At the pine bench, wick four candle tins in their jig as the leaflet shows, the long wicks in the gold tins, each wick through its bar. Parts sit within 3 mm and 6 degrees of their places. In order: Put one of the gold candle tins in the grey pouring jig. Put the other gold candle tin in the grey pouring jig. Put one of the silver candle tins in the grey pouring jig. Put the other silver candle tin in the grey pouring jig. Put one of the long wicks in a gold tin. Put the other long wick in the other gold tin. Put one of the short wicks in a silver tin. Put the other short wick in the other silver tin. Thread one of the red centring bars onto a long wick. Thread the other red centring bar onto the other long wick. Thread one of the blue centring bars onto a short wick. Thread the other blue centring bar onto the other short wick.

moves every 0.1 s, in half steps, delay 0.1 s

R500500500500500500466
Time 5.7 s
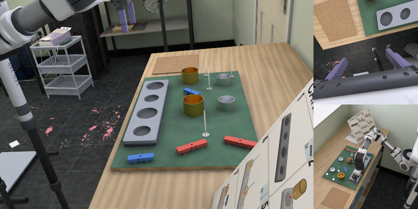C528 R466563507500600500487500401110e457516417

R506500497500494500500
R513500494500486500500
R530500485500472500500
R549500477500456500500
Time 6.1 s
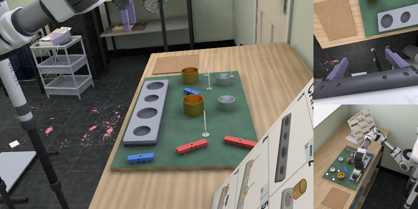C528 R469563505500600500497500400092e458518416

R562500469500442500500
R568502466500436500500e502526486
R570502465500432500500e501518490
R572504465498432498500e494496489
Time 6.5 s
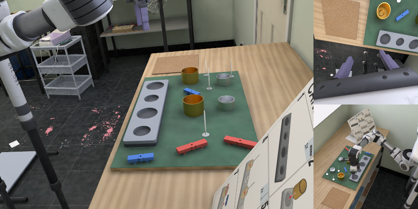C528 R482563499499600500539501408076e458523413

R572518465500432498500e496504488
R572536465500432498500e500522488
R571560463500430500500e506548489
R572576465500430500500e509556493
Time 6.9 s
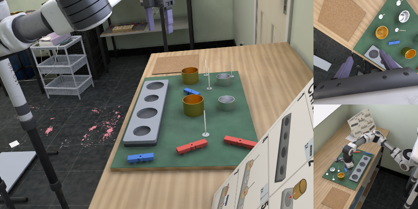C528 R497569492500600500577500436076e458528411

R570586465500434500500e507556493
R566588468500436498500e508554499
R556582471500446498500e506548499
R543572479500458498500e504540499
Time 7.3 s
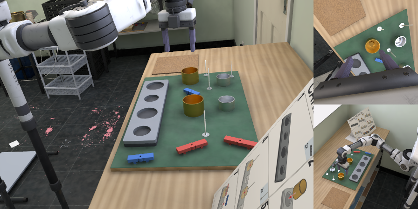C528 R510587485499600500597501475076e460539410

R529554488500472498500e502528500
R513534494e502518502
R504516497500494500500e500504500
R500506500e500500500
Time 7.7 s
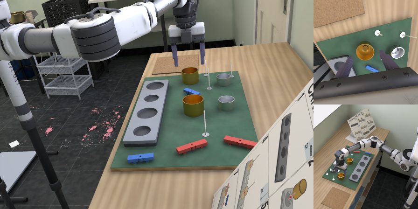C528 R514595483500600500599500488076e460543410

hold
hold
hold
R500516502
R498530502
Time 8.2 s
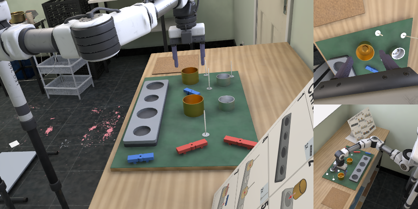C528 R514595483500600500599500488076e460543410

R498542502
R500540500
R500532500
R500520500500500500476
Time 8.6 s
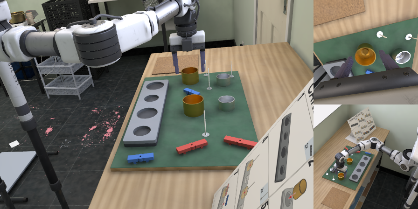C528 R514603484500600500599500488076e460548410

R500510500
hold
R500502500
hold
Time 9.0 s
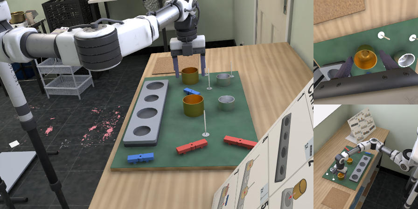C528 R514605484500600500599500488065e460548410

hold
hold
R500500500500500500493
R500500500500500500504
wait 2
R494486499
R483470494
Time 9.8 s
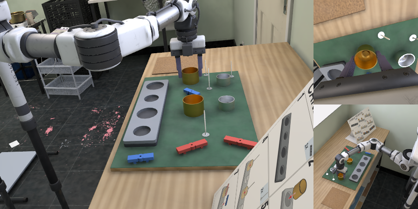C528 R513604484500600500599500488057e460548410

R457458484
R430456476
R407470469e462478437
R396486467e456482432
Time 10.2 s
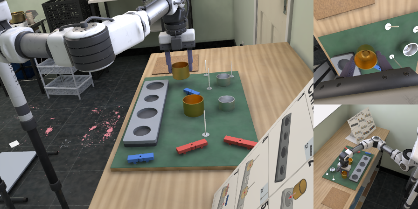C528 R501596480501600500599499488057e455545401

R404498468
R421500473
R449502483
R473506492
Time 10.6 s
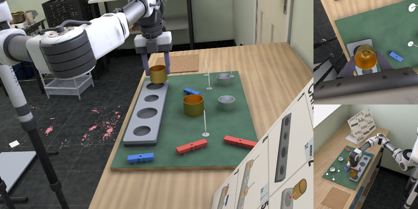C528 R485596474500600500599500488057e448544391

R490512498
R496516499
hold
hold
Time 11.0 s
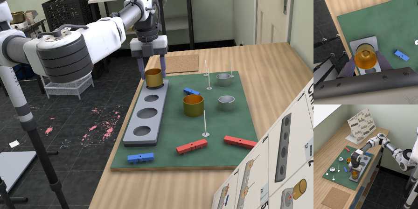C528 R483598474500600500599500488057e447546391

R502500500
hold
hold
R500502500
R500506500
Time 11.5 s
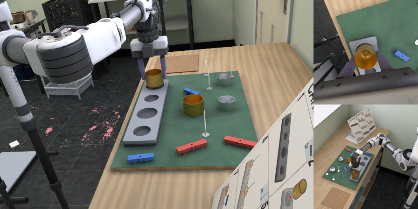C528 R483598474500600500599500488057e447546391

R498512500
R498512500
R500512500
R500512500
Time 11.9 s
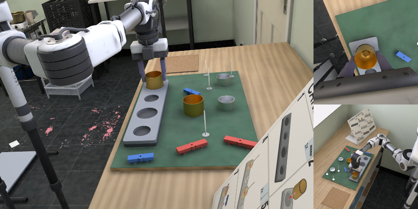C528 R483601474500600500599500488057e447547390

R500512500
hold
R500502500
R500500500500500498500
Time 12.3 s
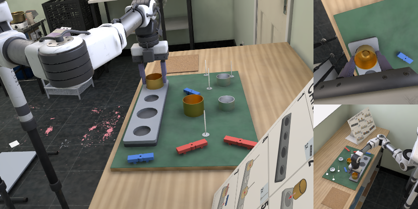C528 R483602474500600500599500488057e447548391

hold
R500500500500500500515
hold
hold
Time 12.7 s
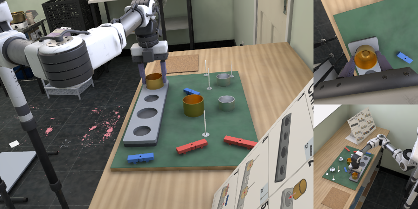C528 R483602474500600500599500488057e447548390

hold
hold
hold
hold
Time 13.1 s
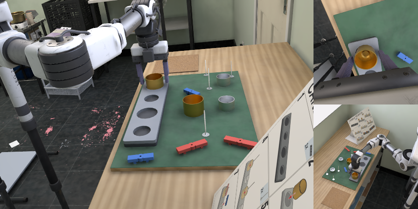C528 R483602474500600500599500488072e447548390

hold
R500488500
R502474500
R505454493e498470498
R512446482500500500504
R526454460
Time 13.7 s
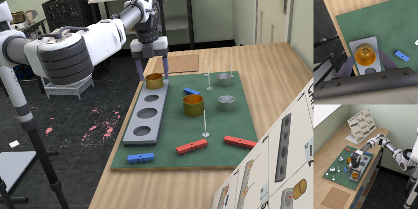C528 R484596473500600500599500488072e446543390

R542474439
R555490421
R561498410e472500472
R565500404e474498476
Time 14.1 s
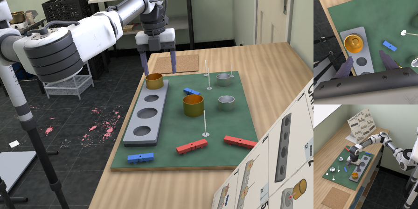C528 R493591460500600500599500488076e441543384

R565500405e479498481
R561500410e484498486
R556500417
R545504433
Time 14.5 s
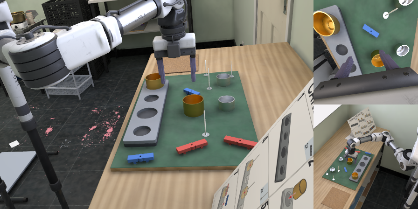C528 R505591441500600500599500488076e437543381

R533510451
R518518473
R508518487
R502512498
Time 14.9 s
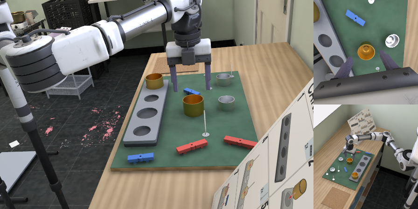C528 R511593433500600500599500488076e437544381

hold
hold
R500500500
hold
R500508500
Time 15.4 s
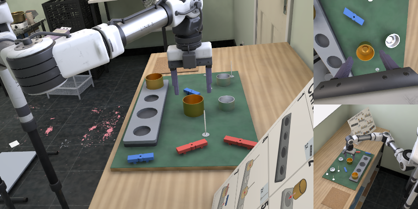C528 R511594432500600500599500488076e437545381

R498524500
R498538500
R500544498
R500540500
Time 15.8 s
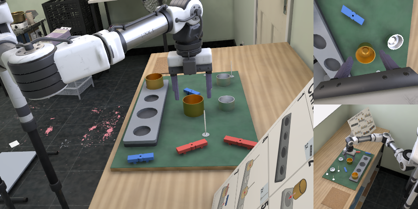C528 R511599432500600500599500488076e437547380

R500528500
R500516500500500500476
hold
R500502500
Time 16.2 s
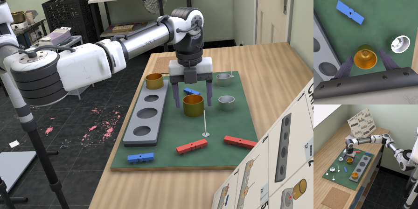C528 R511605432500600500599500488076e436551380

hold
hold
hold
hold
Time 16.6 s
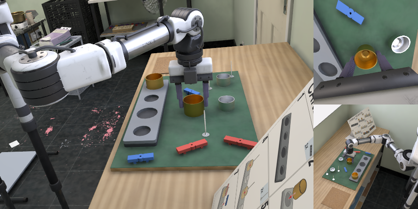C528 R511605432500600500599500488057e437551380

hold
R500500500500500500493
R500500500500500500504
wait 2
R494486499
R482470499e488478490
R453456497
R422456495
R398470493
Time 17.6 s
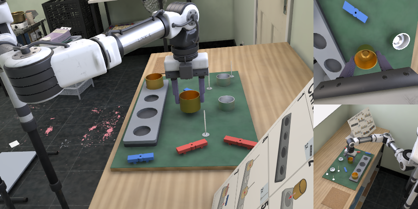C528 R505599432501600500599499488057e431547376

R388488492e427498454
R398498493e429500460
R414500494e441498470
R443502496
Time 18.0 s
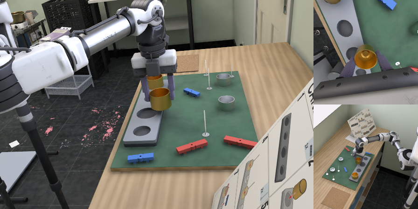C528 R484596430501600500599499488057e417547368

R467504499
R488510500
R496516501
R500512500
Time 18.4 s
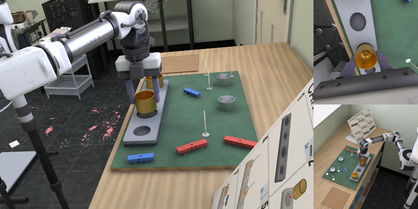C528 R478597430500600500599500488057e414548367

hold
R500500500
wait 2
R500502500
R500506500
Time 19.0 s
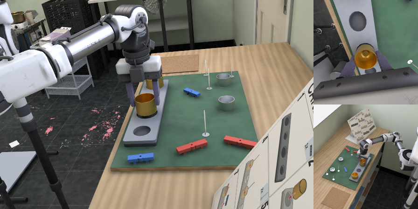C528 R478598430500600500599500488057e414549367

R500512500
R500514500
R500514500
R500512500
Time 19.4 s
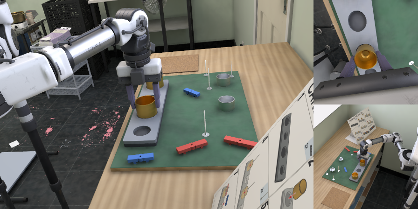C528 R478601430500600500599500488057e413550367

R500512500
hold
hold
R500500500500500500515
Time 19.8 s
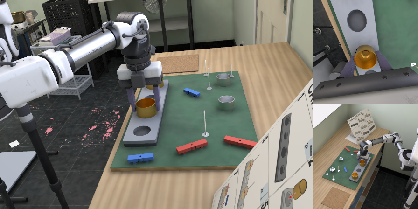C528 R478602430500600500599500488057e413551367

hold
hold
hold
hold
hold
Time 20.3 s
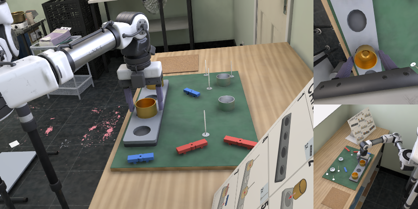C528 R478602430500600500599500488072e413551367

R500486500
R500470500
R507448505
R516438512500500500490
R541444528e546460522
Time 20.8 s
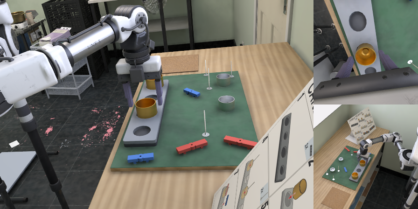C528 R479595431500600500599500488072e416547367

R563464543
R583484558
R595496565
R601500568
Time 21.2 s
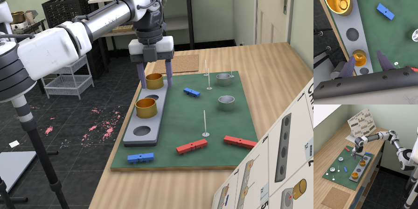C528 R492588440500600500599500488062e432542377

R601502568e589490580
R601502568e581488583
R601500568e576490588
R601500568
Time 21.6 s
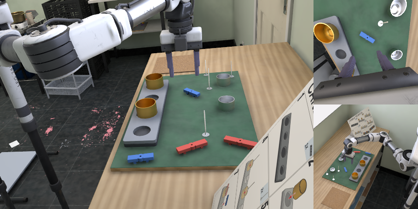C528 R513588454499600500599501488062e449540394

R599502566
R592508563
R583514554
R563530541
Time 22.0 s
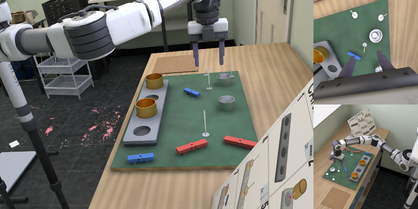C528 R532589467499600500599501488062e462541414

R544544526
R524542513e507514523
R509530505
hold
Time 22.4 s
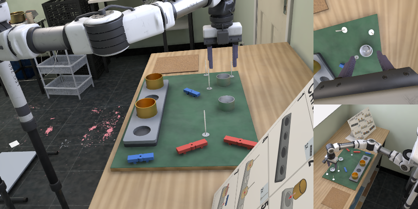C528 R540596472500600500599500488062e465544421

R500506498
hold
hold
hold
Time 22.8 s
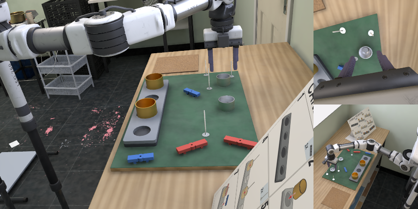C528 R540598472500600500599500488062e465544421

R500514500
R500528500
R500538500
R500536500
R500530500
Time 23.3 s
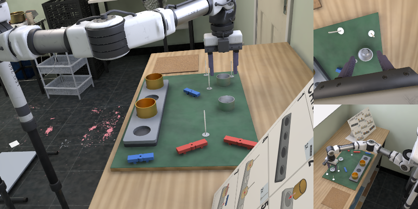C528 R540603472500600500599500488062e465548421

R500520500500500500476
R500508500
R500504500
hold
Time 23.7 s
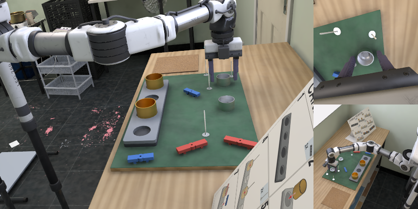C528 R540607472500600500599500488057e465549421

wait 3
R500500500500500500493
R500500500500500500504
hold
hold
R500486500
R500470500
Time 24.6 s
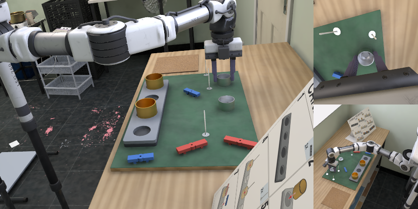C528 R540607472500600500599500488043e465549421

R498442500
R494424499e497454496
R477418493
R457426484
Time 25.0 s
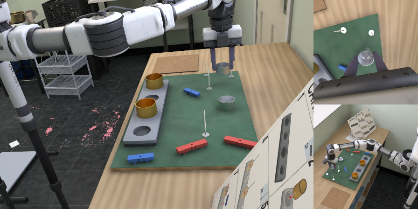C528 R539595472500600500599500488043e464544420

R427450474
R404472466e456486409
R389488462e447496403
R387496460e442498408
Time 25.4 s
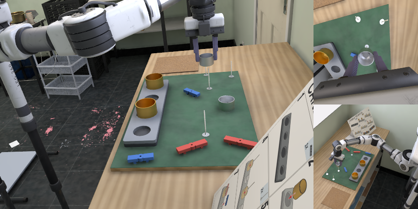C528 R523585466501600500599499488043e458539407

R385502462e439504414
R385502462
R385504462
R391510464e436512435
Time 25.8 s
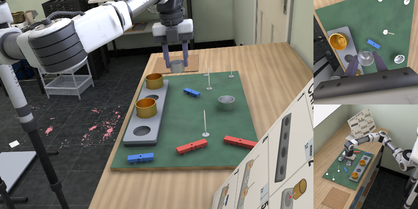C528 R497585458501600500599499488043e442540386

R408528469e441512446
R428546476e451524457
R453560485e468532472
R475560492
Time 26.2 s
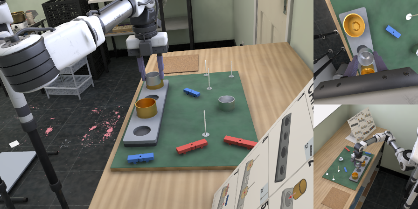C528 R483591453500600500599500488043e434542378

R490548498
R498530498
R500514500
hold
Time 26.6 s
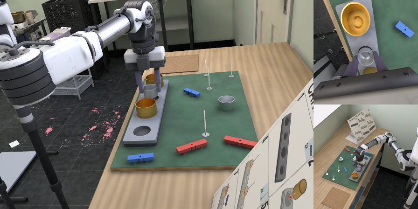C528 R481600452500600500599500488043e431548376

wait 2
R500502500
R500506500
R498512500
R498512500
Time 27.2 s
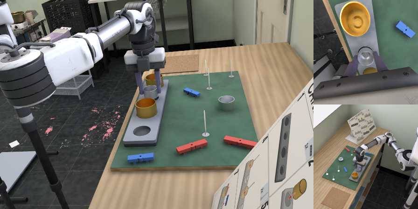C528 R481601452500600500599500488043e431549376

R500512500
R500512500
R500512500
hold
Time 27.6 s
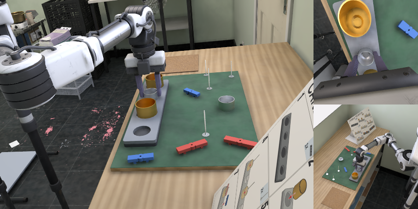C528 R480604452500600500599500488043e431550376

hold
R500500500
hold
R500500500500500500515
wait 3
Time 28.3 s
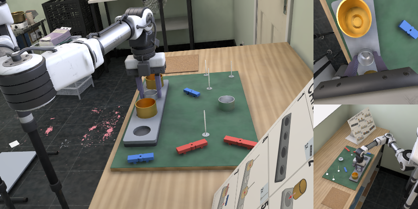C528 R480604452500600500599500488048e431550376

hold
hold
R500486500e500484500
R502472500
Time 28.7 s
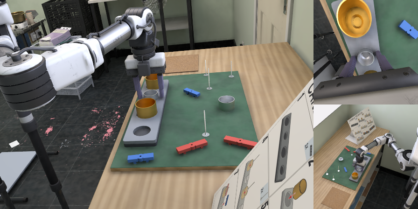C528 R480603452500600500599500488058e431549376

R515456494
R534454487500500500504
R566462478
R589480471
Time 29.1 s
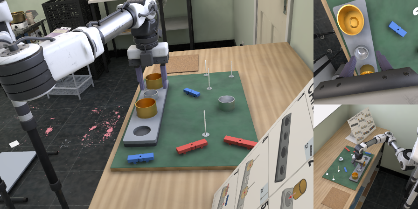C528 R487595450500600500599500488058e433545377

R606494464e530490524
R612498461e535490529
R613500459e542492538
R613502459e545496542
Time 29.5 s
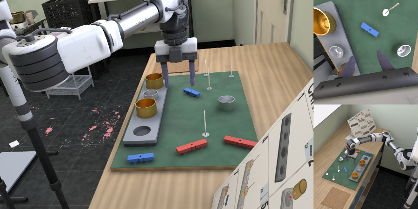C528 R506594443499600500599501488062e438544382

R612502461
R604500464
R584510469
R563512476
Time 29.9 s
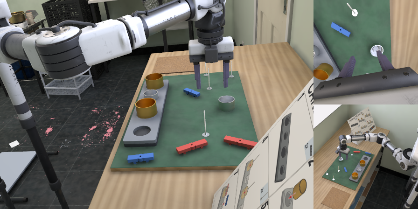C528 R529594435499600500599501488062e449544393

R536516487
R518518495
R506514499
hold
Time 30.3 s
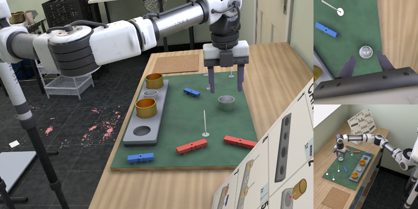C528 R534597433500600500599500488062e452545396

hold
hold
R500514500
R500528500
R500538500
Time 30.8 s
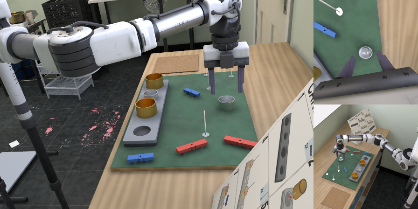C528 R534599433500600500599500488062e452547396

R500536500
R500530500
R500520500500500500476
R500510500
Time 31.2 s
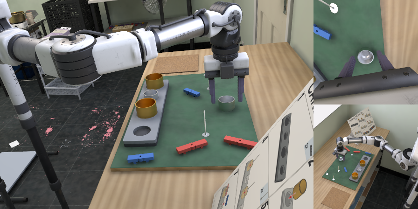C528 R534606433500600500599500488062e451550396

R500504500
hold
hold
hold
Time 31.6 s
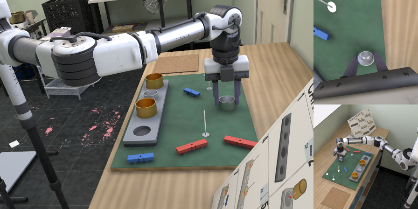C528 R534607433500600500599500488043e451550396

R500502500500500500493
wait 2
R496488499
R485474494
R463456483
R437450473
R416460462
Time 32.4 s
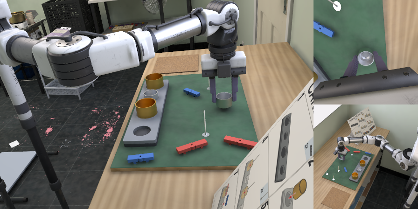C528 R530601431501600500599499488043e446548390

R399478456
R392492455e416502425
R390498454e409502431
R390500454e408506439
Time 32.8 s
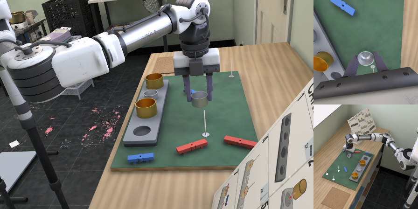C528 R510597423501600500599499488043e429549375

R390498454e401508444
R392504455e398510450
R399500456
R414504464
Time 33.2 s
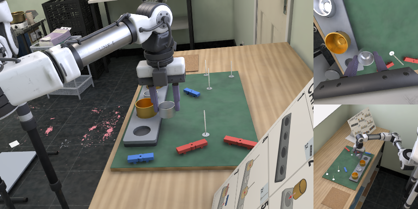C528 R488596414501600500599499488043e409550365

R435502471
R459506482
R478512491
R492516497
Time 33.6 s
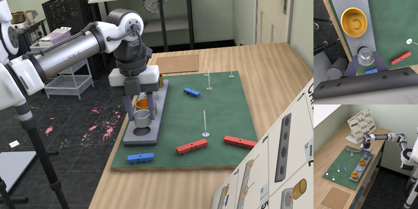C528 R476597409500600500599500488043e398552362

R498518498
R500512500
hold
hold
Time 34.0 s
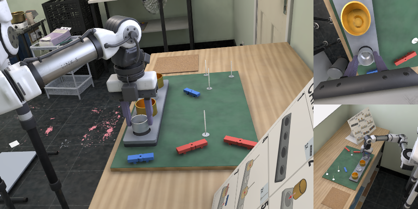C528 R475600409500600500599500488043e398553362

R500500500
hold
R500502500
R500508500
R500512500
R500512500
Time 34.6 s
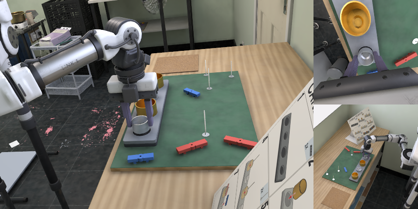C528 R475601409500600500599500488043e398554362

R500512500
R500512500
R500512500e498498498
hold
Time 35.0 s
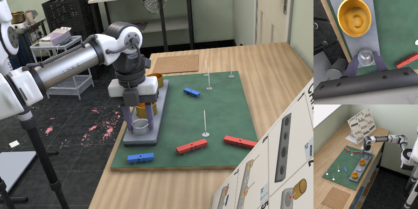C528 R475603409500600500599500488043e398555362

hold
hold
R500500500498500500515
hold
hold
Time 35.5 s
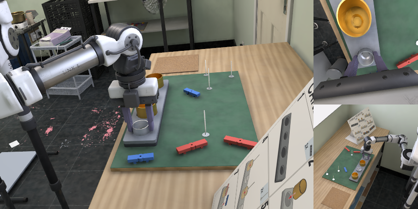C528 R475604409500600499599500488043e398554362

hold
hold
hold
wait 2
R500488500
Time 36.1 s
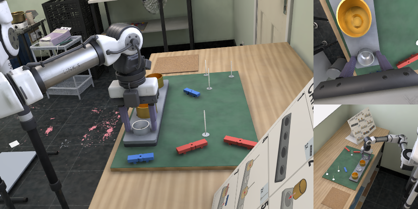C528 R475604409500600499599500488058e398554362

R502472500
R512446498
R526430496500500500466e523456503
R553426492
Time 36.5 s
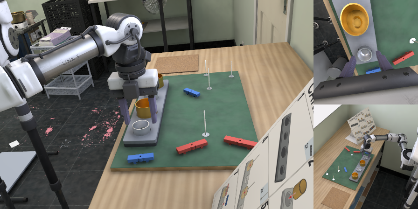C528 R478595408500600499599500488058e400549362

R579438490e564428521
R601460489e577444529
R611480486e584466536
R609496486e585492540
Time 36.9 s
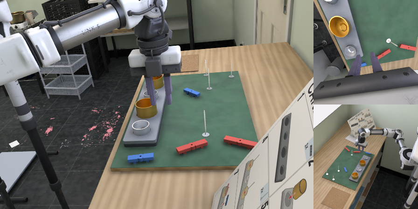C528 R496585406500600499599500488024e415539368

R603502487e575498540
R581506488e562502535
R559508491e545500528
R536516495
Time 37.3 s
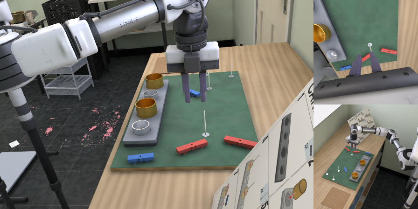C528 R513586403499600500599500488024e428539375

R518518497
hold
hold
hold
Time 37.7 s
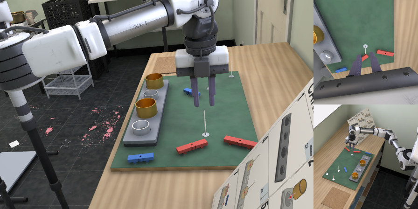C528 R516588403500600499599500488024e430540376

R500514498
R500530498
R500540500
R500538502
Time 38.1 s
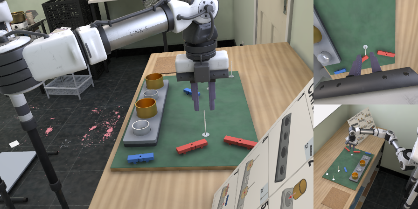C528 R516593403500600499599500488024e429542375

R500528500
R500520500502500500476
R500510500
hold
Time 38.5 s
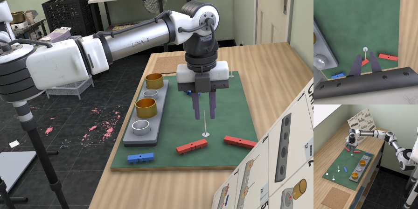C528 R516597403500600500599500488024e429545375

hold
R500500500
hold
hold
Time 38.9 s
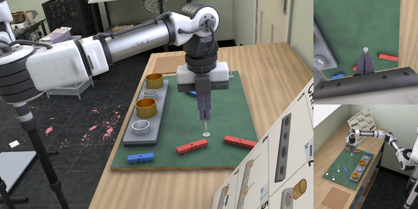C528 R516597403500600500599500488001e429545375

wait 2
R493484505e498484498
R482464513
R462438528
R442426543
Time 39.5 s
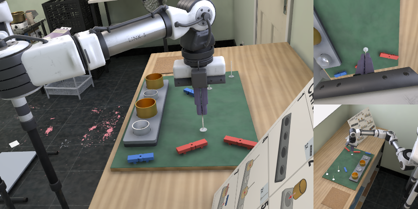C528 R512591406500600500599500488001e427542374

R423430554e461464480
R414444561e459468480
R409464566e461476482
R405480569
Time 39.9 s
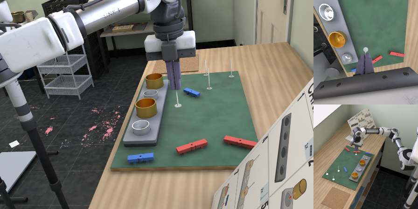C528 R498580416501600500599499488001e421536371

R410492564
R421498556
R445504540
R467510525
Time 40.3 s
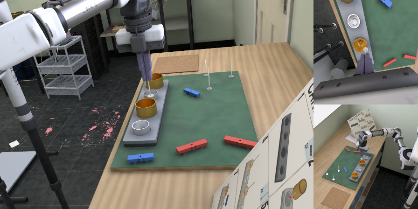C528 R480578429501600500599499488001e414535368

R485516510
R494520503e498506498
R500514500
hold
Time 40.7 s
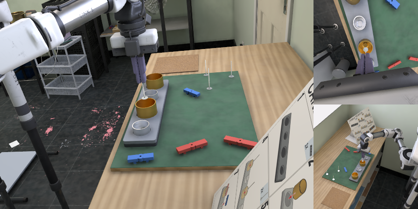C528 R478581430500600500599500488001e414537367

hold
hold
R500514502
R498528502
R498540500
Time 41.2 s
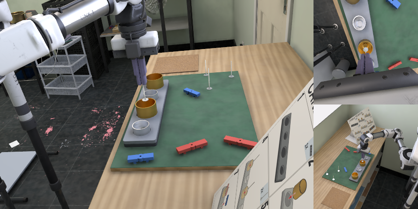C528 R478584430500600500599500488001e414538367

R500544500
R500542500e498514498
R500534500e498510498
R500522500
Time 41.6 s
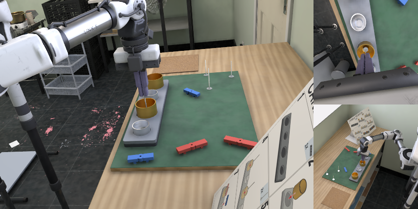C528 R478592430500600500599500488001e414542367

R500514500
hold
R500502500
hold
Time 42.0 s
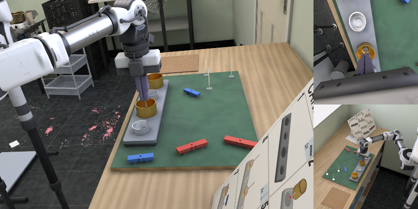C528 R478594430500600500599500488001e414543367

hold
R500500500500500500518
hold
hold
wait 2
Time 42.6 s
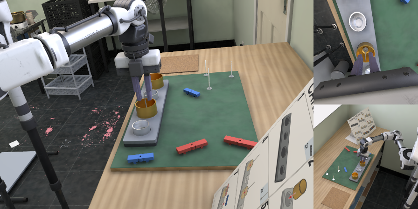C528 R478594430500600500599500488019e414543367

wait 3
R500488500
R502474500
R507458505
R514454512500500500505
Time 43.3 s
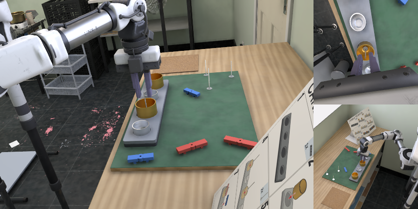C528 R478590431500600500599500488019e414541367

R536464527
R556480540e564482535
R577494555e582486549
R586500564e590486561
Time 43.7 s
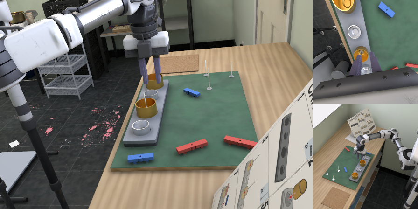C528 R489584438500600500599500488024e426537373

R591500567
R593500567
R593500567
R591502567
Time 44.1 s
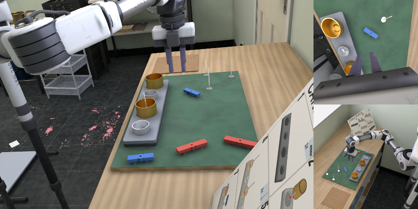C528 R505584450500600500599500488024e440536384

R586502564e567494583
R581502557e556494579
R565506545e542498565
R547514533
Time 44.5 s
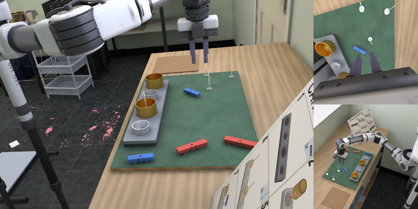C528 R523585463499600500599501488024e456536404

R527520518
R513518508
R504512501
hold
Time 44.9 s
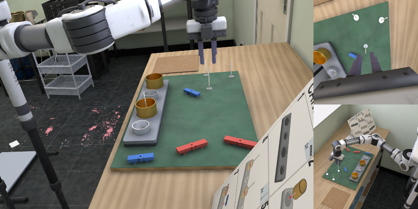C528 R527588466500600500599500488024e458538407

hold
hold
R500514500
R500528500
R500538500
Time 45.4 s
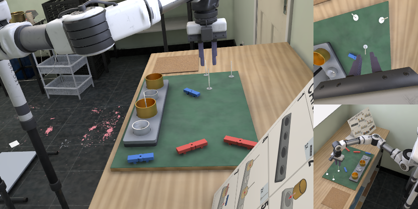C528 R527591466500600500599500488024e458539407

R500536500
R500530500
R500518500500500500476
R500510500
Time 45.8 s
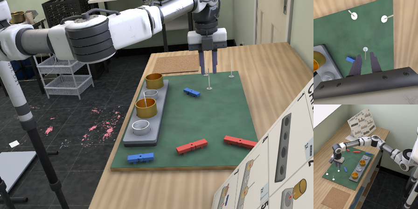C528 R527597466500600500599500488024e458543407

hold
hold
hold
hold
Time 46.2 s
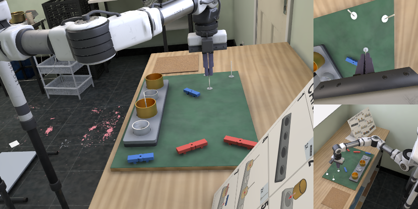C528 R527597466500600500599500488001e458543407

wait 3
R492484501e497484496
R480466503
R454442507
R429428513
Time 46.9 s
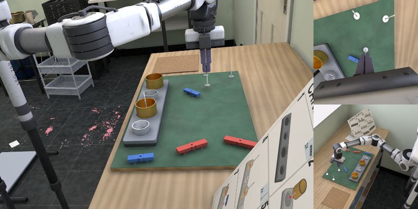C528 R523591467500600500599500488001e457539404

R409428515e472458464
R398440519
R388462521
R386482521e473488466
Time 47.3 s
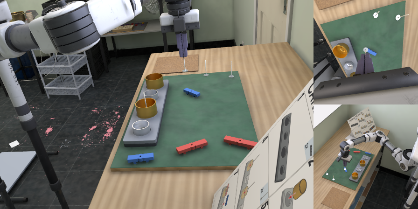C528 R503579470501600500599499488001e451533397

R396494519e476488471
R412498517
R437504511
R464510505
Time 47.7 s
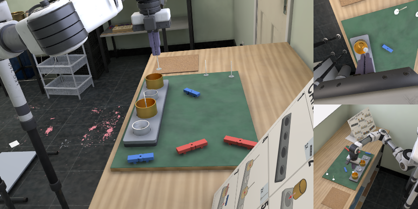C528 R485579473501600500599499488001e447531392

R486516502
R494518503
R498514502
R500506500
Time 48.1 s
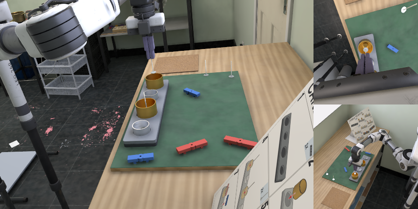C528 R483582474500600500599500488001e447533391

hold
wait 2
R500512500
R500526502
R500540502
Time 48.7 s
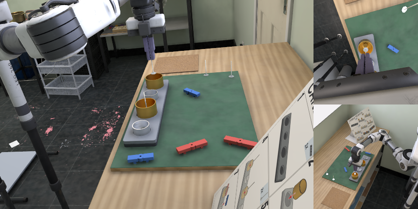C528 R483583474500600500599500488001e447535391

R500546500e499516496
R498542500
R500534500
R500522500
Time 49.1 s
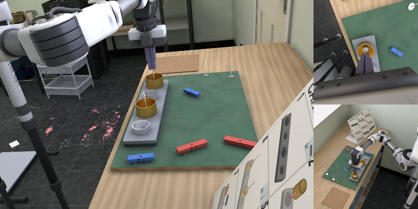C528 R483592474500600500599500488001e447538391

R500514500
R500506500
hold
hold
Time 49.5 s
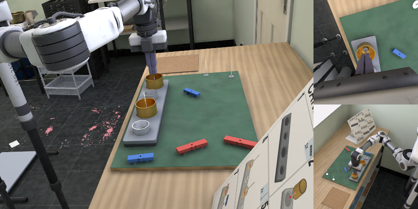C528 R483594474500600500599500488001e447539391

hold
R500500500500500500518
hold
hold
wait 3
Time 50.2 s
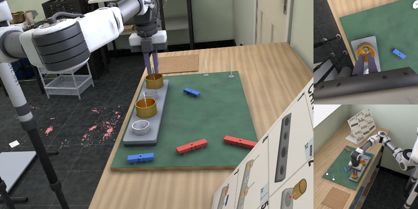C528 R483594474500600500599500488019e447539391

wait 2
R500488500
R502474500
R507458503
R517454508500500500505
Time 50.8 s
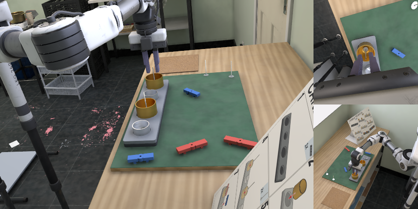C528 R483591474500600500599500488019e447537391

R541464518
R565482527e533484548
R586494536
R599498542
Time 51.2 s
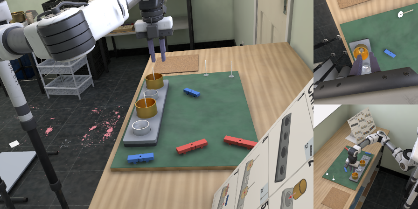C528 R493585478500600500599500488024e453534399

R604500545
R604502545e543500583
R599504542e536498582
R593508539e532502582
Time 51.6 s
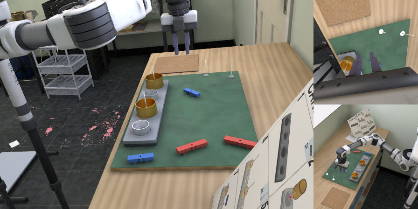C528 R514585487499600500599501488024e462535416

R573524532e524510567
R554536522e518516550
R530536512e510518527
R515524506500500498500
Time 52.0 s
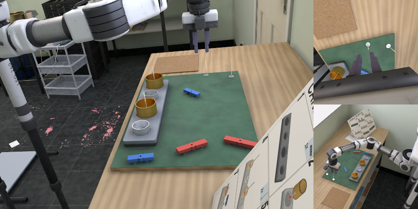C528 R527590493499600500599501488024e466538427

R504512501
hold
hold
hold
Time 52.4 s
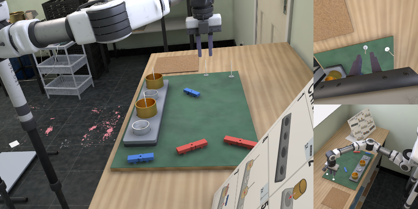C528 R528592493500600500599500488024e466538427

R500514500
R500528500
R500538500
R500538500
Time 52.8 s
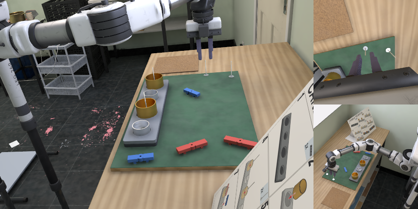C528 R528595493500600500599500488024e466540427

R500530500
R500520500500500500476
hold
R500504500
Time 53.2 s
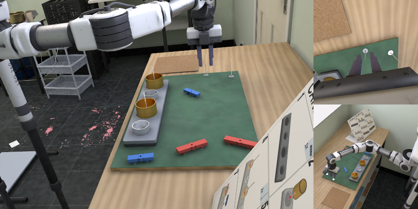C528 R528601493500600500599500488024e466544427

hold
hold
hold
hold
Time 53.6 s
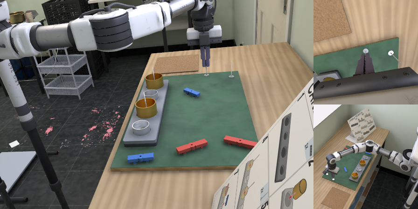C528 R529601493500600500599500488002e466544427

hold
hold
R495488497
R486472490
R470448474e486466460
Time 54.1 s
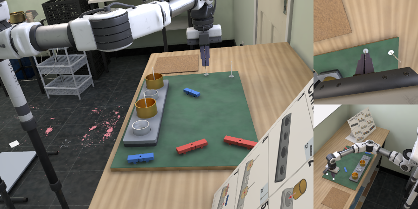C528 R527599492500600500599500488001e466543425

R451434457
R432436439
R421452429
R414472426e449486402
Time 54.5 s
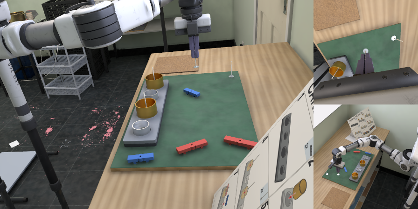C528 R515587481501600500599499488001e459536410

R412488424e444492405
R410498422e438494410
R412500422
R414500424
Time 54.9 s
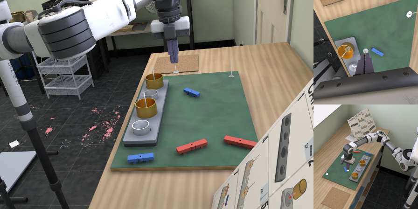C528 R499585468501600500599499488001e450535395

R419500429
R431502442
R447502453e447502455
R465508471e463500471
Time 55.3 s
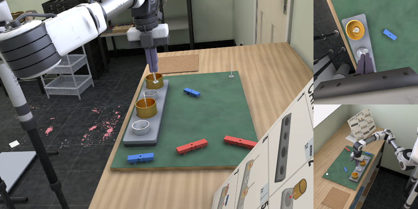C528 R483585454501600500599499488001e433536378

R482512485
R493516495
R500518498
R500512500
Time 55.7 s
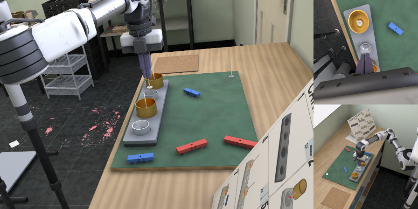C528 R480588452500600500599500488001e431538376

hold
hold
R500514500
R500530500
R500540500
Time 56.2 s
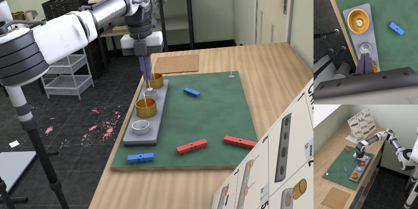C528 R480590452500600500599500488001e431539376

R500538500
R500528500
R500518500
hold
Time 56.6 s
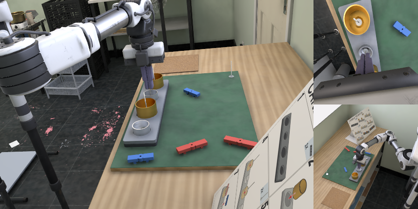C528 R480597452500600500599500488001e431543376

hold
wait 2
R500500500500500500518
hold
hold
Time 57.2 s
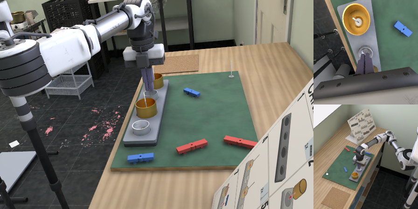C528 R480598452500600500599500488001e431543376

hold
hold
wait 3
R500486500
R500472502e503480504
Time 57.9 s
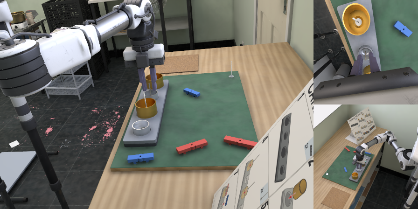C528 R480598452500600500599500488019e431543376

R507458505e507474507
R520454509500500500505e514472512
R545466520e532478528
R569482532
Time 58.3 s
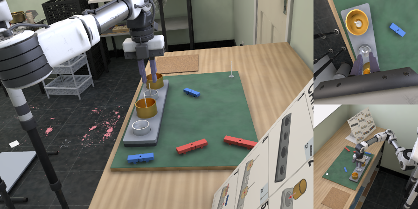C528 R483589453500600500599500488019e434538379

R589494543
R600498548
R604502549e570498579
R606502549e565496581
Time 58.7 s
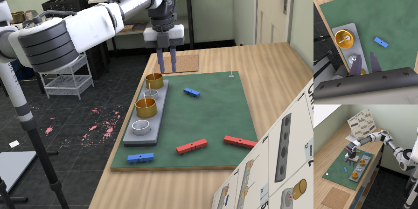C528 R501588462499600500599501488024e448537392

R606500549e559496584
R606500549e556500591
R606500549e553502599
R606502549e551502610
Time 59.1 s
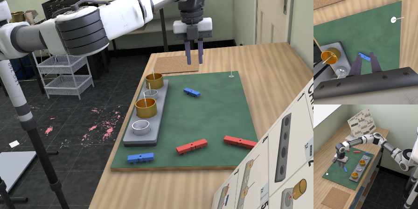C528 R523588472499600500599501488024e460537411

R602502548e543502615
R596502544e536502620
R576508535e523502604
R556514526e515508585
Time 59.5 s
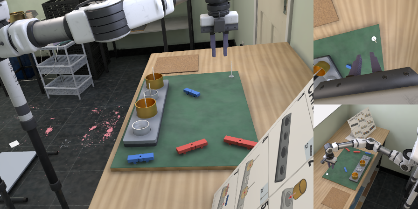C528 R543588481499600500599501488024e468537434

R534518513
R515520506
hold
R502504500
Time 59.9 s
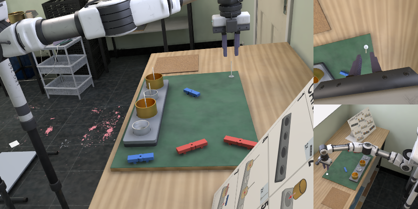C528 R548592484500600500599500488024e469539441

R502500500
hold
hold
R500514500
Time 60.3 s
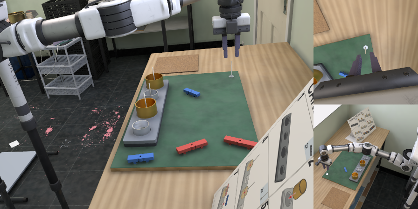C528 R549592484500600500599500488024e469539441

R500528500
R500538500
R500538500
R500530500
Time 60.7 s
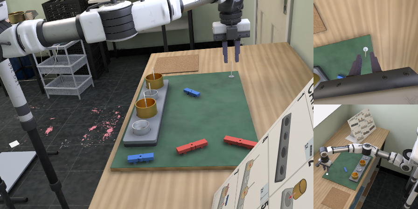C528 R549598484500600500599500488024e469543441

R500518500500500500476
R500510500
hold
R500502500
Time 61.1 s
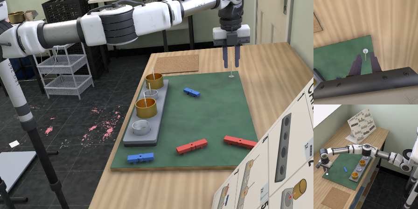C528 R549601484500600500599500488015e469544441

hold
hold
hold
hold
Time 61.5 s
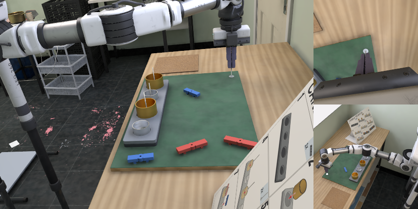C528 R549601484500600500599500488001e469544440

hold
R495486495
R488468486
R469444466e488468433
R450432449e480460406
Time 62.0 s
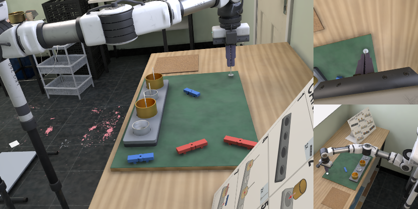C528 R547597482500600500599500488001e468542434

R435438429e469462385
R424456420
R418476413
R416490413
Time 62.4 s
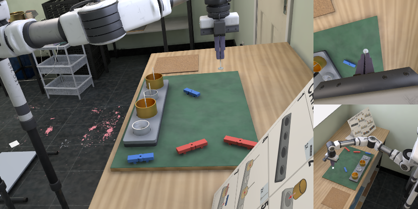C528 R533586468501600500599499488001e460536410

R416498411e436494392
R414500412
R414500410
R414502412
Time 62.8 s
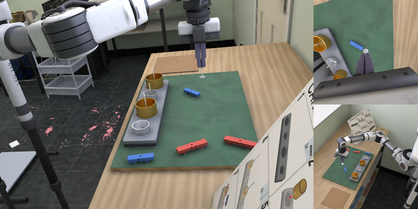C528 R516585450501600500599499488001e445536389

R416502411e413502418
R414500412e408500425
R414500410e403504430
R414500412e398506436
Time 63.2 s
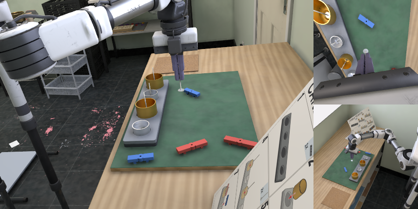C528 R499585433501600500599499488001e426537374

R416502411e395504445
R419502415
R430500425
R443500440
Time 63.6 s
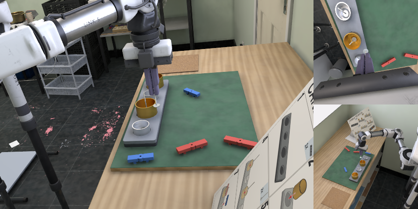C528 R482585416501600500599499488001e405539364

R464504461
R479510479
R493518493
R498520498
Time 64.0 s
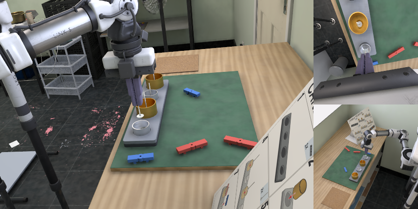C528 R475587408500600500599500488001e398541362

hold
R500504500
hold
hold
R500516500
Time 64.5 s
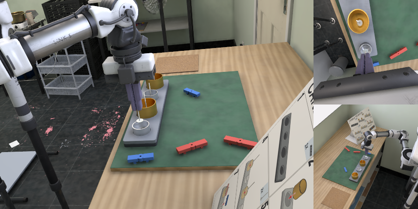C528 R475589408500600500599500488001e398542362

R500530500e500508500
R500538500
R500536500
R500530500
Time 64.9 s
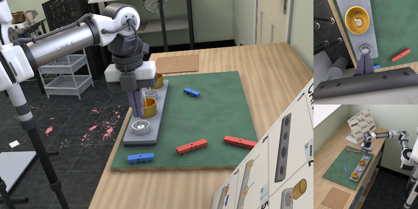C528 R475595408500600500599500488001e398544362

R500518500
R500508500
hold
hold
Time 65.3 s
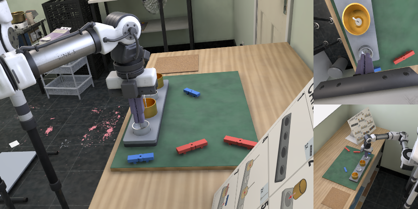C528 R475598408500600500599500488001e398546362

R500500500500500500518
hold
hold
hold
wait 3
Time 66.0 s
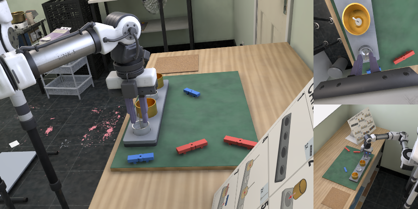C528 R475598408500600500599500488019e398546362

hold
R500486500
R500470500500502500500
R506456497500506500500
R515452492500514500515
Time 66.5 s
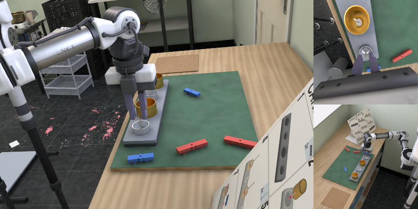C528 R476593408500600500599500487019e398544362

R532466481500532500500e517470506
R547484473500550500500
R558496465500562500500
R565498462500568500500
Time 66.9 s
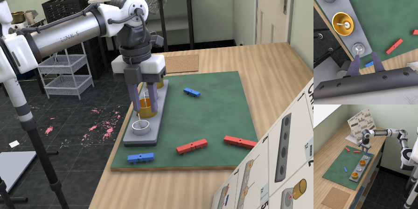C528 R484588403500600500590500457034e403540363

R567500460498570500500
R567504460498570500500e543492516
R565516462500568498500e541494516
R559532463500564498500
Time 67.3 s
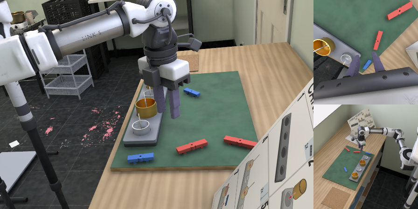C528 R497589395499600500559501420034e412538366

R548548471500554498500
R537556478498540498500
R522546487500522498500
R511530494500510500500
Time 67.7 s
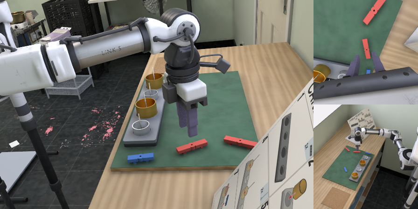C528 R505599390500600500533500406034e417543368

R502514498
hold
hold
R500500500
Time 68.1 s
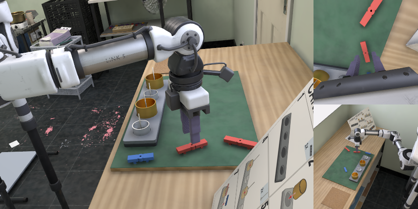C528 R506601390500600500532500405034e418545368

hold
R500506500
R500516500
R500526500
R500530500e498508498
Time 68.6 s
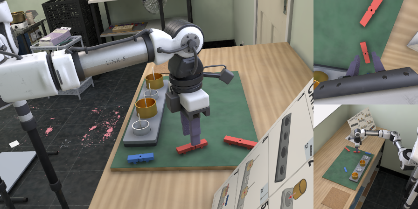C528 R506604390500600500532500405034e418546368

R500528500
R500518500
R500512500500500500477
R500506500
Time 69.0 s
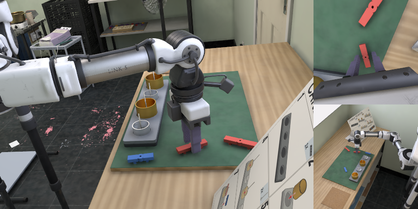C528 R506608390500600500532500405034e418547368

hold
hold
hold
hold
hold
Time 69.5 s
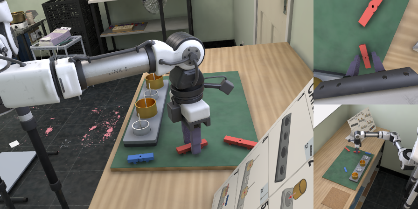C528 R506608390500600500532500405031e418548368

hold
hold
R497486505500496500500
R490466512500490500493
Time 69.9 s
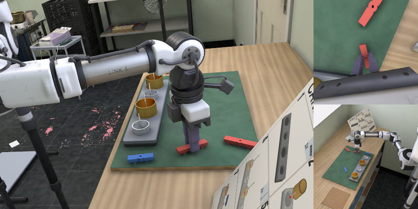C528 R506608390500600500533500405016e418547368

R478440532500476500500
R465424552500460500504e485460494
R455418567500448500500e483456494
R448420574500440500500e481458495
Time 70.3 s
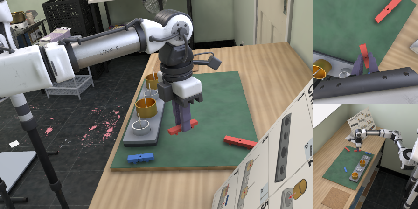C528 R499594399500600499555499416016e414540367

R443432581500434502500e488468498
R442446585500432502500e490478498
R440470590502430502500e498492500
R440486588502430502500e500500500
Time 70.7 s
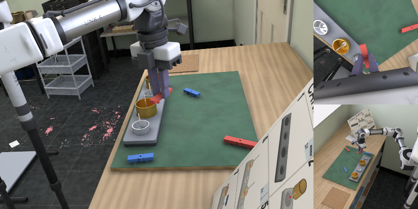C528 R488582416501600499587499450016e412535367

R447498577500438502500
R459502563500450502500
R474506542500468500500
R485510524502482500500
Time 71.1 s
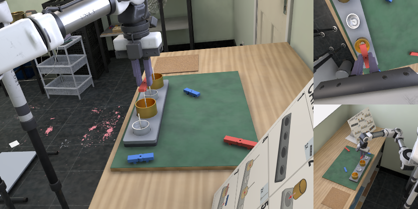C528 R479582429500600499599500484016e414537367

R493516509
R498518502
R500514500500500500500
hold
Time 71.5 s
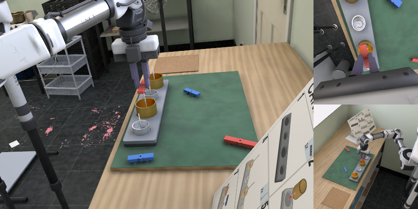C528 R478585430500600500599500487016e414539367

hold
hold
R500512500
R500524500
R500536500
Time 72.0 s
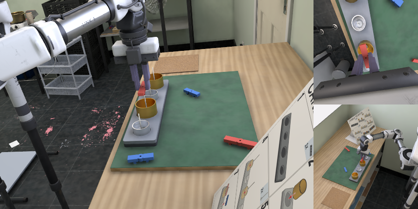C528 R478588431500600500599500487016e414540367

R500538500e500512500
R500536500
R500528500
R498520500
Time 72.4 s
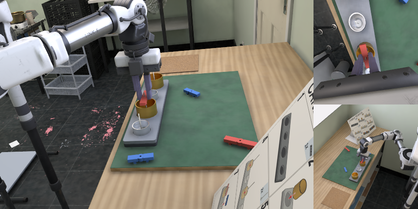C528 R478594430500600500599500487016e414542367

R500512500
hold
hold
hold
R500500500500498500515
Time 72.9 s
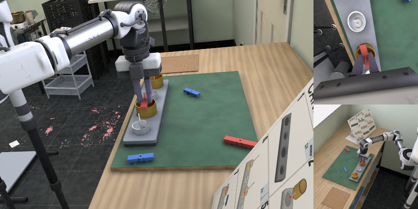C528 R478596430500600500599500487016e413544367

hold
hold
hold
hold
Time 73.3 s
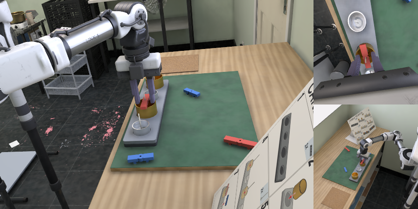C528 R478596431500600500599500488031e413544367

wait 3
R500488500
R500474500
R502454500
R507444495500496500503
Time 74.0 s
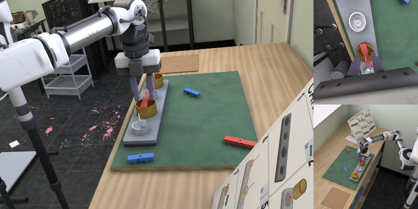C528 R478592430500600500599500488031e414542367

R524452482500486500500
R544470467500474500500e511484506
R566488452500462502500e520494509
R582496439498452500500e526498512
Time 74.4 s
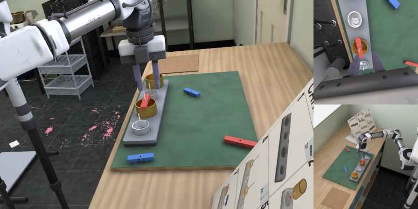C528 R486584425500600500600500504034e416539368

R589500434498448500500e535506517
R591500432500446500500e539504520
R593502432500446500500e540502522
R593502432500444498500e547498527
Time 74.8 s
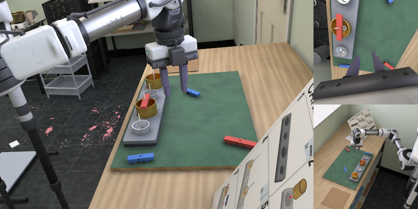C528 R504584411499600501591500540034e424539372

R593508432500444498500
R593516432500446498500
R587538435498450498500
R580556440498452498500
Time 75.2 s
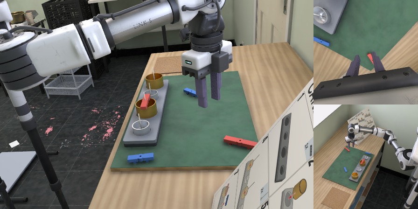C528 R523588397500600501570500571034e435541379

R566564452498462498500
R547560465498472498500e535520531
R527544480498484498500e523514519
R513528490500492498500e509510507
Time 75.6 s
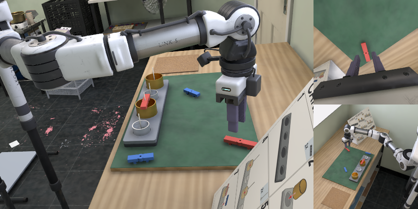C528 R533598390500600500554500584034e442545385

R506514497
hold
hold
hold
R500510500
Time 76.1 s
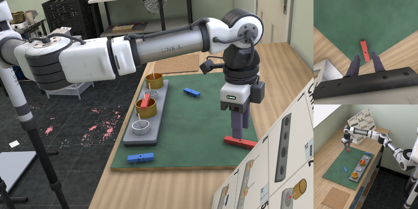C528 R534601389501600500553500585034e443546386

R500522500
R498532500
R500530500
R500524502
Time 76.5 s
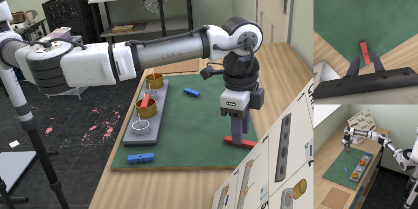C528 R533606389501600500553500585034e442549386

R500516502500500500477
R500508500
R500504498
hold
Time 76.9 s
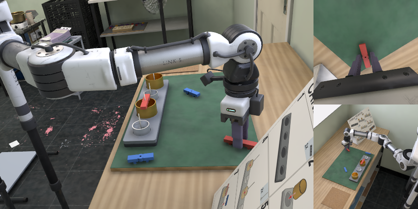C528 R534608389501600500553500585017e443550386

hold
hold
R500502500500500502493
hold
R500502500500500500504
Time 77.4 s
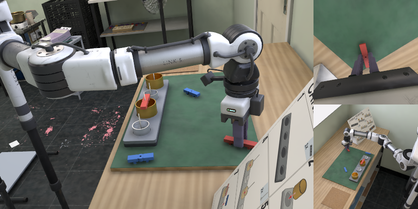C528 R534608389500600500553500585016e443551386

hold
hold
R497488505498502500500
R492470513498506500500
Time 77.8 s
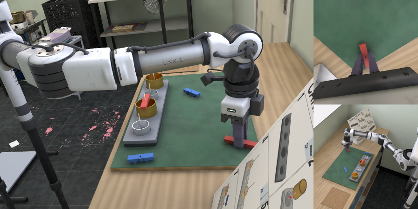C528 R533608390500600500553500585016e443550386

R481444533500514500500e485470484
R468428555502520500500e479460479
R456420571500526500500
R451424580500530500500
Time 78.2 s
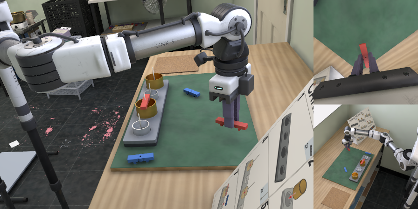C528 R528595399501600499564500577016e438544382

R448432587502534502500
R447442593502536502500
R444460597500538502500e489480494
R440476602500538500500e491484495
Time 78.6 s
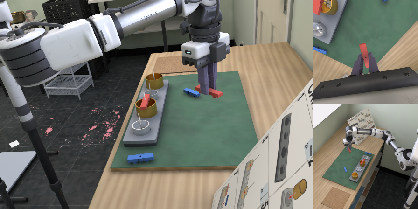C528 R517583417500600499581500559016e435539380

R439492604502540500500e498494498
R439498604502540502500e505498503
R439500604502540502500e512492510
R439500606500540500500
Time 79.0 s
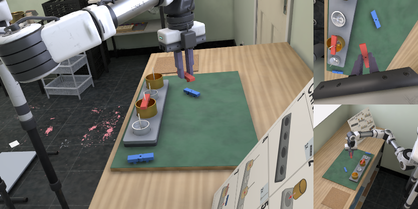C528 R506582435500600500592500538016e435538380

R439500604500540500500
R439500604502540500500
R438500602502540502500e528488528
R442500598502538502500e531482534
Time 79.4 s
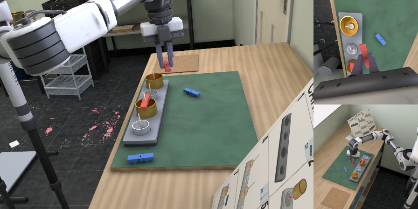C528 R492582459500600500600500508016e441536385

R451500582500532500500
R463502564500526500500
R476506540502516500500
R487510522502508500500
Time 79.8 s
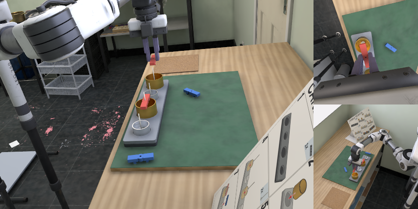C528 R484582473500600500599500489016e446533391

R495516509500504500500
R498518502
R500512500
hold
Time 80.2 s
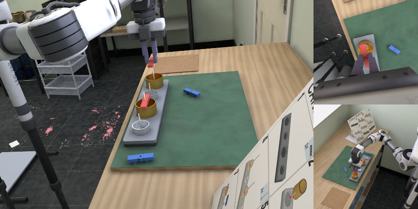C528 R483585474500600500599500488016e447535391

hold
R500512500
R498526500
R498536500e499516496
R500538500e500512498
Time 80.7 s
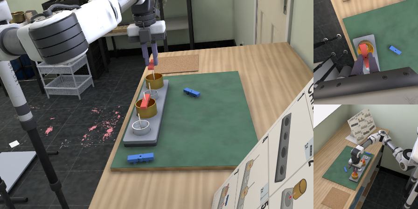C528 R483588474500600499599500488016e447536391

R500536500
R500530500
R502520500
R500512500
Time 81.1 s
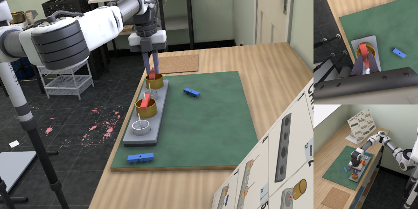C528 R483595474500600500599500488016e447539391

hold
R500502500
hold
hold
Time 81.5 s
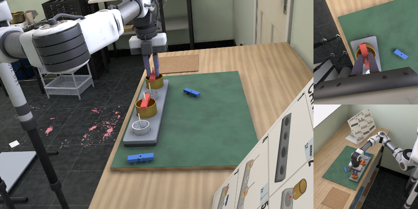C528 R483596474500600500599500488016e447540391

hold
R500500500500500500515
hold
hold
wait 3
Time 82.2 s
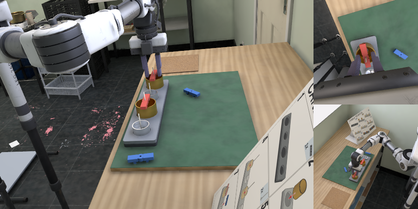C528 R483596474500600500599500488031e447540391

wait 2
R500486500
R500470500
R504452497500496500500
R511444494500490500503
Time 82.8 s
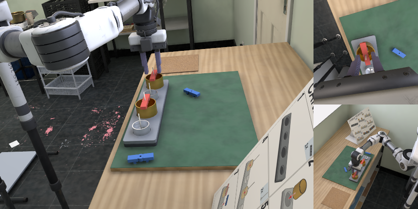C528 R483592474500600500599500488031e447539391

R532456483500476500500e498478502
R551476474500460502500
R571494463500444502500
R581508460500436500500
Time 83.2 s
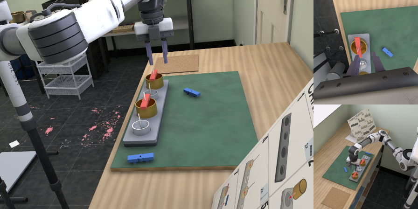C528 R493585469499600500599501514034e447536391

R585530457500434500500e507522505
R579550458500436500500
R566562466500446498500
R549564477500460498500
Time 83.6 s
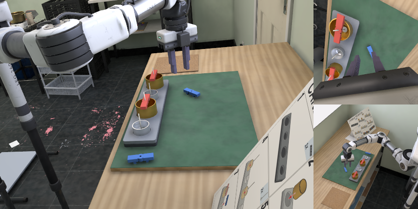C528 R508593461499600500584500554034e449542393

R528550486500476498500
R513532494
R506514497500496498500
hold
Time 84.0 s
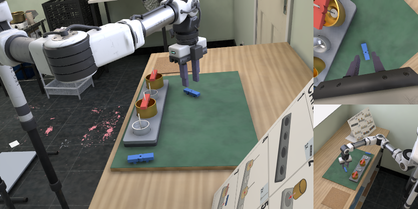C528 R512600459500600500578500563034e449546393

hold
hold
R498510500
R500522500e500504500
R500532500
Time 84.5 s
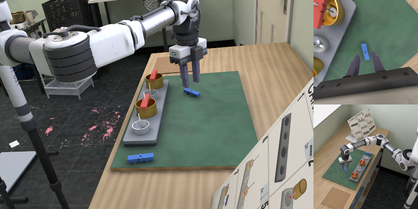C528 R512602459500600500577500563034e449547393

R502530500
R500524500
R500514500500500500477
R500508500
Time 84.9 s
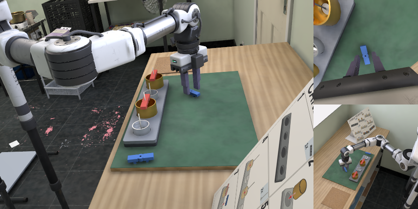C528 R512607459500600500577500563034e449549393

hold
R500502500
hold
hold
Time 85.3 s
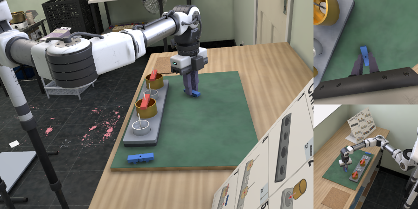C528 R512608459500600500577500563016e449550393

hold
R500500500500500500493
hold
R500500500500500500504
hold
R498498500500502500500
R496488501500504500500
R490472498500508500500
R469446493500522500500e487470480
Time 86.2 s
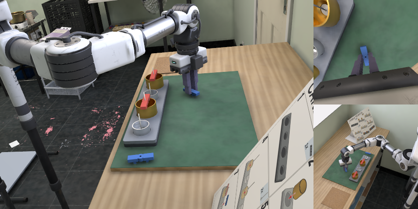C528 R511606459500600500579500561016e449549393

R448426488500538502500
R427420485500552500500
R414428482500562502500e455462456
R410448479500566502500e451464457
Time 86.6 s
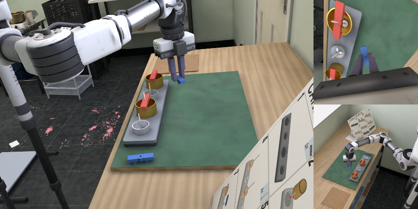C528 R500593456501600500593499537016e444543387

R414466480500564502500
R425484485500554502500
R442496488500542502500
R462502491500526502500
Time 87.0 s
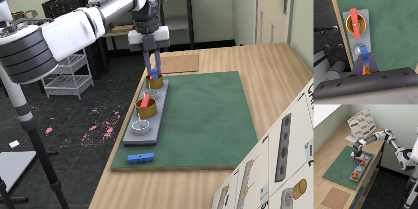C528 R483586453500600500600500494016e433538378

R481506497500514500500
R494510499500506500500
R498514500
R500510500
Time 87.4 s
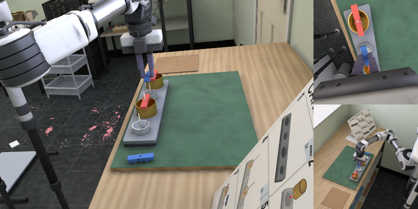C528 R480588452500600500599500488016e431539376

hold
R500502500
hold
hold
R500512500
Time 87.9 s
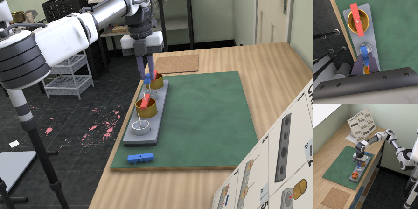C528 R480589452500600500599500488016e431539376

R500524500e500506500
R500534500e497512496
R500538500e497514496
R500536500
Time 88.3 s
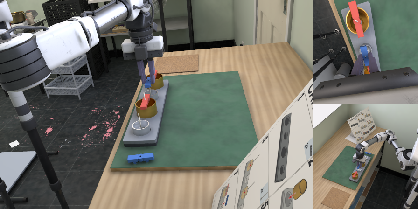C528 R480593452500600500599500488016e431541376

R500530500
R500520500
R500512500
hold
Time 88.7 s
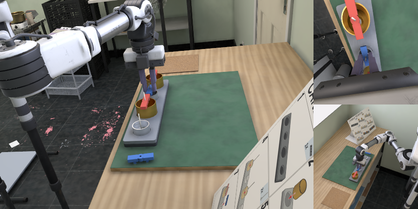C528 R480599452500600500599500488016e431544376

R500502500
hold
hold
hold
R500500500500500500515
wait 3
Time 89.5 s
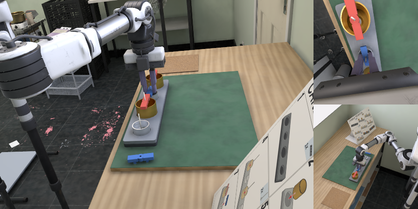C528 R480600452500600500599500488016e431544376

hold
hold
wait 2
R500486500
R500472500
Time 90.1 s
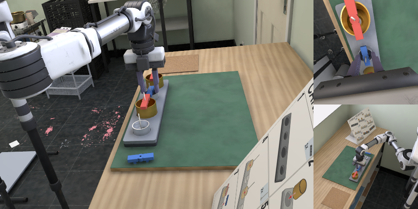C528 R480599452500600500599500488031e431544376

R499450496500502500500
R498438488500506500503
R499442466500520500500e473468484
R497458442500536500500e456472474
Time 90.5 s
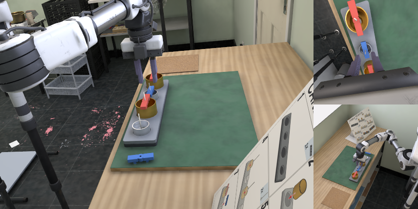C528 R480589451500600500599500485031e430540376

R494478416500552500500e436484463
R493492400500560500500e423494459
R492498390500566500500e419500461
R494500390500566500500e422500467
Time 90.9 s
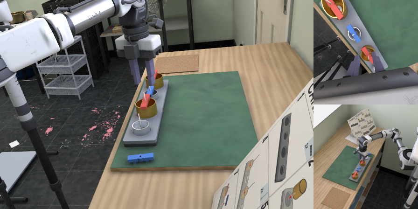C528 R479585433500600500587500450034e418537369

R494500390500566500500e425496473
R492502390500566500500
R492506390500566500500
R492512392500566500500
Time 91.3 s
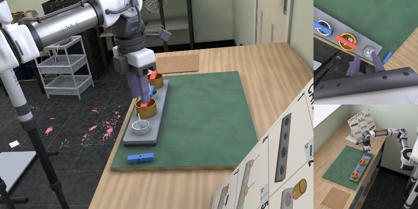C528 R477586408500600501550500413034e399537362

R493532396498562500500e446510488
R494550404498558500500e458514492
R495558424500546500500e469520495
R498556444500534500500
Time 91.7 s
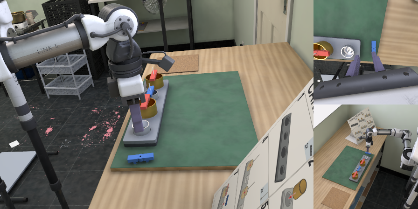C528 R476594389500600501511501401034e390540361

R497544468500520500500
R500528486
R499512496498502500500
hold
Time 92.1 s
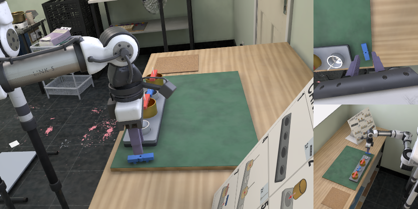C528 R476600385500600501502501400034e388544360

hold
R500510502
R500522502
R500530502
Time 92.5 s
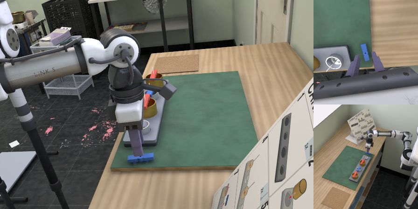C528 R476603385500600500502500400034e388545360

R500530500
R500524500
R500516500500500500477
R500508500
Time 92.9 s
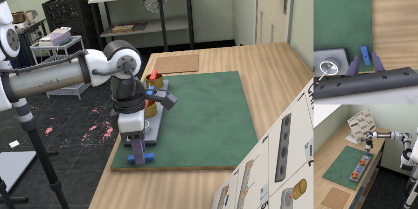C528 R476608385500600500502500400034e388548360

hold
R500502500
hold
hold
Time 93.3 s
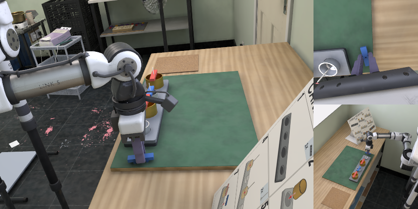C528 R476608385500600500502500400016e388548360

hold
R500500500500500500493
hold
R500500500500500500504
hold
R500498500
R500486502500496500500
R501468506500490500500
R500440516500474500500e500466500
R500422526502456500500e504456501
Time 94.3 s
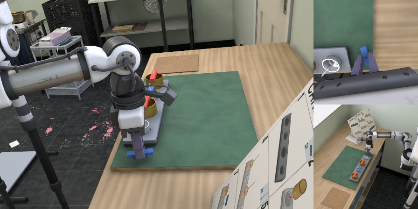C528 R476602386500600500510500401016e389545360

R499418535500440500500
R500430540500432500500
R500454542500428500500
R500476542500428502500e519492503
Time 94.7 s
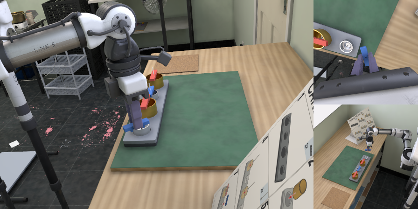C528 R476588394500600500553500415016e391539361

R500492542500428502500e519496503
R500498542500428500500e519502503
R500500540502430500500e519508503
R498500541500432500500
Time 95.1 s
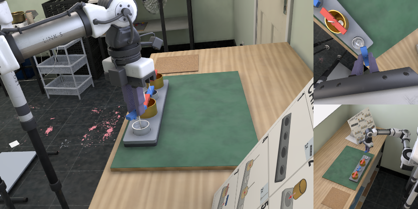C528 R476587401500600500584500446016e394538361

R499502536500440500500
R500500528500452500500
R501500518500468500500
R499502510500482500500
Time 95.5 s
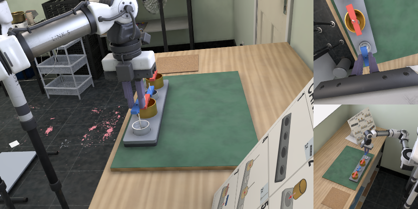C528 R476587408500600500599500484016e398541362

R499508504
R500514502
hold
R500504500500500500500
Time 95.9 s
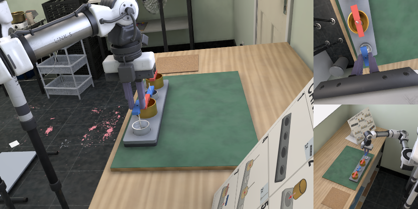C528 R476589409500600500599500487016e399542362

hold
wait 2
R500512500
R500526500e496504499
R500536500e500512500
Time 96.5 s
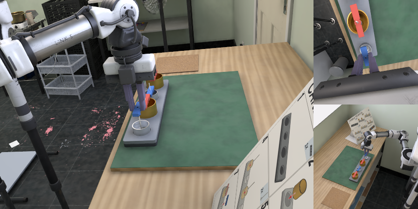C528 R475591409500600500599500487016e398543362

R500538500e500516500
R500536500
R498530500
R500518498
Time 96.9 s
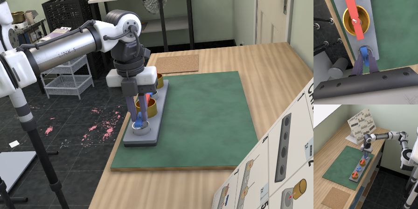C528 R475598409500600500599500487016e398546362

R500512500
R500506500
hold
hold
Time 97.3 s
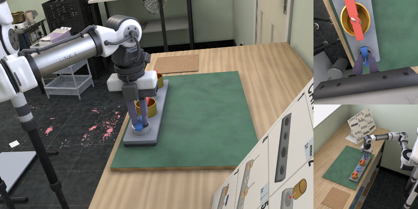C528 R475600409500600500599500487016e398547362

hold
R500500500500500500515
hold
hold
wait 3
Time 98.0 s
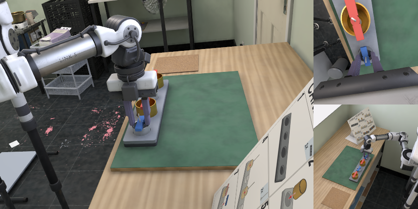C528 R475600409500600500599500487031e398547362

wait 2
R500488500
R502474500
R504450499
R510434499e508462503
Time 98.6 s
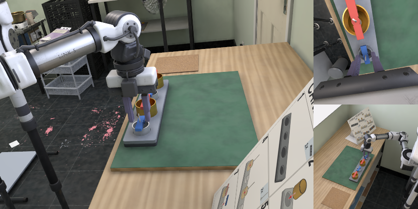C528 R476595409500600500599500487031e398545362

R528422498e525454508
R548418495e545456516
R564418493e556452522
R566420492e549426527
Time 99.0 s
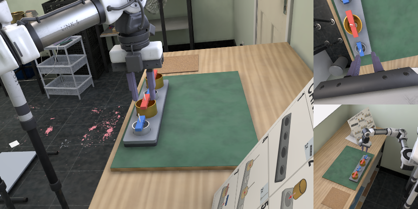C528 R484578408500600500599500487031e406535364

R554424494e536424527
R534432497e523446521
R516454498e512472512
R506474499e505488505
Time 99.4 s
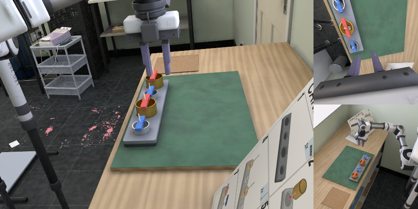C528 R492565407500600500599500488031e411524369

Re500494502
hold
hold
hold
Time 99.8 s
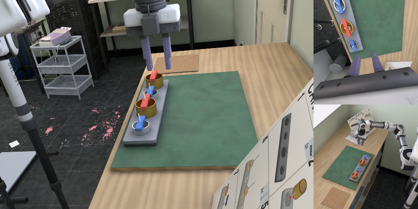C528 R492564407500600500599500488031e412523369

hold
hold
hold
hold
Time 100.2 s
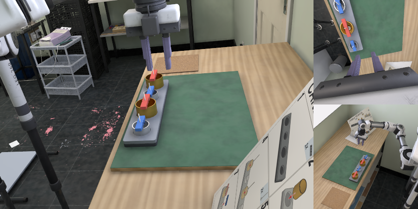C528 R492564407500600500599500487031e411523369

hold
hold
hold
hold
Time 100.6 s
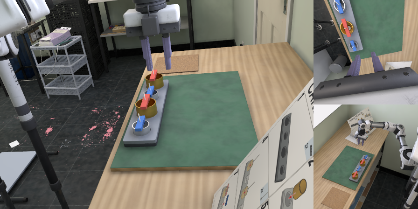C528 R492564407500600500599500487031e411523369

done
